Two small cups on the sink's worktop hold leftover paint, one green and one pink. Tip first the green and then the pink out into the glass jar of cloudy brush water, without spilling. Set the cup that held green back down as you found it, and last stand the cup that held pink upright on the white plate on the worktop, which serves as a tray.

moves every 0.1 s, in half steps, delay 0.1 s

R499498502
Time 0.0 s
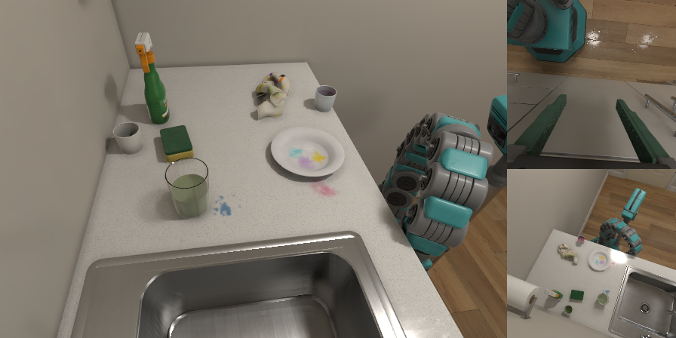C545 R591678333500600500515500401080e616607387

R510494503497506501500
R525486505491514504500
R531474506484526505500
R527460506479536504500e536492550
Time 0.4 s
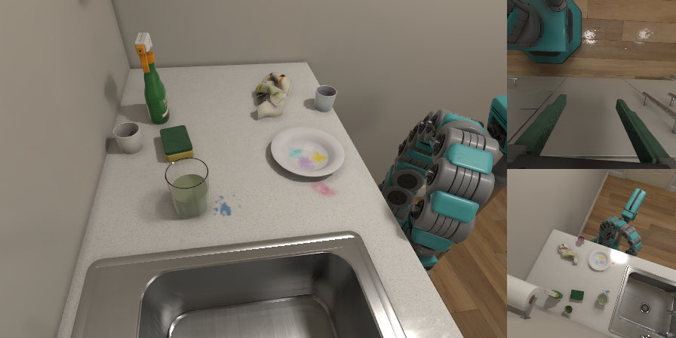C545 R595676333498600496508496400080e620606390

R514458503482538504500e521492544
R503466502486532501500e510494531
R499480502491520500500e504496518
Re500500509
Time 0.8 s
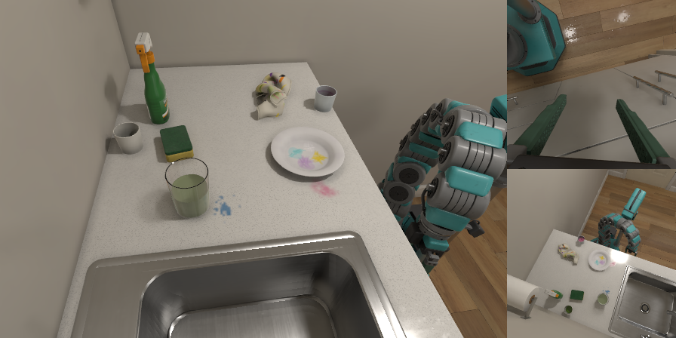C545 R598669334493599485485484402080e626605399

R499498502
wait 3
R499498502
hold
R499498502
hold
hold
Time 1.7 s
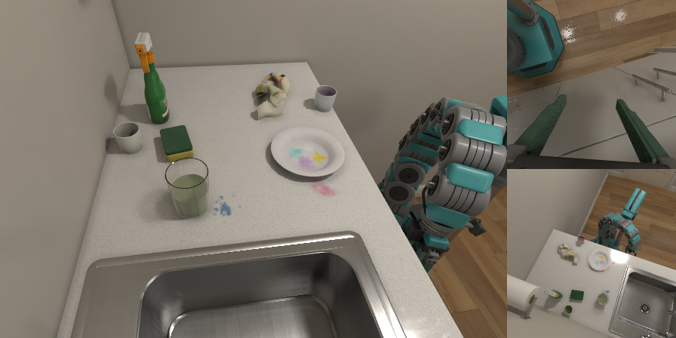C545 R597668334493599484482483403080e625605400

R499498502
R499488502e502490501
R499474502e502476501
R499462502e500464500
R499450502e500458500
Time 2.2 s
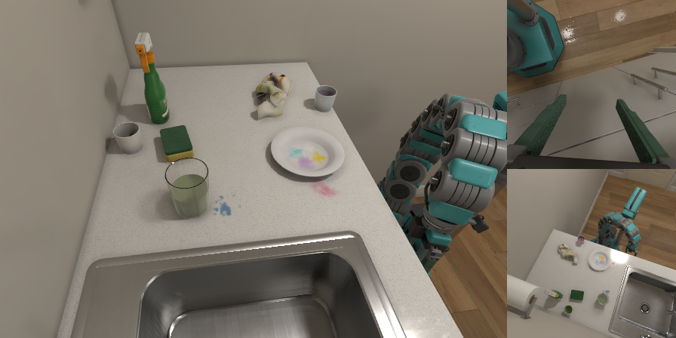C545 R597664334493598484482483403080e625602400

R499448502e501456498
R499456502e501458498
R499460502e500460500
R497458501e500460500
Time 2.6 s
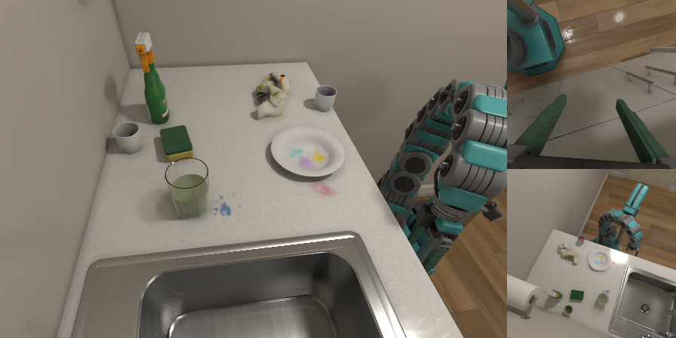C545 R598654334493598484482483403080e626593400

R498458499e501460498
R500460500e500460500
R499464502e499460502
R499476502e502466501
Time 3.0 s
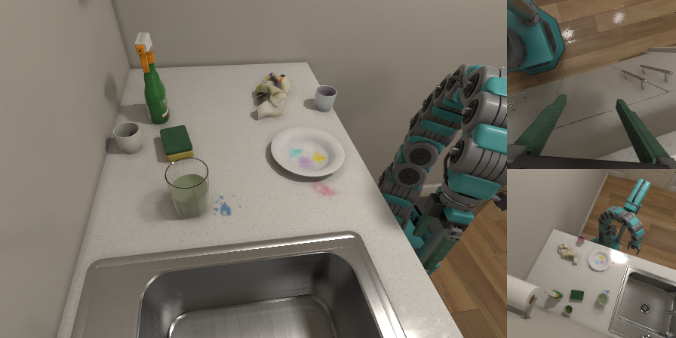C545 R597645334493598484482483403080e625584400

R499490502e502484501
hold
hold
hold
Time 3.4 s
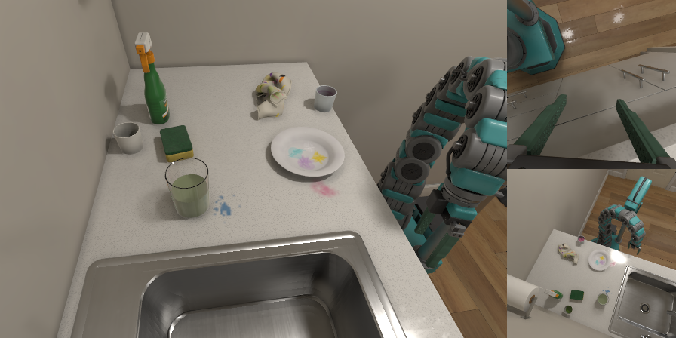C545 R597643334493598484482483403080e625579400

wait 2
Re487500506
Re479500509
Re479500509
R500486509495508502500
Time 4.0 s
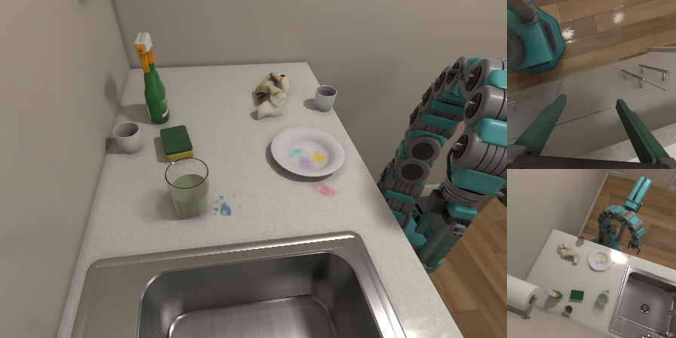C545 R597643334493598484482483403080e623579402

R501464519486520504500
R493440533476534505500e531496566
R480422544469546506500e521498588
R460416551466552504500e518500590
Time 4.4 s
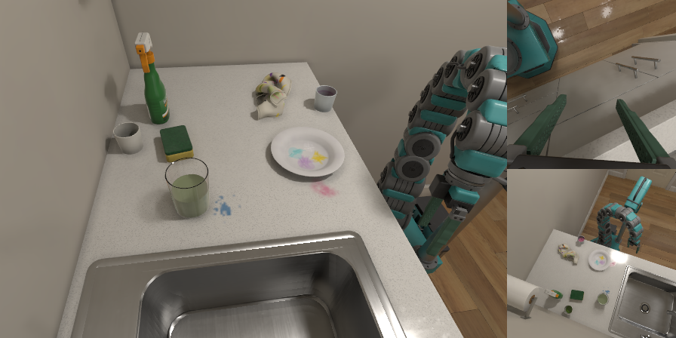C545 R597636338488596476469473409080e626579411

R441418552464556503500e522502575
R420428551465558501500
R402434550465556501500
R388442547465554501500
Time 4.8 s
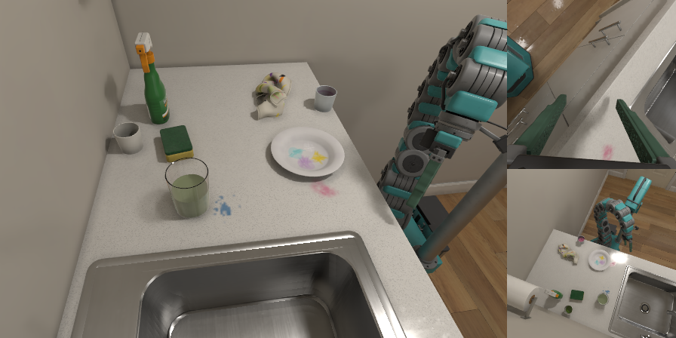C545 R585618349472587459437451440080e630579427

R380454545468550500500
R374462544469548498500e474504513
R372468540471546498500e466504508
R372476540471544498500
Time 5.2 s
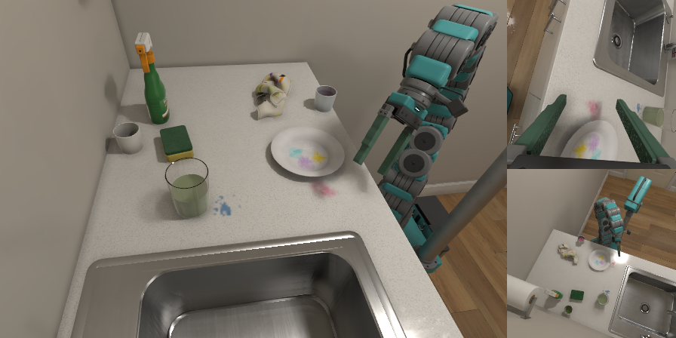C545 R560607359456576452420442481080e627579433

R371478537472542500500
R370482539472540500500
R369486536472538500500
R368490538473536499500e439508491
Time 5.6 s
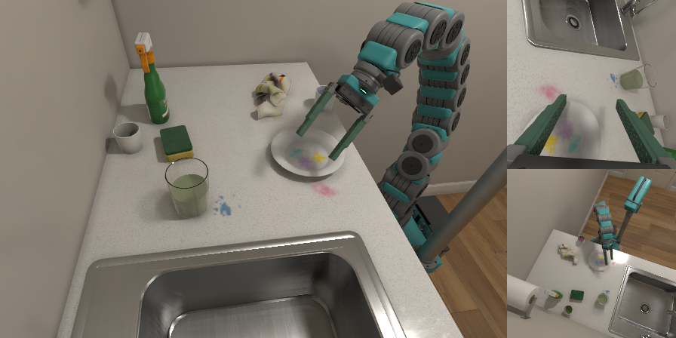C545 R532602368443567453419445519080e617580432

R368490538472536500500e432508489
R367496535472536500500e431510484
R369500536472536500500e430510481
R368500538472536500500e427512479
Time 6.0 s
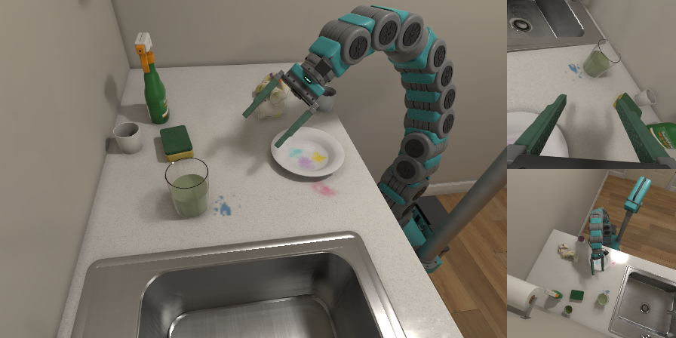C545 R504600376433560456427454550080e602581429

R370504539470536499500e422516479
R371508537470536499500e419520477
R371508537469536501500
R373516538469536501500
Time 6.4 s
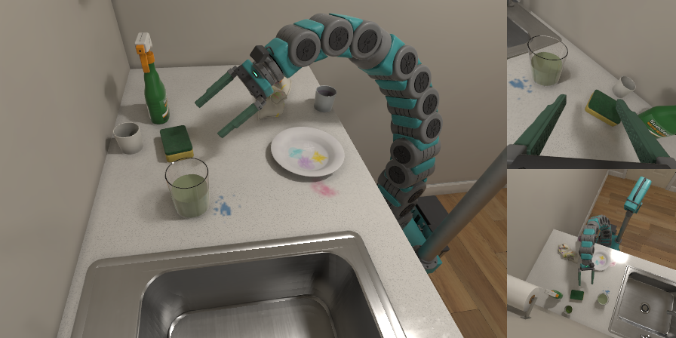C545 R475600385423553463443470576080e584584425

R374522539468538500500
R390526532468538500500
R416534519472532500500
R450524511481522501500
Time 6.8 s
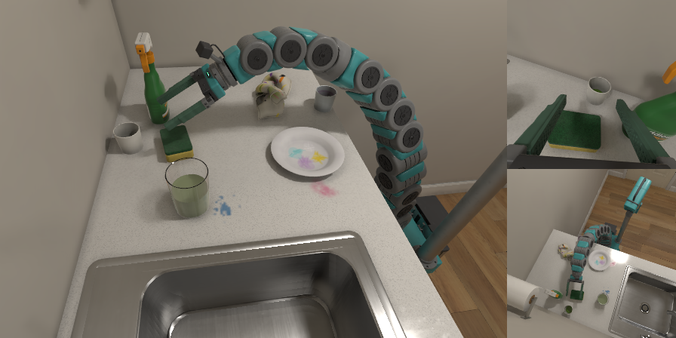C545 R452603392417548472463489592080e565591419

R480514503
hold
hold
hold
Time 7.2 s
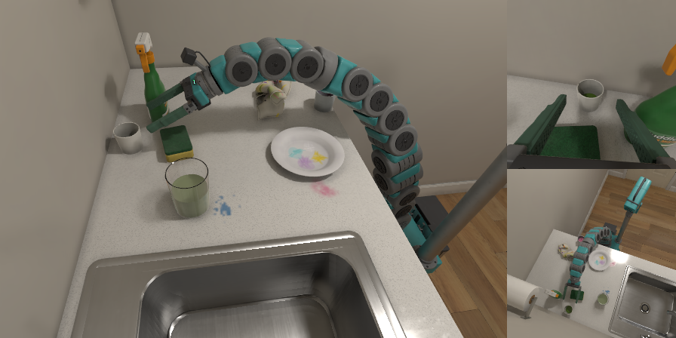C545 R442608394414545478475500597080e561593417

hold
hold
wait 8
R502498501
Re504494493
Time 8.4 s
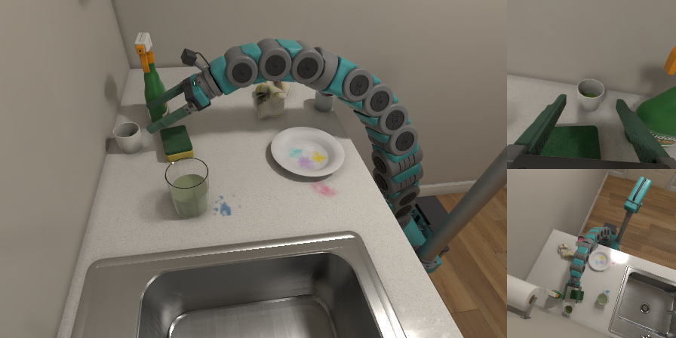C545 R442608394414545478475500597080e561593417

hold
hold
R503496499499500502500e502496492
Re504494489
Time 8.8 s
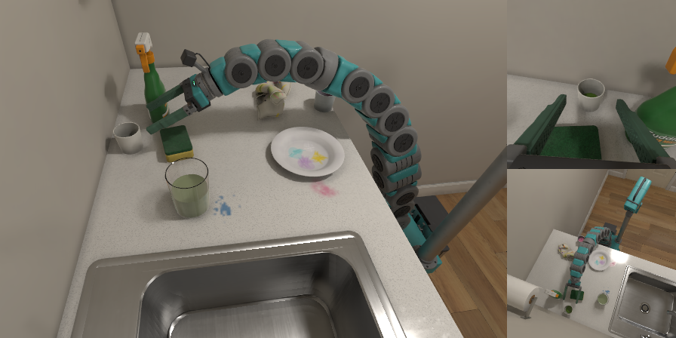C545 R442608394414545478475500597080e562592416

hold
R503496502
hold
hold
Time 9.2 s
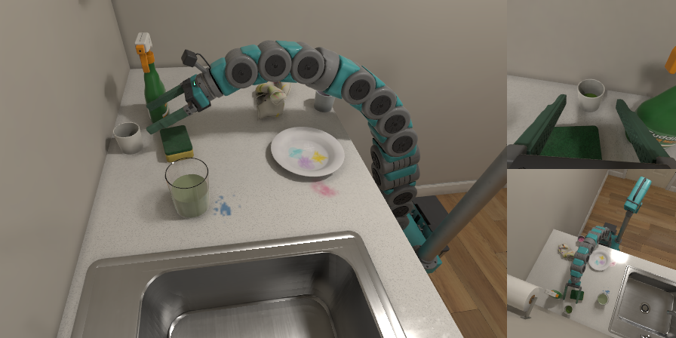C545 R442608394413544478475500597080e563591414

hold
R484512496499502502500
R466526490
R451540486498504503500
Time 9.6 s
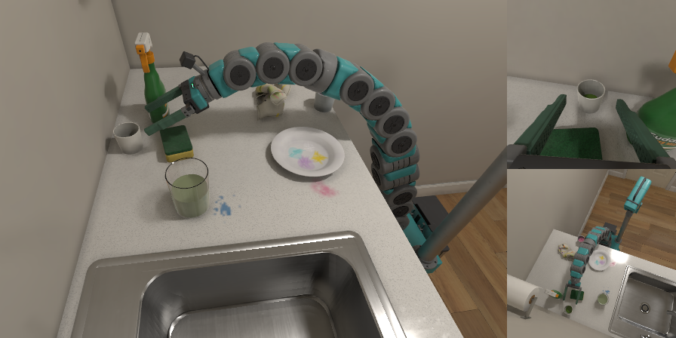C545 R441609393413544478476500597080e561592414

R445542487499504506497
R451538488499502506500
R465530492
R481514496
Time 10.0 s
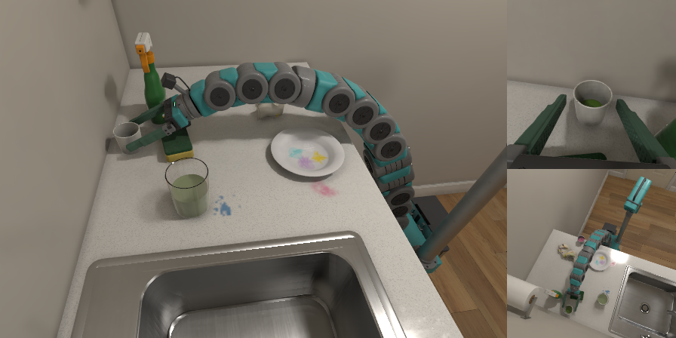C545 R429619390411542479477500597080e552598411

R489506499499502502497
hold
R499500502500500500497
hold
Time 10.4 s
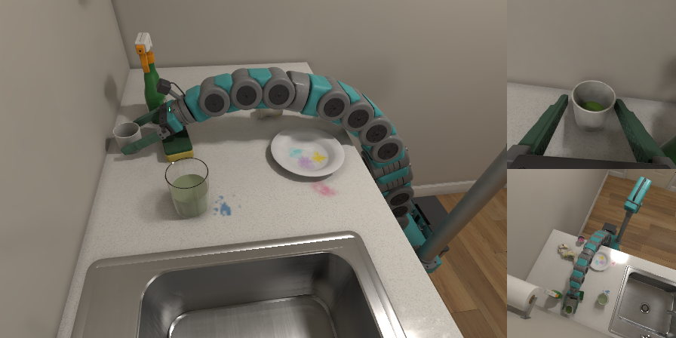C545 R426621389411541480478500598072e549600409

R502498501499500502497
hold
R503498502500500500497
hold
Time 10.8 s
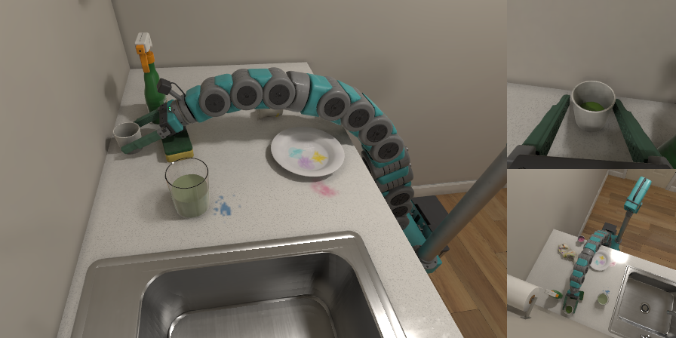C545 R426621389411540480478500598066e549600410

R501498503500500500497
hold
R502498501500500500497
hold
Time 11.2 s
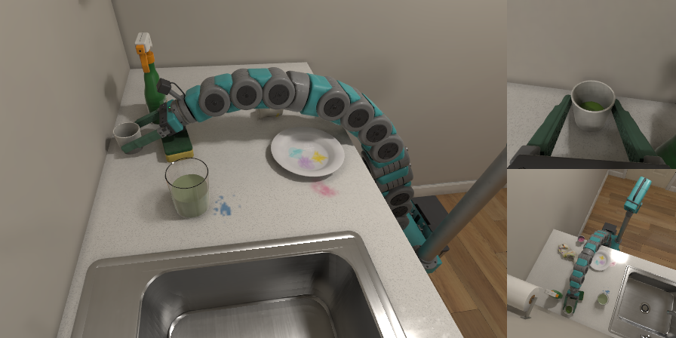C545 R426621389411541480478500598063e549600410

R502498501500500500497
hold
R501498503500500500497
hold
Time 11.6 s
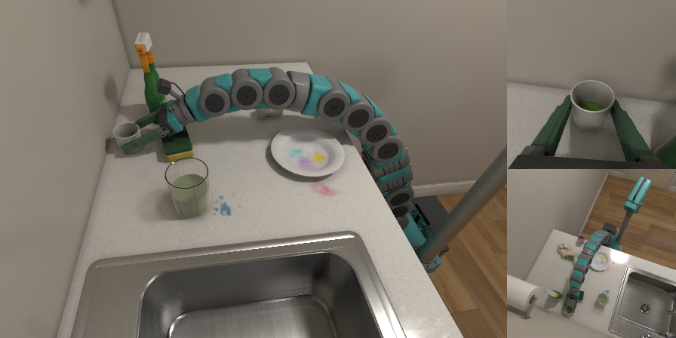C545 R426621389411541480478500598057e549600409

R501498503500500500497
hold
hold
R502498501500500500497
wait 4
R502498504
hold
R503496502
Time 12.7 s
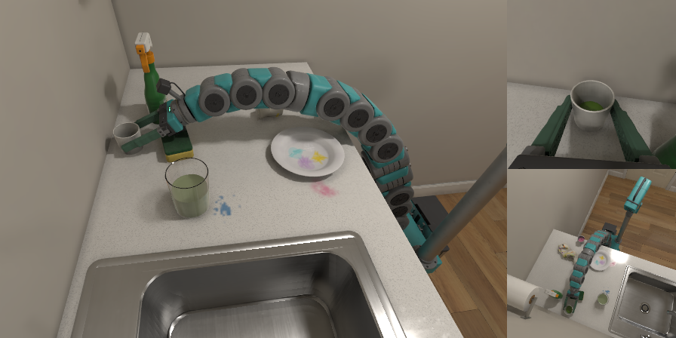C545 R426621389411541480478500598056e549600410

hold
hold
R501498503
R510486503
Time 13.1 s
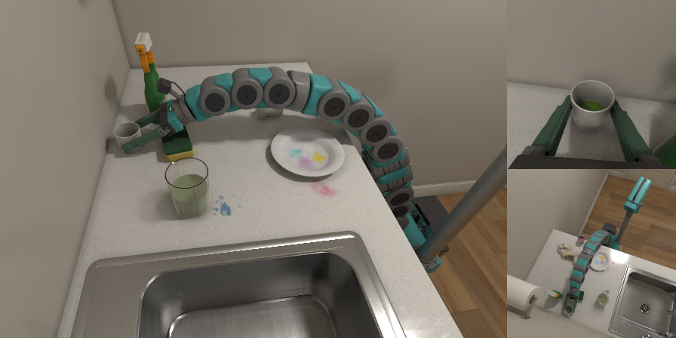C545 R426621389411541480478500598056e549599410

R526464503
R550442501500496500500
R576430500502490501500
R595432494502486501500
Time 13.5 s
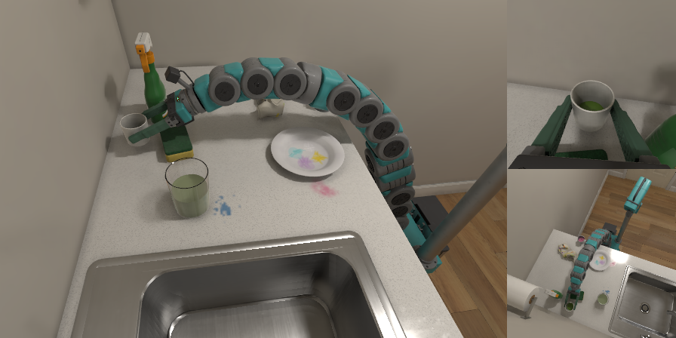C545 R434612389411541478476500597056e555596410

R606442487503482499500
R606450475504474500500
R599448467506466501500
R574452455506462501500
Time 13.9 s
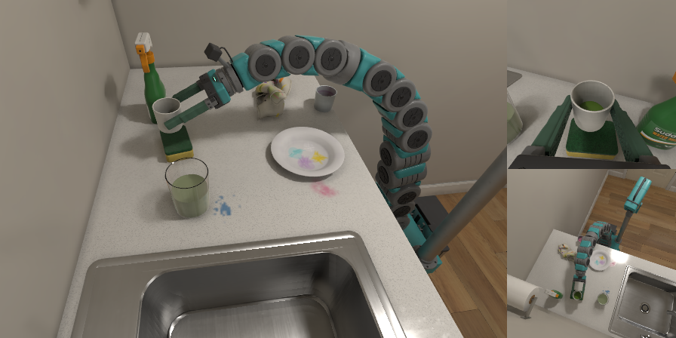C545 R457599385415539466461496592056e573587417

R537456443508460502500
R504466440506464501500
R482476442503472502500
R478488458502482501500
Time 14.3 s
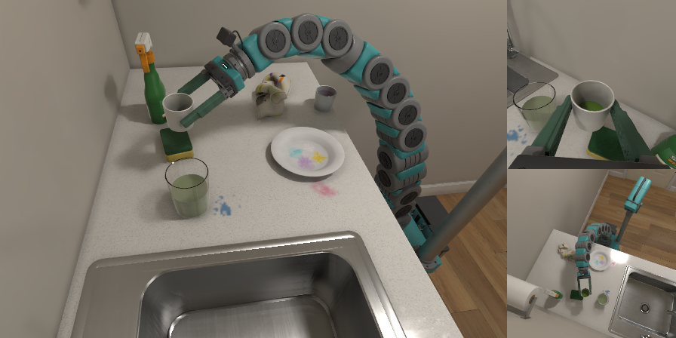C545 R463591374426541446439492578056e572586420

R490494478
hold
hold
hold
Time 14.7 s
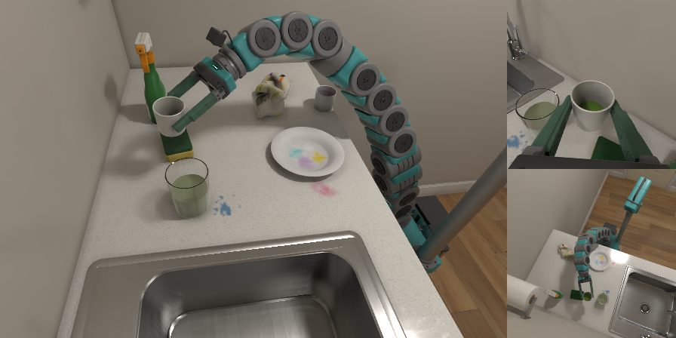C545 R461590369429541443434491575056e564589417

R501500489504496505500
R503500474510494510500
R506500462517490514500
R508502454521488519500
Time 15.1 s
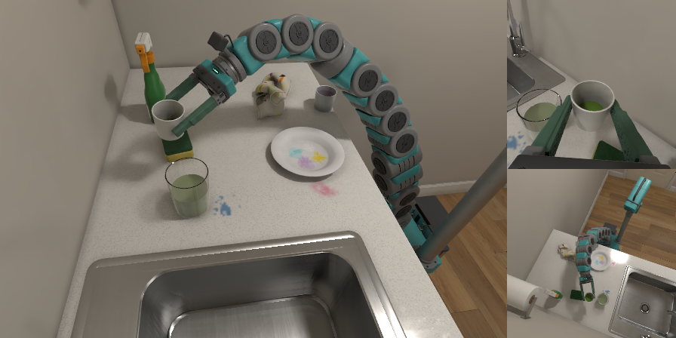C545 R461590365429540443433484572056e565589416

R504502452527484525500
R503498454531482531500
R499496465533480535500
R499496477537478537500
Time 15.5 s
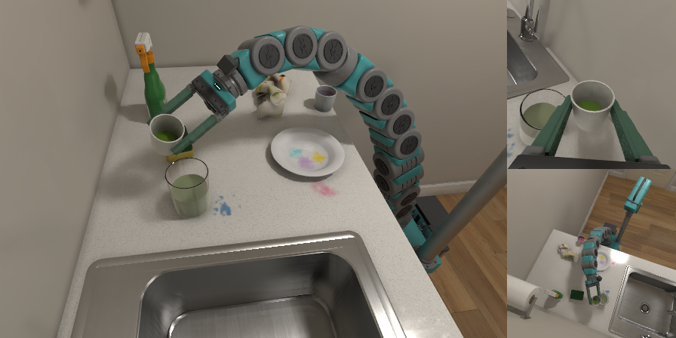C545 R462591354428539442431455556056e566588410

R497496489537480537500
R498496492536480539500
R500496496536480539500
R502496497536482539500
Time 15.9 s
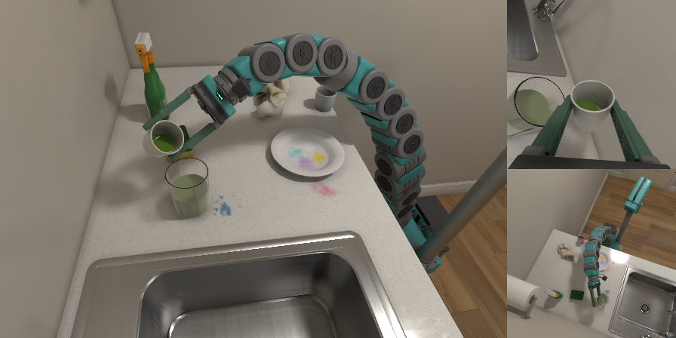C545 R461590351427535441439428533056e566589409

R505494496536484539500
R507494495536484539500
R508494493536484539500
R508496493536484539500
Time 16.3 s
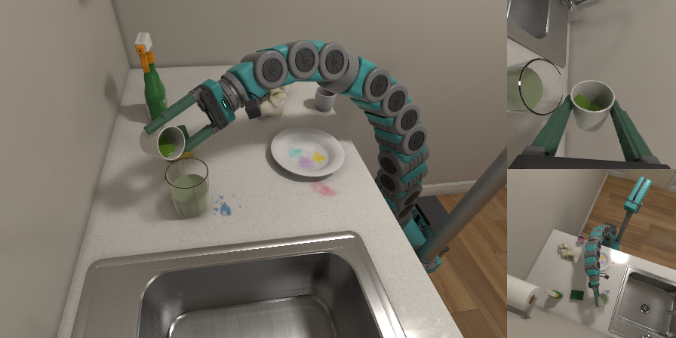C545 R461589350425529440465406499056e568589410

R510498494537484540500
R510498494537486540500
R512498491538488538500
R515498490538488538500
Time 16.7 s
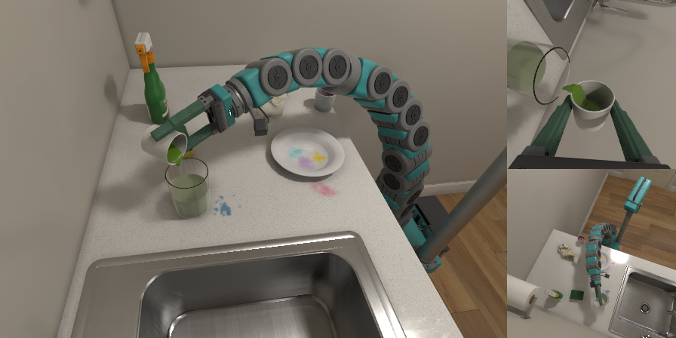C545 R463589348424524439491404473056e570590413

R515494494537488540500
R515496494536488539500
R512502495529490530500
R509500496521494524500
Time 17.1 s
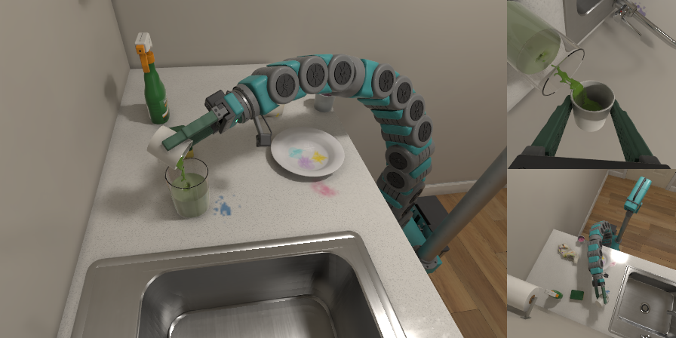C545 R466589346424519438524420445056e573591415

R507498499513496514500
hold
hold
hold
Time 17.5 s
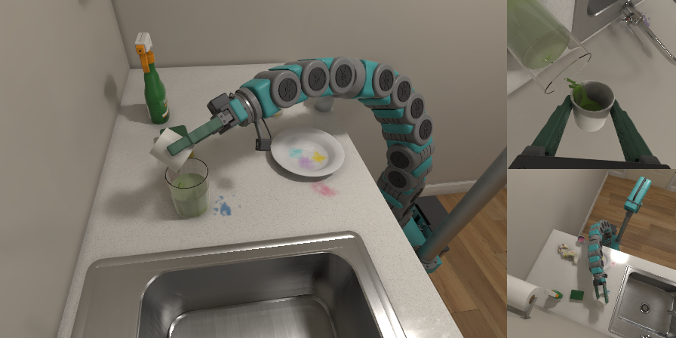C545 R467590345424517438532427440056e573591416

hold
hold
hold
hold
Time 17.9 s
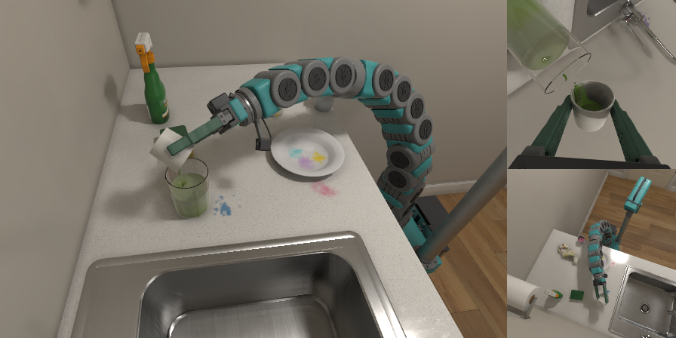C545 R467590345424517438532427440056e573591416

hold
hold
hold
hold
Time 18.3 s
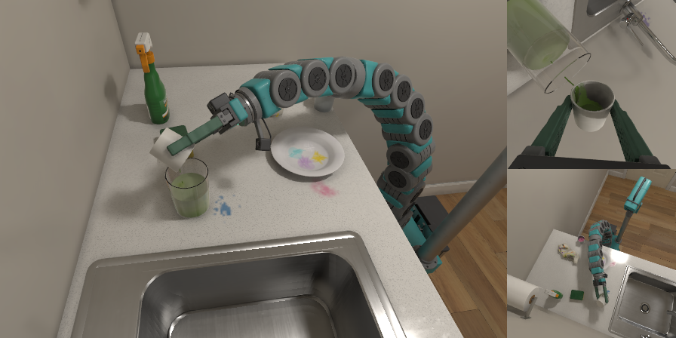C545 R467590345424517438532427440056e573591416

hold
hold
hold
hold
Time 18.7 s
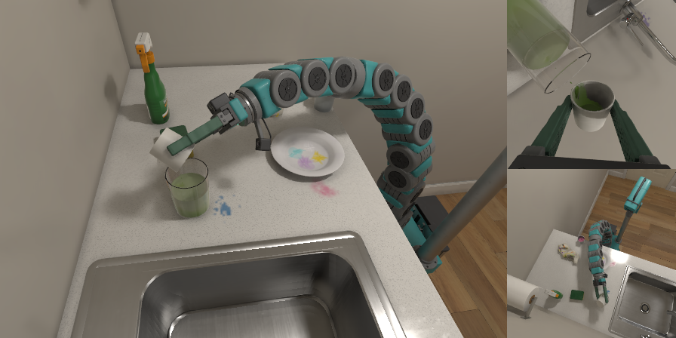C545 R467590345424517438532427440056e573591416

hold
hold
hold
hold
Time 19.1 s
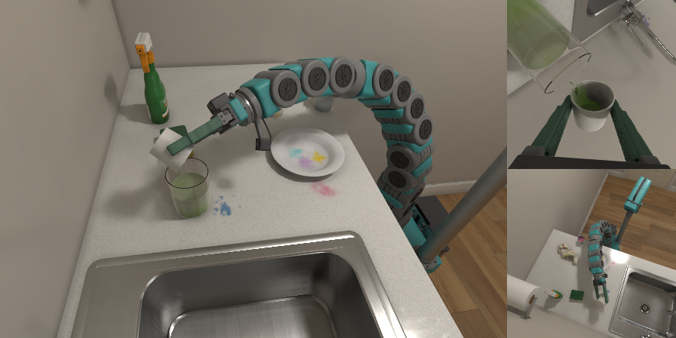C545 R467590345424517438532427440056e573591416

hold
hold
hold
hold
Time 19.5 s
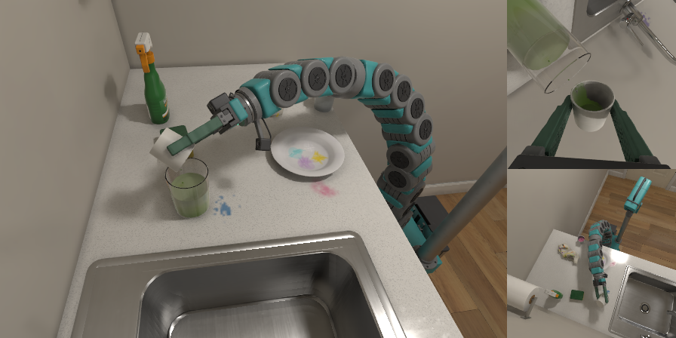C545 R467590345424517438532427440056e573591416

hold
hold
hold
hold
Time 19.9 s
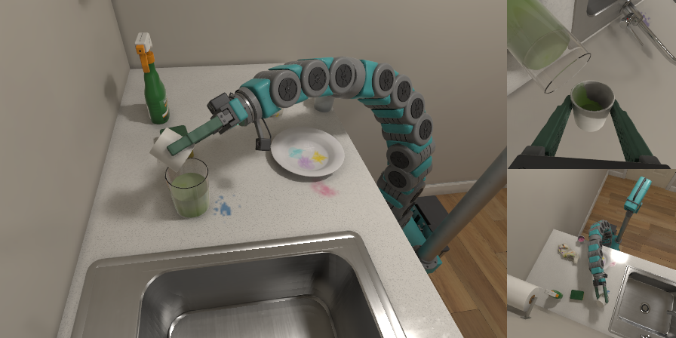C545 R467590345424517438532427440056e573591416

hold
hold
hold
hold
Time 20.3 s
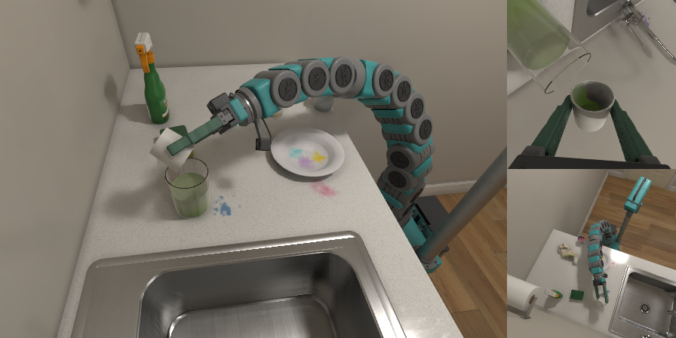C545 R467590345424517438532427440056e573591416

hold
hold
hold
hold
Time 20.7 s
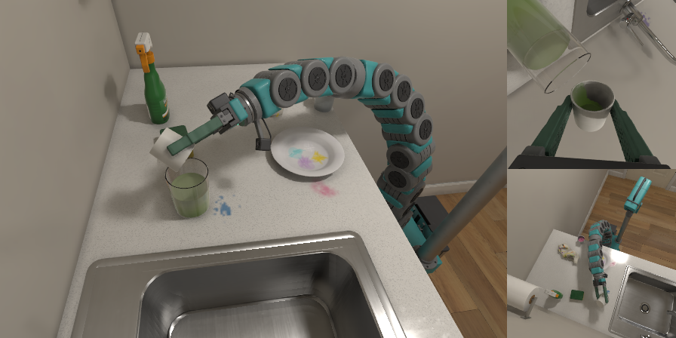C545 R467590345424517438532427440056e573591416

hold
hold
hold
hold
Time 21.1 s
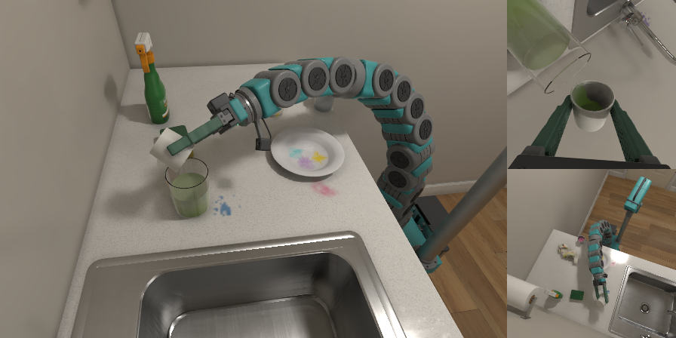C545 R467590345424517438532427440056e573591416

hold
R497496505490504490500
R493496508478506478500
R490498510467510465500
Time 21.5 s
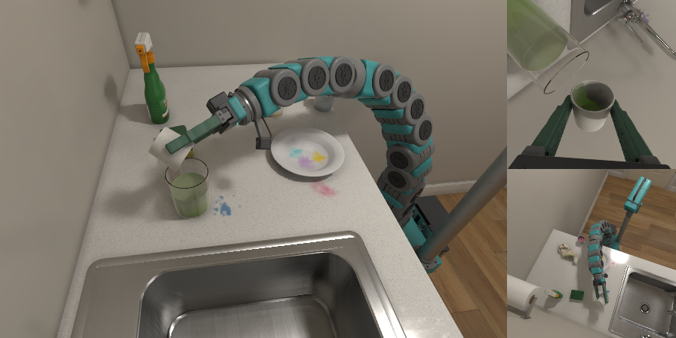C545 R466589345423518438527422443056e573591416

R486498513460512457500
R487500511457514455500
R489500515454516455500
R496492523456518456500
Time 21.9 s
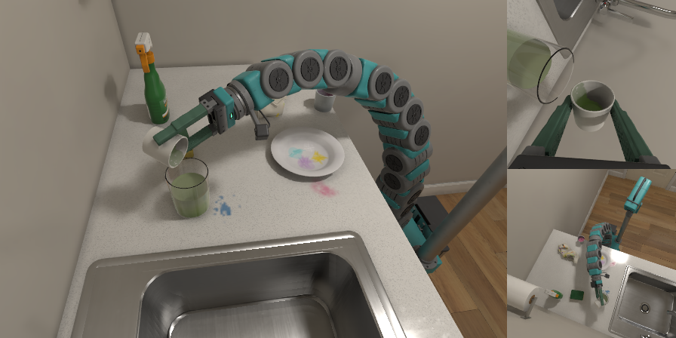C545 R463590347424524439499406465056e571590413

R502494529456520456500
R506498533455524458500
R509500537454526460500
R509500542453526462500
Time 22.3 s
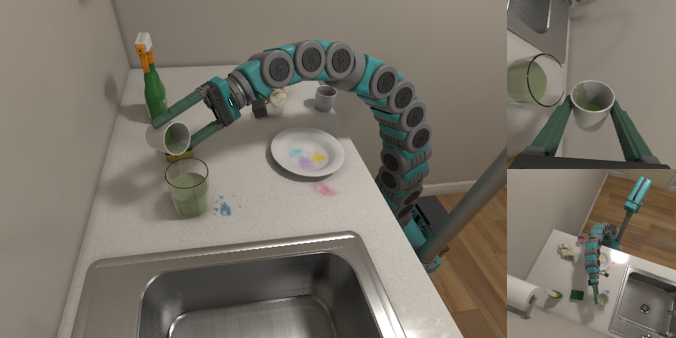C545 R464589354423528443462408506056e572588412

R506502547454528463500
R504502550455530465500
R500504553455532465500e516494509
R492506555454534467500
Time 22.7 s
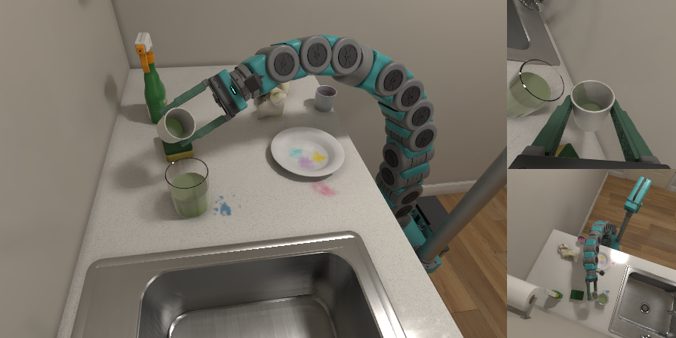C545 R464590364419531450445431546056e577586414

R483510555453534469500
R474518559455536470500
R461524561454540472500
R440532560457542475500
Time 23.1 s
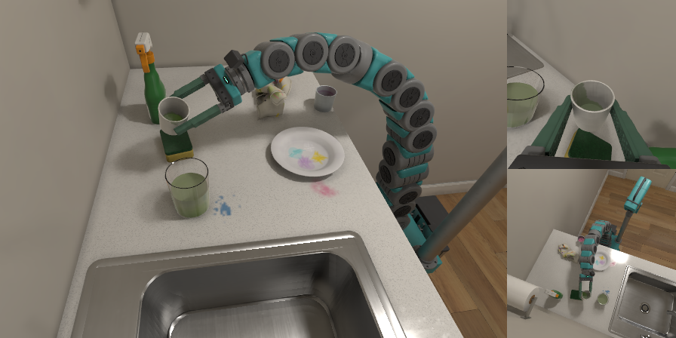C545 R460593374416534459447461576056e577585414

R420542560462540478500
R405554550470534483500
R402562539478528490500
R414568522487518495500
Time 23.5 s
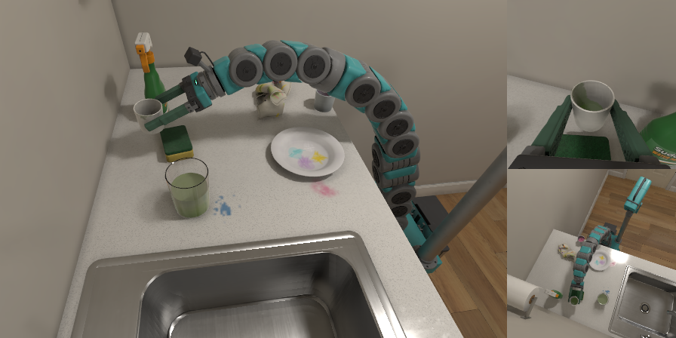C545 R441604387412540475471495596056e564590410

R431562512494510499500
R455556507
R477544501501502503500
R494530499
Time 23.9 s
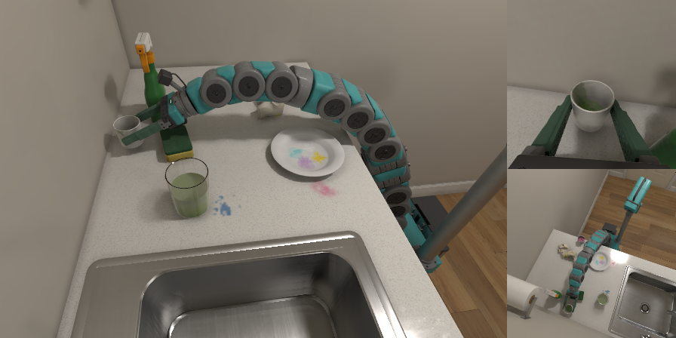C545 R427618390411541479477501597056e550598409

R498514499
R501506503
hold
hold
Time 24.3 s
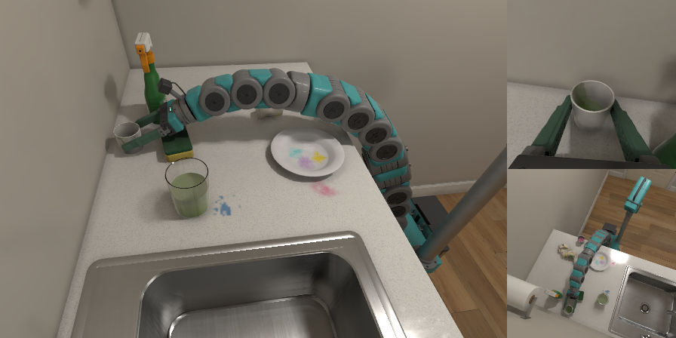C545 R426621389411540480478500597056e550599409

hold
hold
hold
hold
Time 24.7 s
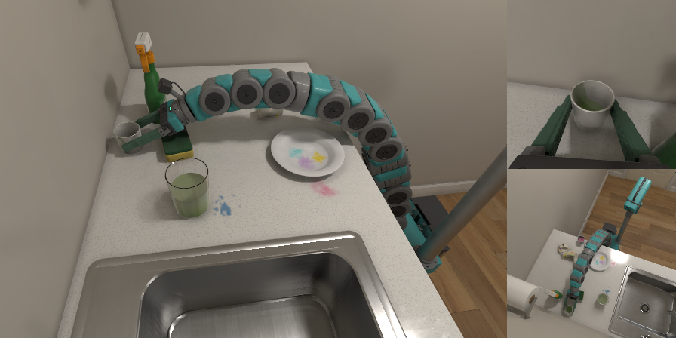C545 R426621390411540480478500597056e550599409

hold
R502500501501500498524
hold
hold
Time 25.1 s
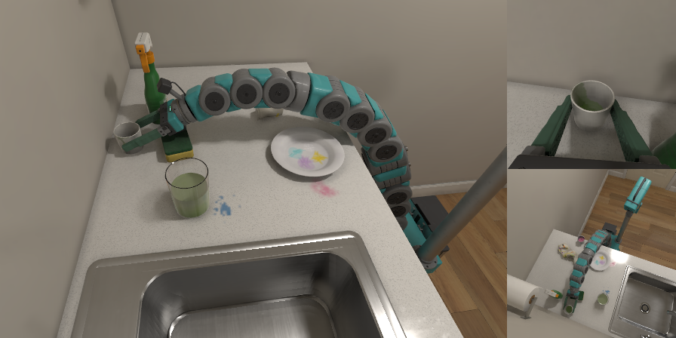C545 R426621389411541480478500598056e550599408

hold
hold
hold
hold
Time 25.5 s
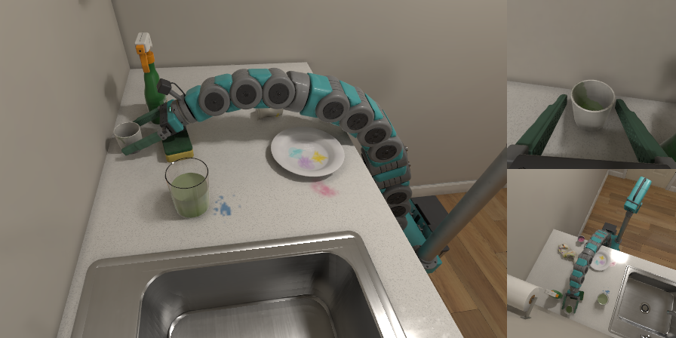C545 R426621389411541480478500597080e550599408

hold
R514486503
R535468508
R557446516
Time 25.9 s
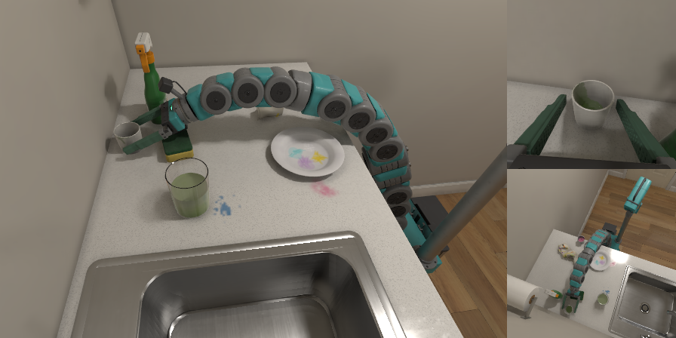C545 R428620390411541480478500597080e551599408

R576428525
R588422531499498497500
R597420536499494497500
R600430543499492497500
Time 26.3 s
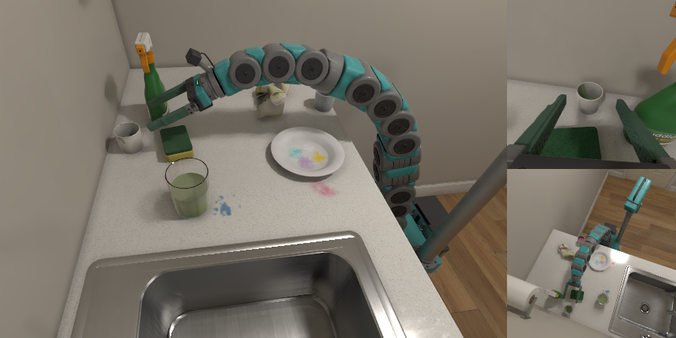C545 R446605395411541479477500597080e565590412

R603436545499494497500
R607446547500494496500
R610450549502492497500
R612460550503490495500
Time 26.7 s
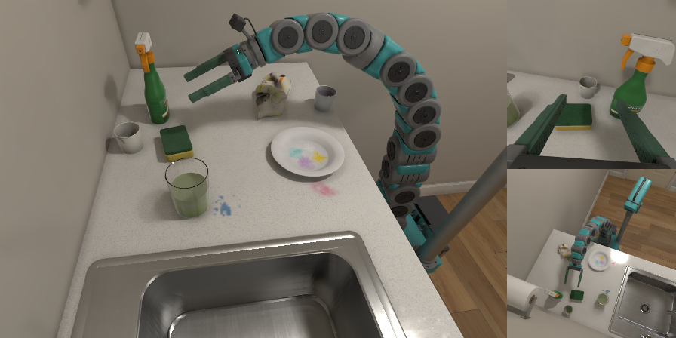C545 R469592404413541474472500596080e585582421

R614466551501492494500
R614476551501492494500
R616480552500492496500
R617488553501490494500e588502552
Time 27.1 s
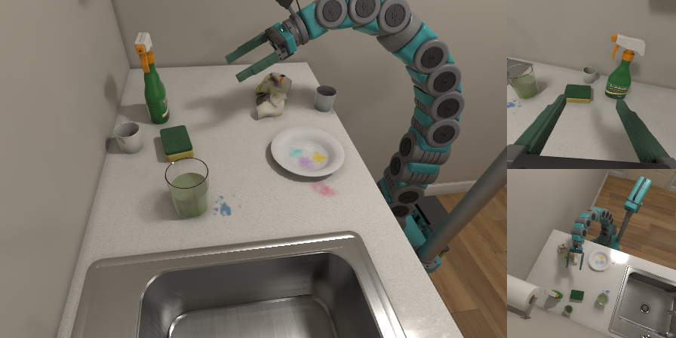C545 R493585415415543470466500594080e606579430

R617490553501490494500e585508553
R616498554501490494500
R616504554503492495500
R617514553503492495500
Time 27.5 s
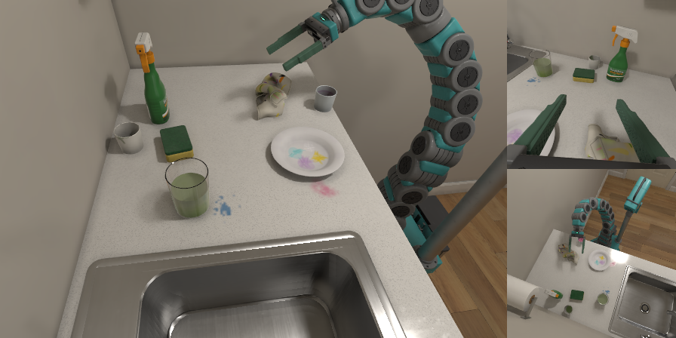C545 R519584426418545464460500592080e626581441

R615520553501492494500
R613528552501490494500
R609538551503490495500
R607552547503490495500
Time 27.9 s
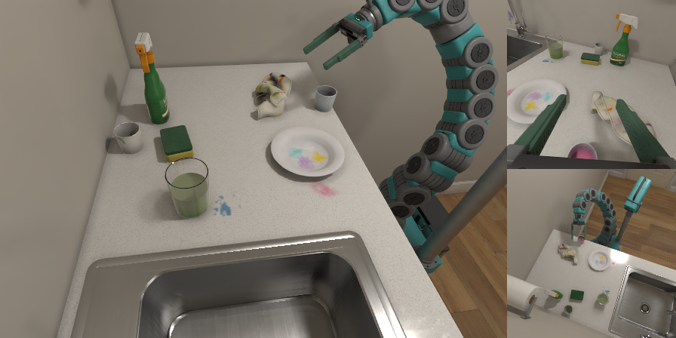C545 R545589437421547460454500589080e646587449

R596566545501492494500e571556538
R574572535501494494500e557558533
R544568520501496494500
R519550511
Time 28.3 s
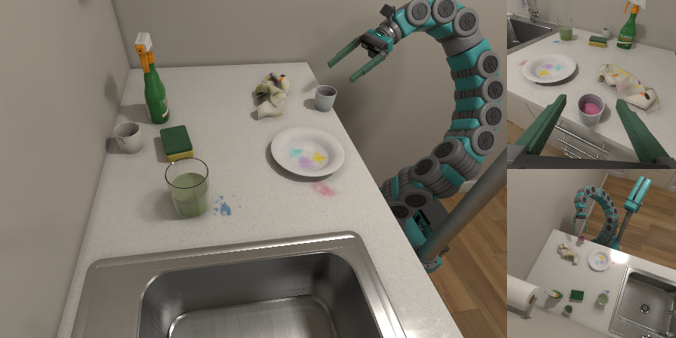C545 R563601444424548456450500587080e663600457

R505524503502498497500
hold
hold
hold
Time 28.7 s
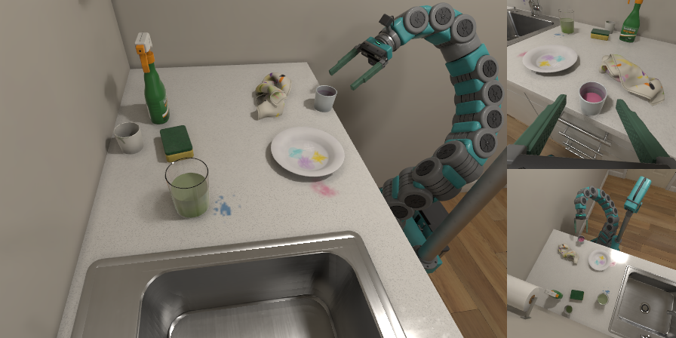C545 R565608445425550456449500586080e665605458

hold
hold
R496502500
hold
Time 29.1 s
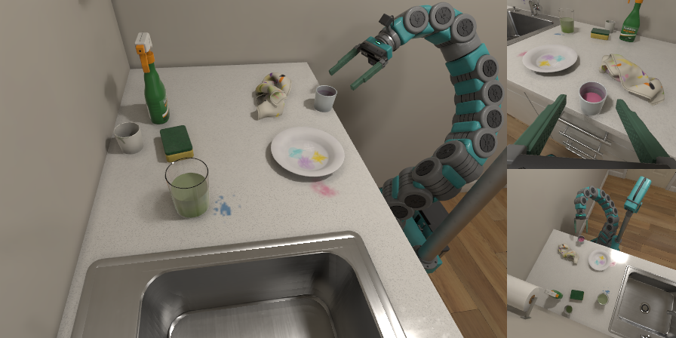C545 R565608445425550456449500586080e665604458

hold
hold
R486516492
R470536483
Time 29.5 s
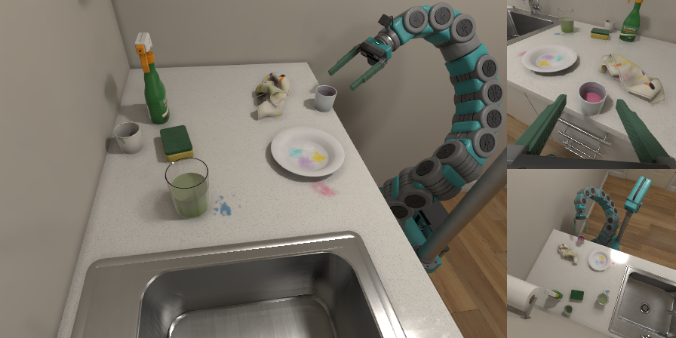C545 R565609445425550456449500586080e665604458

R457550478
R452556475500500500497
R458548476
R469536482
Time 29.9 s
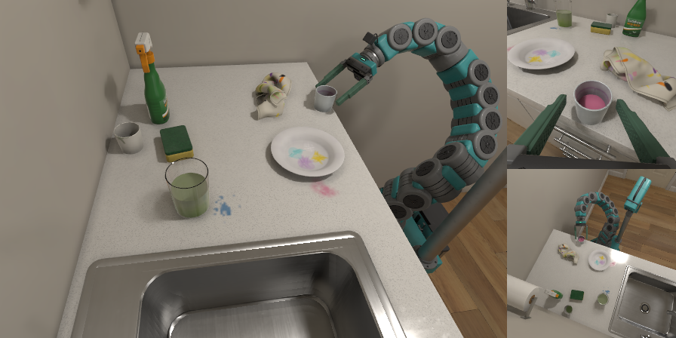C545 R556619440426550456449500586080e662608458

R480520491500500500497e492500491
R490512494e497496489
R493506496500500500497e499498493
hold
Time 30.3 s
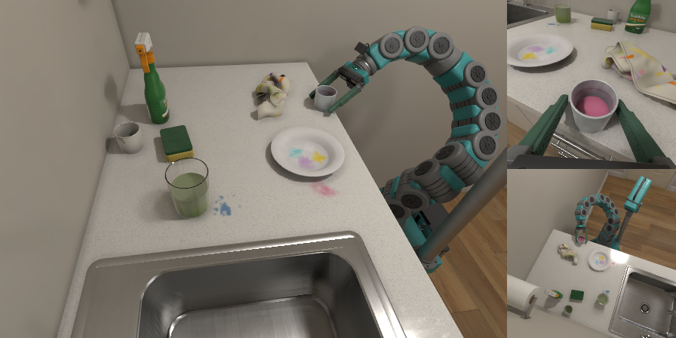C545 R552624438426550456449500586072e659609456

hold
R498500499500500500497
hold
R499500502500500500497
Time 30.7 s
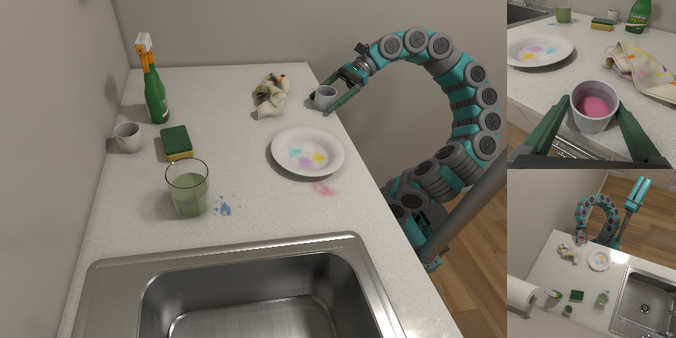C545 R552624438425550456449500586069e659609456

hold
R498500499500500500497
hold
R497500501500500500497
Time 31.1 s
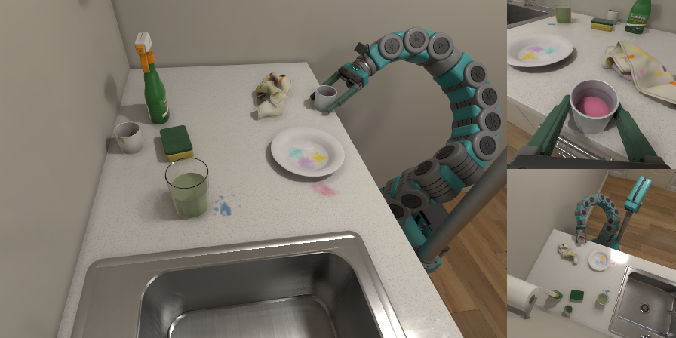C545 R552624438425550456449500586063e659609456

hold
R498500499500500500497
hold
R498500499500500500497
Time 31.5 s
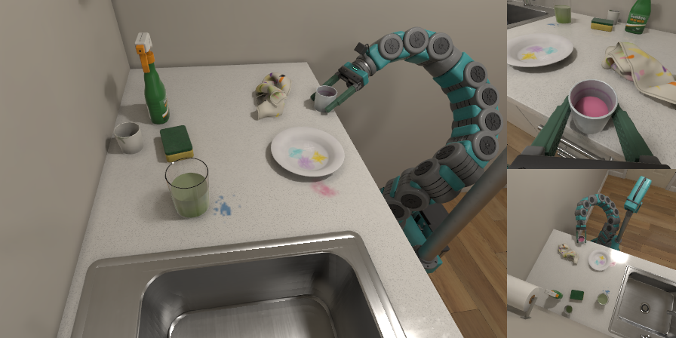C545 R552624438425550456449500586057e659609456

hold
R497500501500500500497
hold
R500500500500500500497
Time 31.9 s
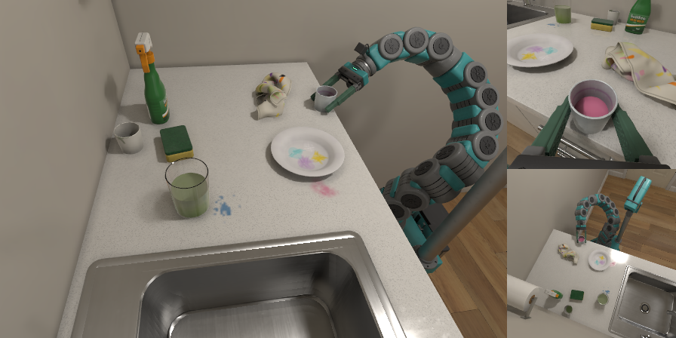C545 R552624438425550456449500586056e659609456

R500500500
hold
hold
hold
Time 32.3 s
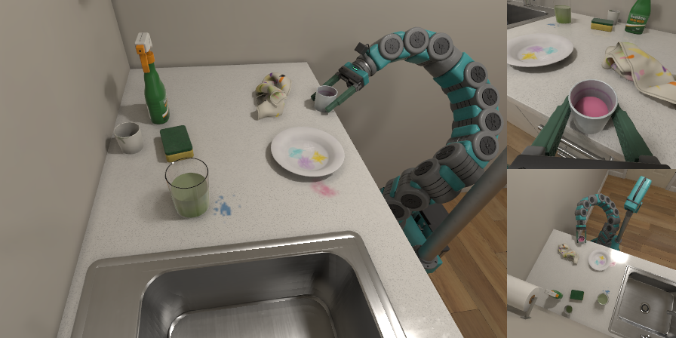C545 R552624438425550456449500586056e660610456

hold
R491476495
R484450488
R461438471
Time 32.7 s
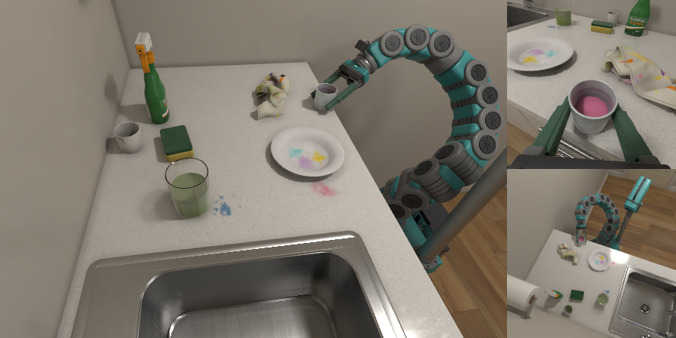C545 R551620437425550456449500586056e659608456

R437436453501500503500
R421446441500498504500
R415458436499498506500
R412468432
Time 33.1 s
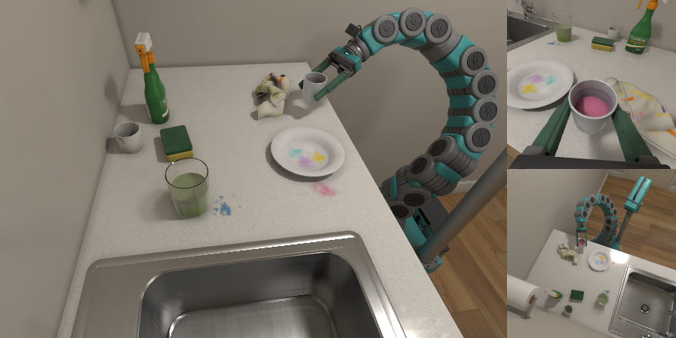C545 R537607427425549455448499585056e648595451

R410472431499500506500e425470474
R408476432499498506500
R410476431501498507500
R409478430500500509500
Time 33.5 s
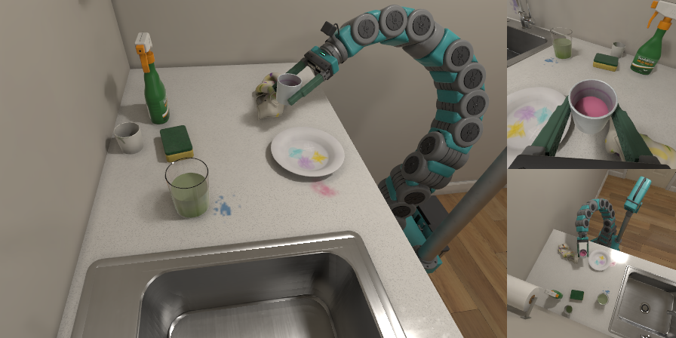C545 R521602414425548455447497585056e631587444

R409484430499498506500
R410484431499498506500
R408482432498500508500
R409482430498500508500
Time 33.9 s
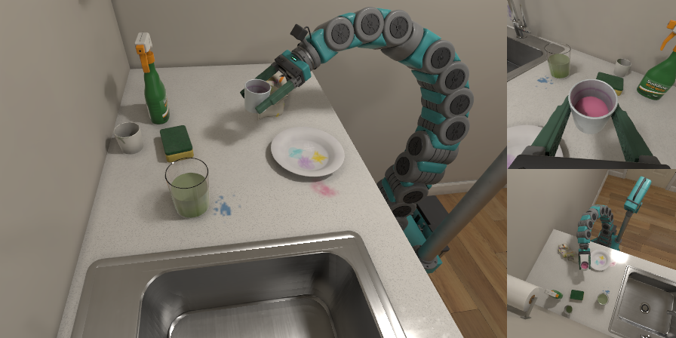C545 R501598398424546454446495584056e612583435

R409486430499498506500
R410484431501498507500
R409488433
R411488434499500506500
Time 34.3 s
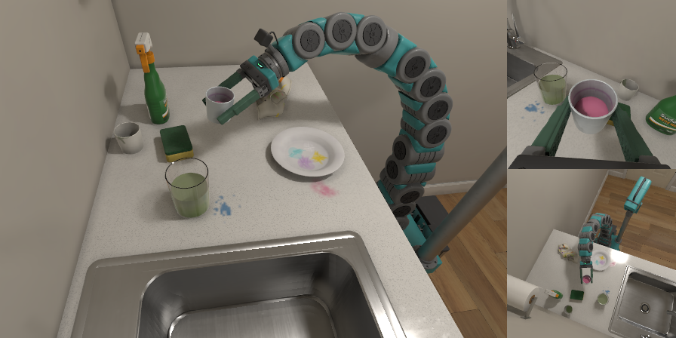C545 R479594381423544453445492583056e593582423

R415490436
R429490446499500506500
R448494461
R474496481
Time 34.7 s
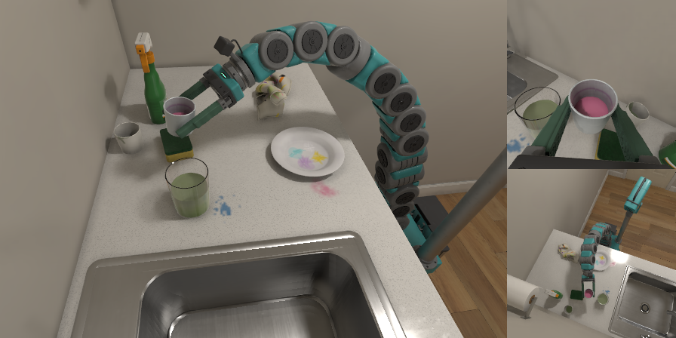C545 R462592368422542453445491583056e574584412

R493496496
hold
hold
hold
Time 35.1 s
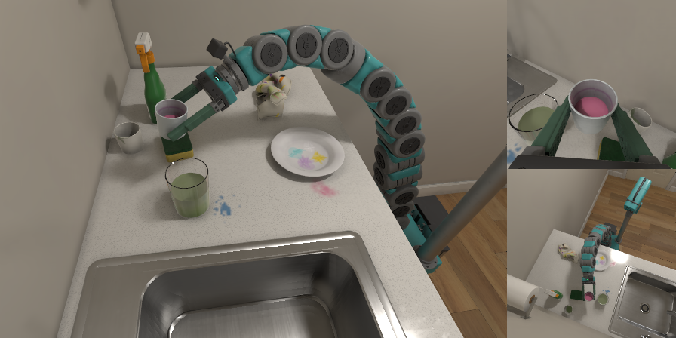C545 R460592366422541453445490583056e570586410

hold
R502498504
R504498505
hold
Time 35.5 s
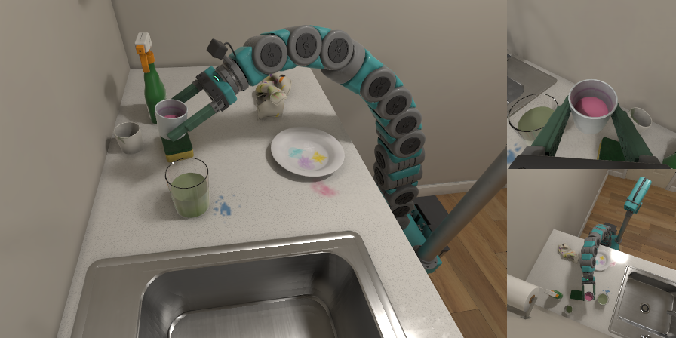C545 R460592366422541453445490583056e570586410

R502496504
hold
hold
R501500489505496503500
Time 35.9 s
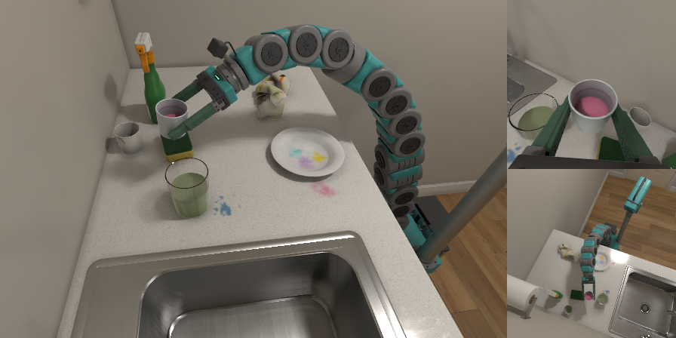C545 R460592366422541453445490583056e571586410

R500500475511492509500
R499500461520488514500
R499498453529486519500
R498498455536482525500
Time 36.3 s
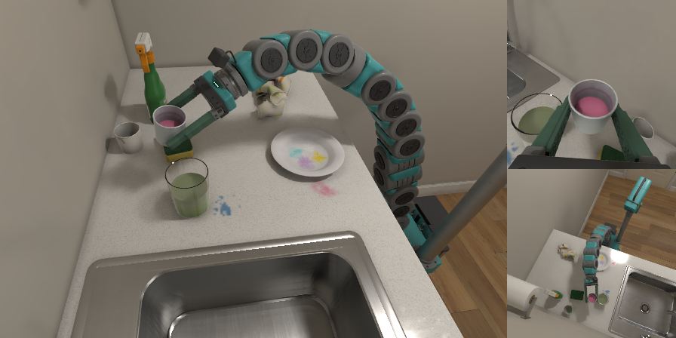C545 R459592360422541452441477577056e570586407

R497496461538478531500
R497492477540478532500
R497490489541480533500
R499490497540480534500
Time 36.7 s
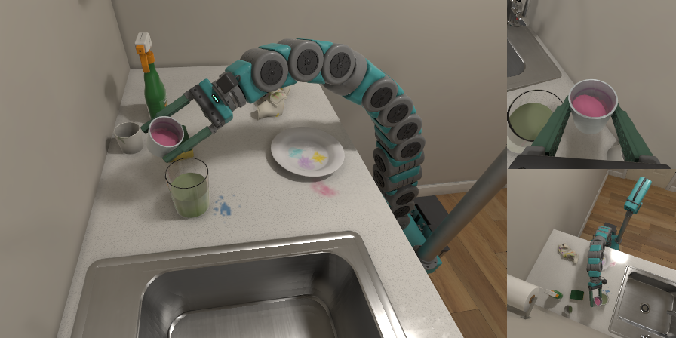C545 R458592352421538452439443555056e569587402

R501490498540480534500
R501492498541482533500
R501492498541482533500
R505492496540482534500
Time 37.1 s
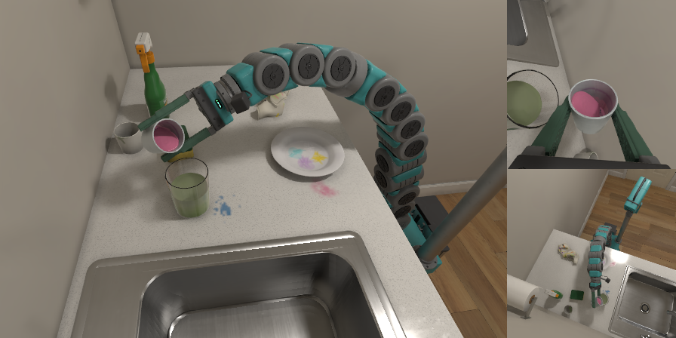C545 R458590351419533451451416524056e570587402

R505492496540484534500
R507492495540484534500
R508496493543484534500
R509498492543486534500
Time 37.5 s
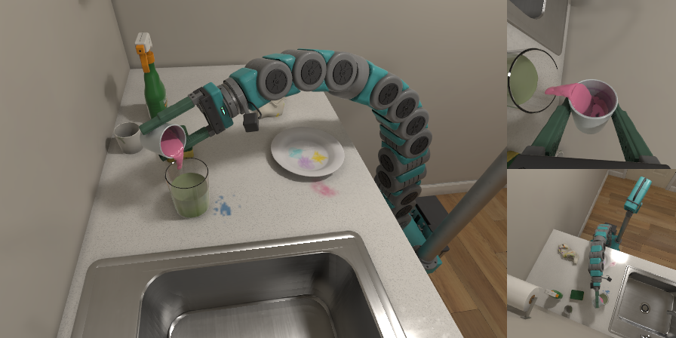C545 R459589350418527450474404490056e572587404

R510496490543486534500
R511498493543486534500
R511500493543488534500
R514500492543488534500
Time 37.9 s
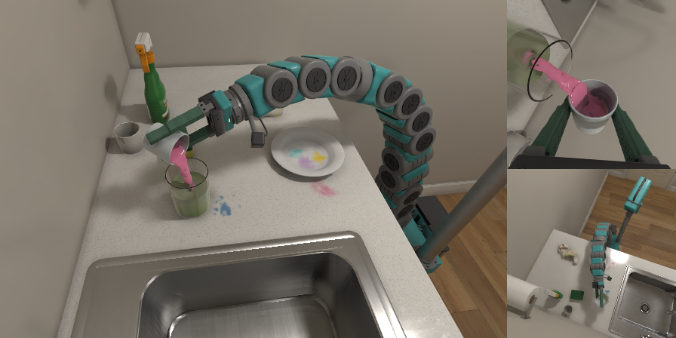C545 R461589347417523449501410457056e574587405

R517500491541490533500
R512498495534492529500
R509498496525494521500
R505502498513496510500
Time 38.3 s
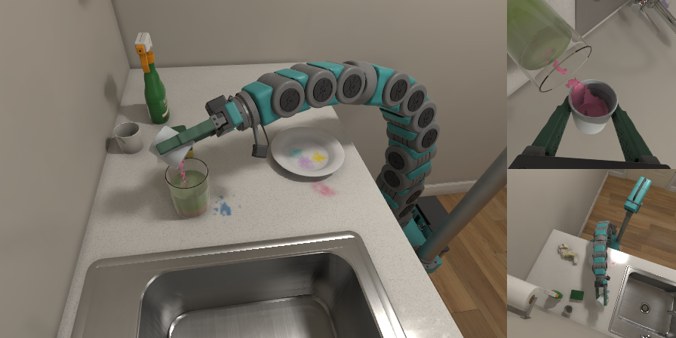C545 R463589345416518449524428435056e577588406

hold
hold
R501500503500500500500
hold
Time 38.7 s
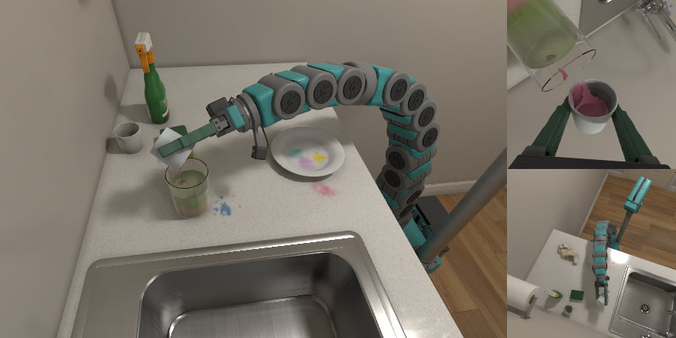C545 R464590345416517449527431432056e577588407

hold
hold
hold
hold
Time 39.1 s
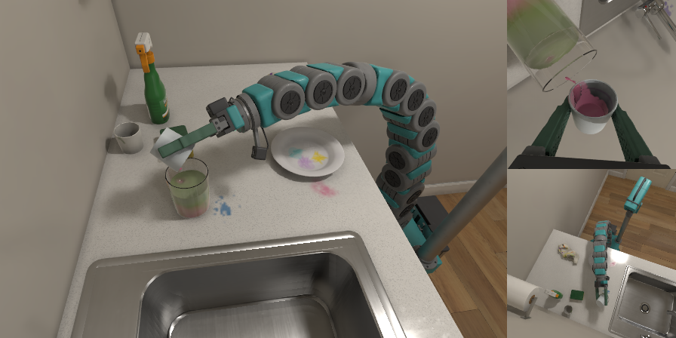C545 R464590345416518449527432432056e577588407

hold
hold
hold
hold
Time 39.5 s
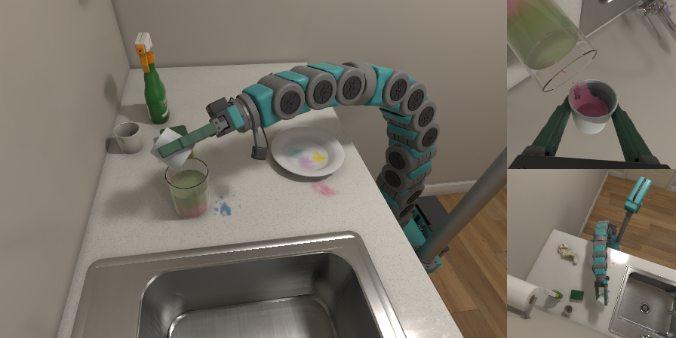C545 R463590345416518449527432432056e577588407

hold
hold
hold
hold
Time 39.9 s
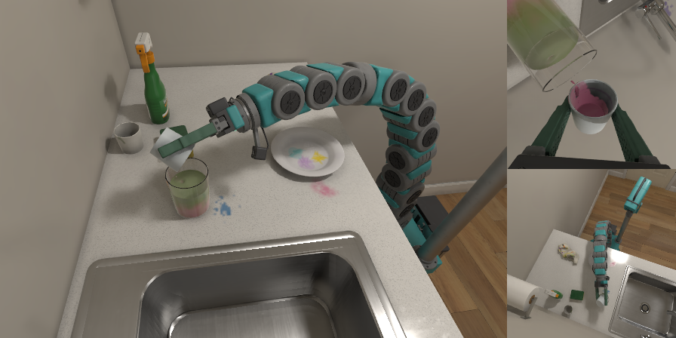C545 R464590345416518449527431432056e577588407

hold
hold
hold
hold
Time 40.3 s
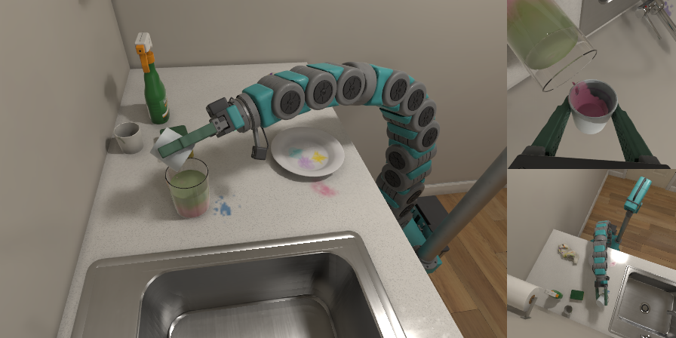C545 R464590345416518449527431432056e577588407

hold
hold
hold
hold
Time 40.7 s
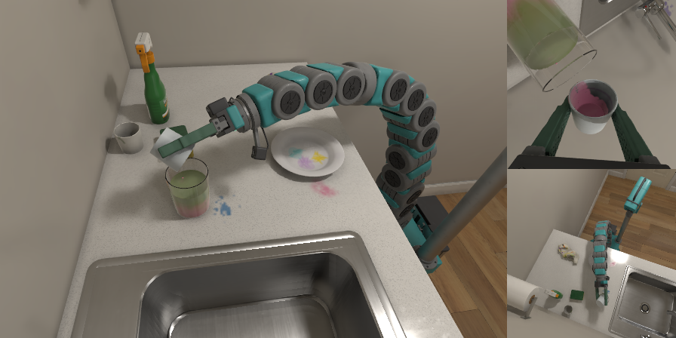C545 R463590345416518449527431432056e577588407

hold
hold
hold
hold
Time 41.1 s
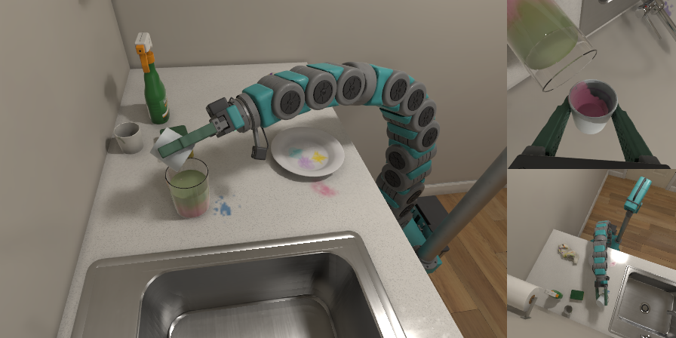C545 R463590345416518449527431432056e577588407

hold
hold
hold
hold
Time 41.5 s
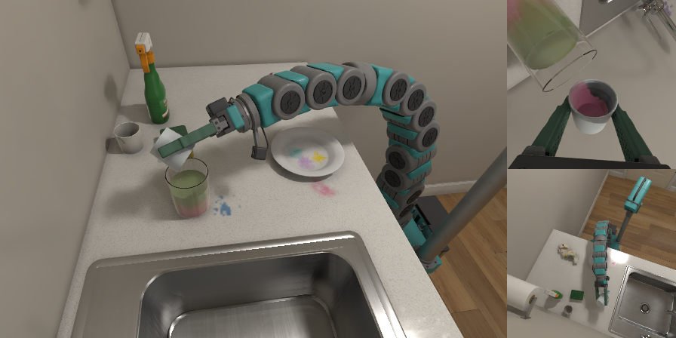C545 R463590345416518449527431432056e577588407

hold
hold
hold
hold
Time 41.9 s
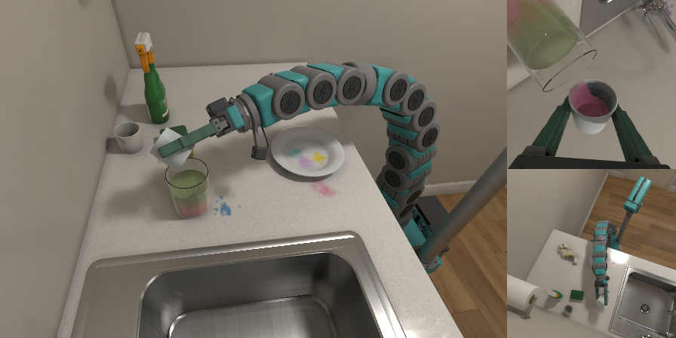C545 R464590345416518449527431432056e577588407

hold
hold
hold
hold
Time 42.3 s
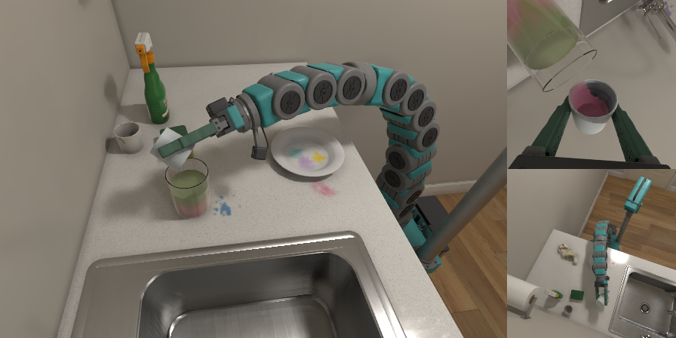C545 R464590345416518449527431432056e577588407

hold
hold
hold
hold
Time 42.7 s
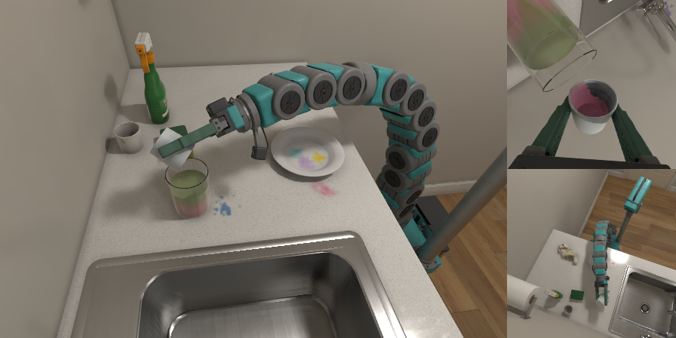C545 R464590345416518449527431432056e577588407

hold
hold
hold
hold
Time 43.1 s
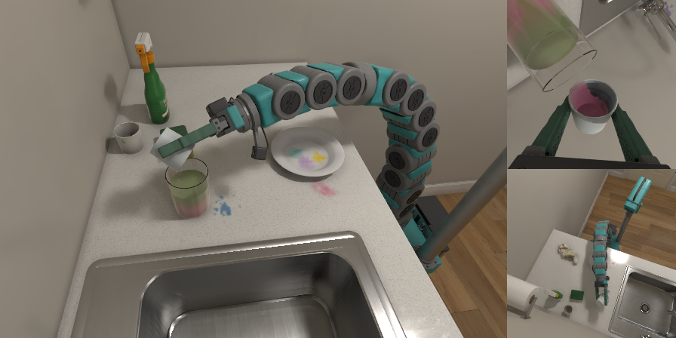C545 R463590345416518449527431432056e577588407

hold
hold
hold
hold
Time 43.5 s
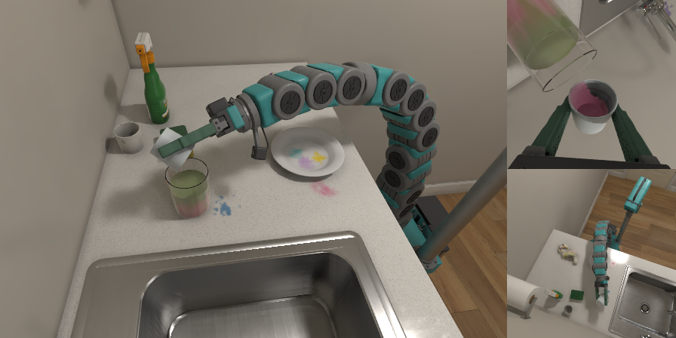C545 R463590345416518449527431432056e577588407

hold
hold
hold
hold
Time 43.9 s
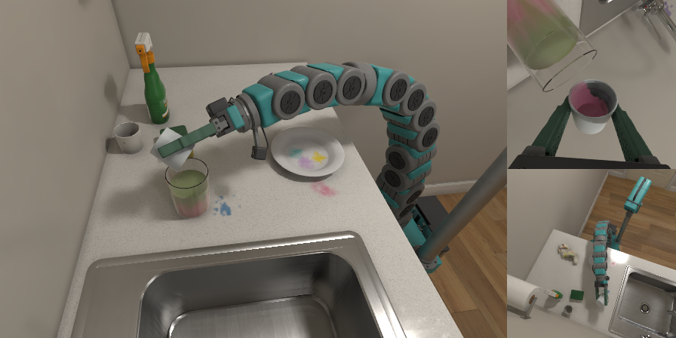C545 R463590345416518449527431432056e577588407

hold
hold
R500496504489502491500
R495494509476506482500
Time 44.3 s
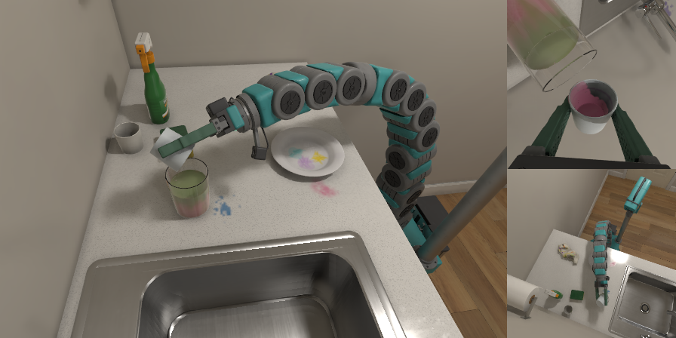C545 R463590345416518449526431433056e577588407

R490496510464510470500
R488496514454512464500
R490492517450514462500
R496492519450514462500e488496500
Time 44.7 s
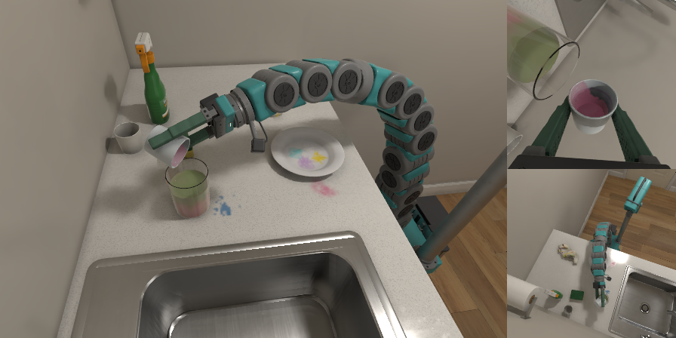C545 R461589347417522450503410456056e575588405

R511494518450514462500e503494506
R529496519451514461500e520490509
R544496523451514461500e535486515
R551496527451514461500e543484522
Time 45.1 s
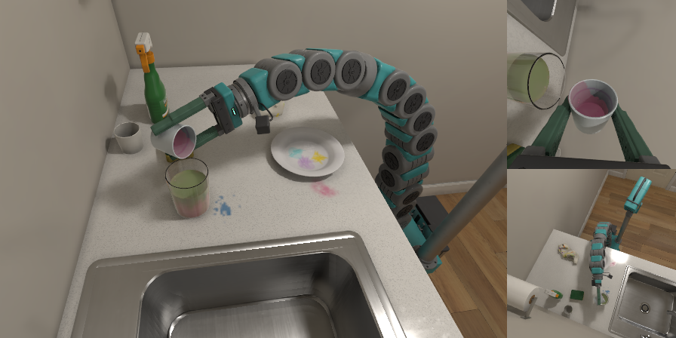C545 R464589350418528449472404493056e576586406

R561500530451514461500e550484526
R565504532452514459500e553488528
R572504536453514457500e558488531
R579506538454514455500e564488534
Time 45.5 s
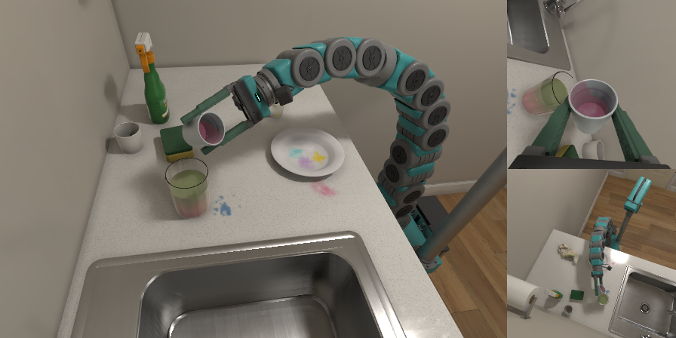C545 R476589356421531447450418527056e588583412

R588512543454514455500
R596510550457514455500
R604520552460512452500
R610524553464510454500
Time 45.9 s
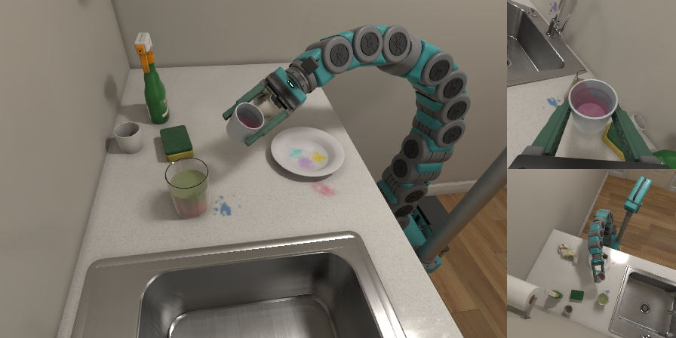C545 R498593366427538443432458560056e604581420

R609532555471508458500
R607544554479506460500
R598556551488502468500
R588570543495498476500
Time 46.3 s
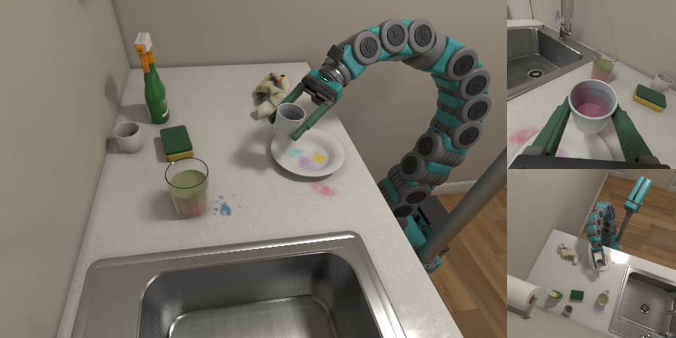C545 R521601378434544439430492571056e623583429

R557570530500498484500
R530562517
R508538509503498495500
hold
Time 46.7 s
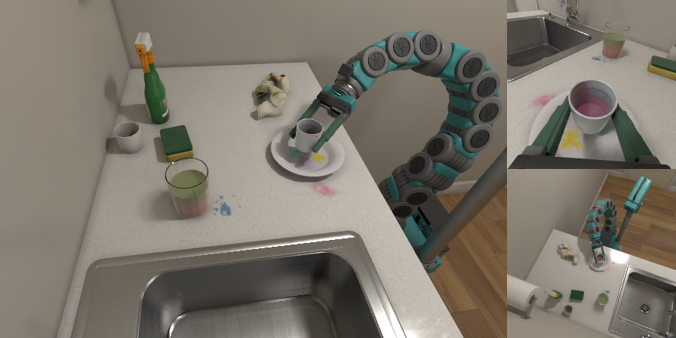C545 R532614382439549438429500570056e635588435

R499502502
hold
hold
hold
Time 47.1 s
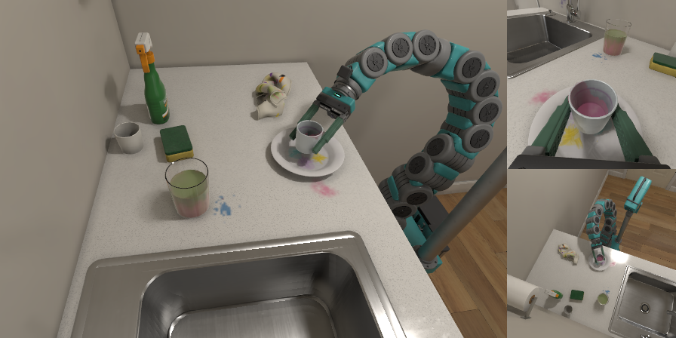C545 R533615383440550438428500570056e634589435

R496502500
hold
hold
hold
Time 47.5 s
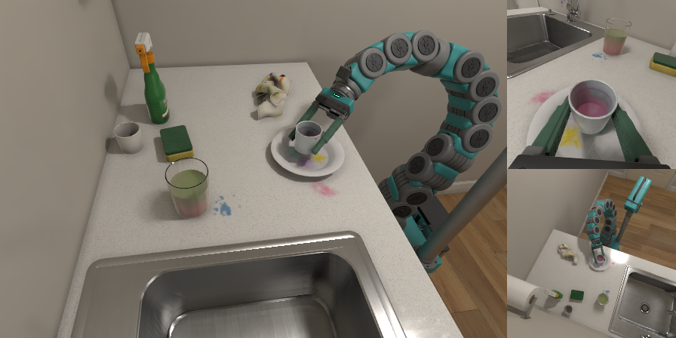C545 R532616383440550438428500570056e634589435

hold
hold
hold
hold
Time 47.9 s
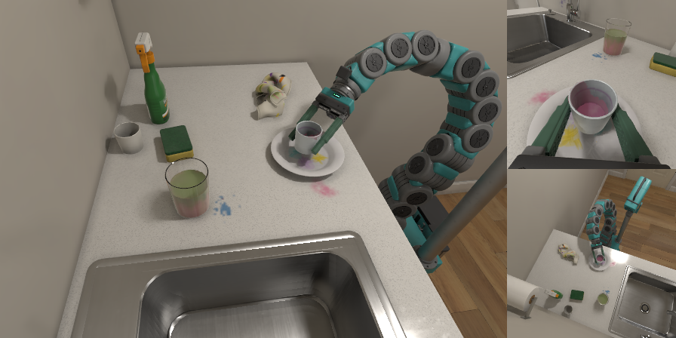C545 R532616383440550438428500570056e634589435

hold
hold
R502510504
R507520504
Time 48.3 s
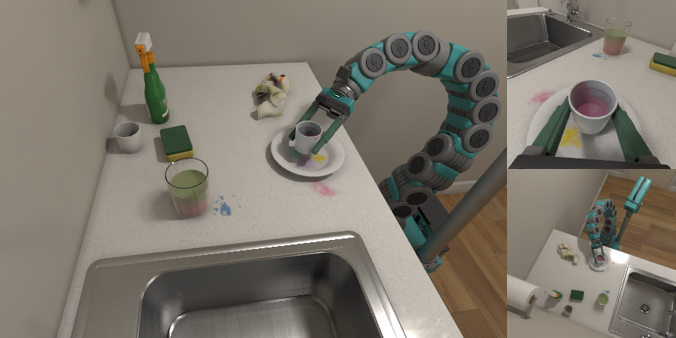C545 R532616383440550438428500570056e634589435

R507526504
R502526504e503514515
R501520503e499510513
R500512500e500506504
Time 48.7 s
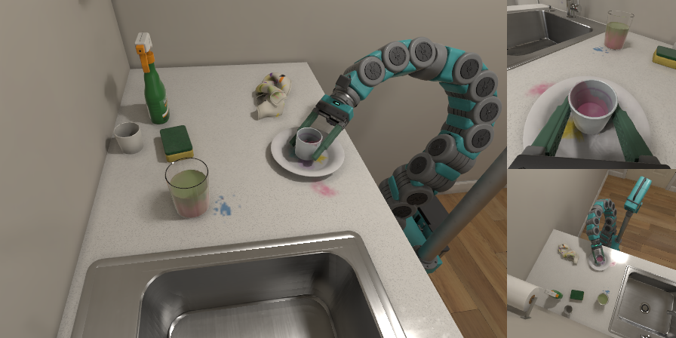C545 R533622383440550438428500570056e635591438

R500506500e500502500
Re501500498
hold
hold
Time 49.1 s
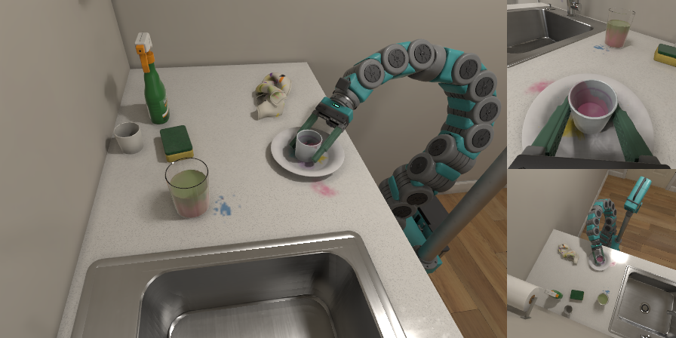C545 R534623383440550438428500570056e635592438

hold
hold
hold
R499500502500500500513
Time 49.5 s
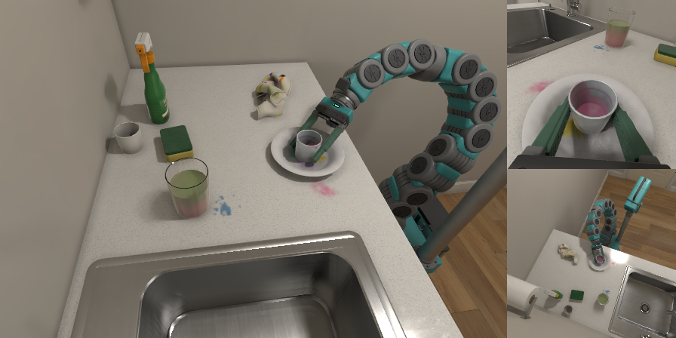C545 R534623383440550438428500570056e635592438

hold
hold
hold
hold
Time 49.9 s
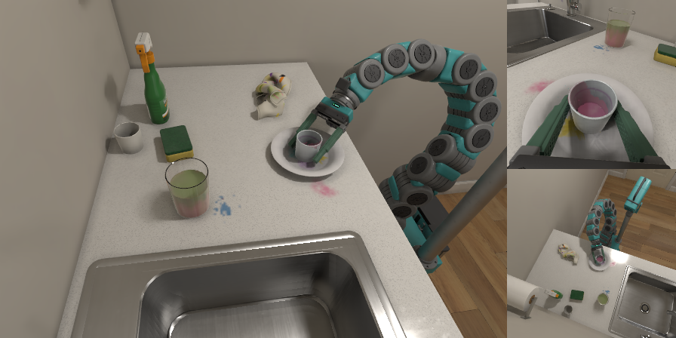C545 R534623383440550438428500570068e635592438

hold
R499498502
R507480511
R518460522500500500511
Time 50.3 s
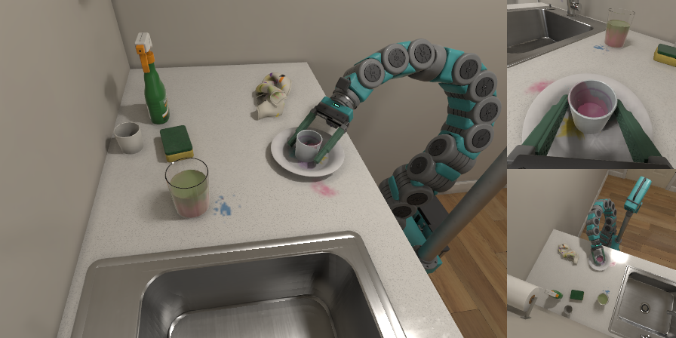C545 R534622384440550438428500570069e635592438

R533440535
R542426547
R550428554
R549432555
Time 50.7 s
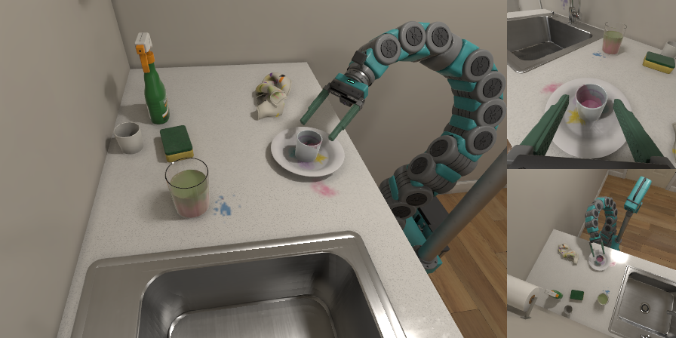C545 R542608392439550438428500570076e642590439

R542446547
R532462537
R516480521
hold
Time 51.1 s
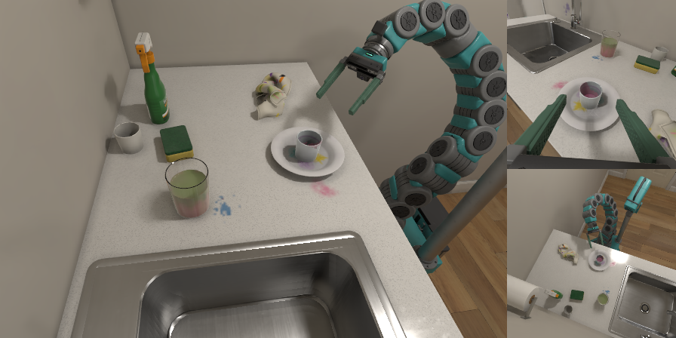C545 R551598401439550438429500570080e648588441

hold
hold
R497500501
hold
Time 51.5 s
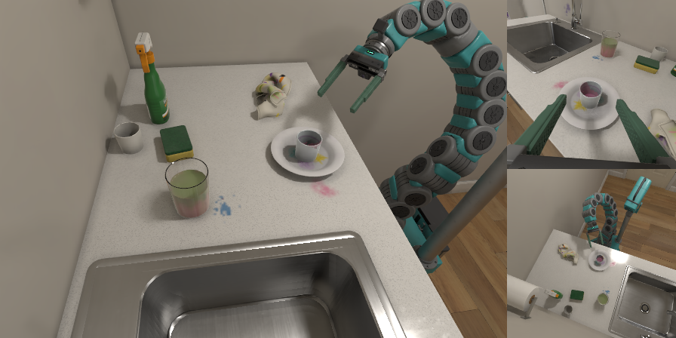C545 R551598401440550438428500570080e648588441

hold
R497500501
hold
hold
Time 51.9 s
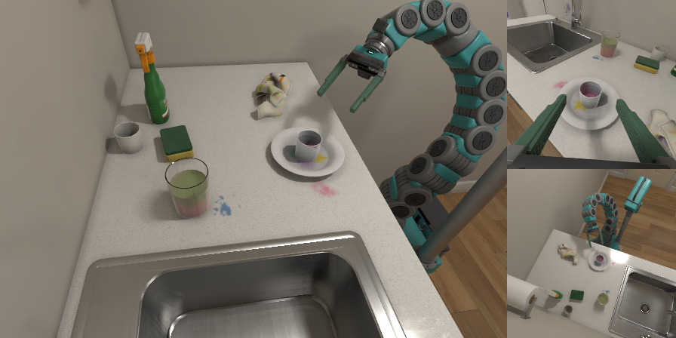C545 R551598401440550438428500570080e648588441

hold
hold
hold
hold
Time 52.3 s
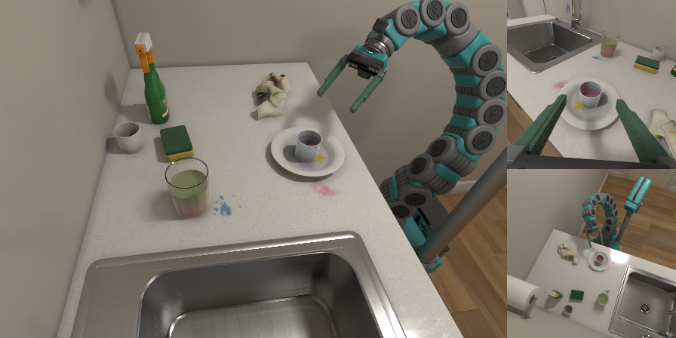C545 R551598401440550438428500570080e648588441

hold
hold
hold
hold
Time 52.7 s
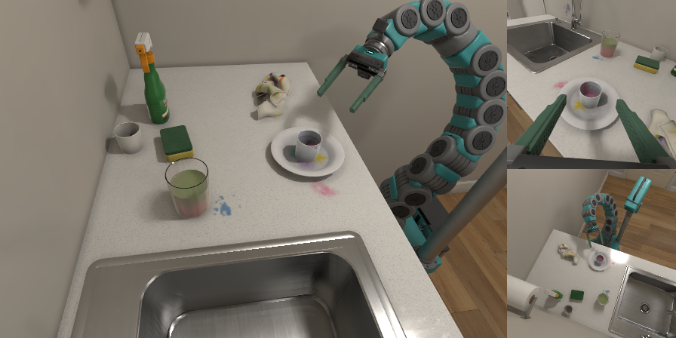C545 R551598401440550438428500570080e648588441

hold
hold
hold
hold
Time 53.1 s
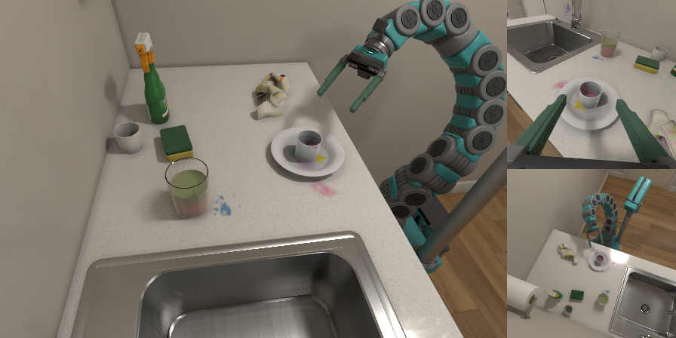C545 R551598401440550438428500570080e648588441

done
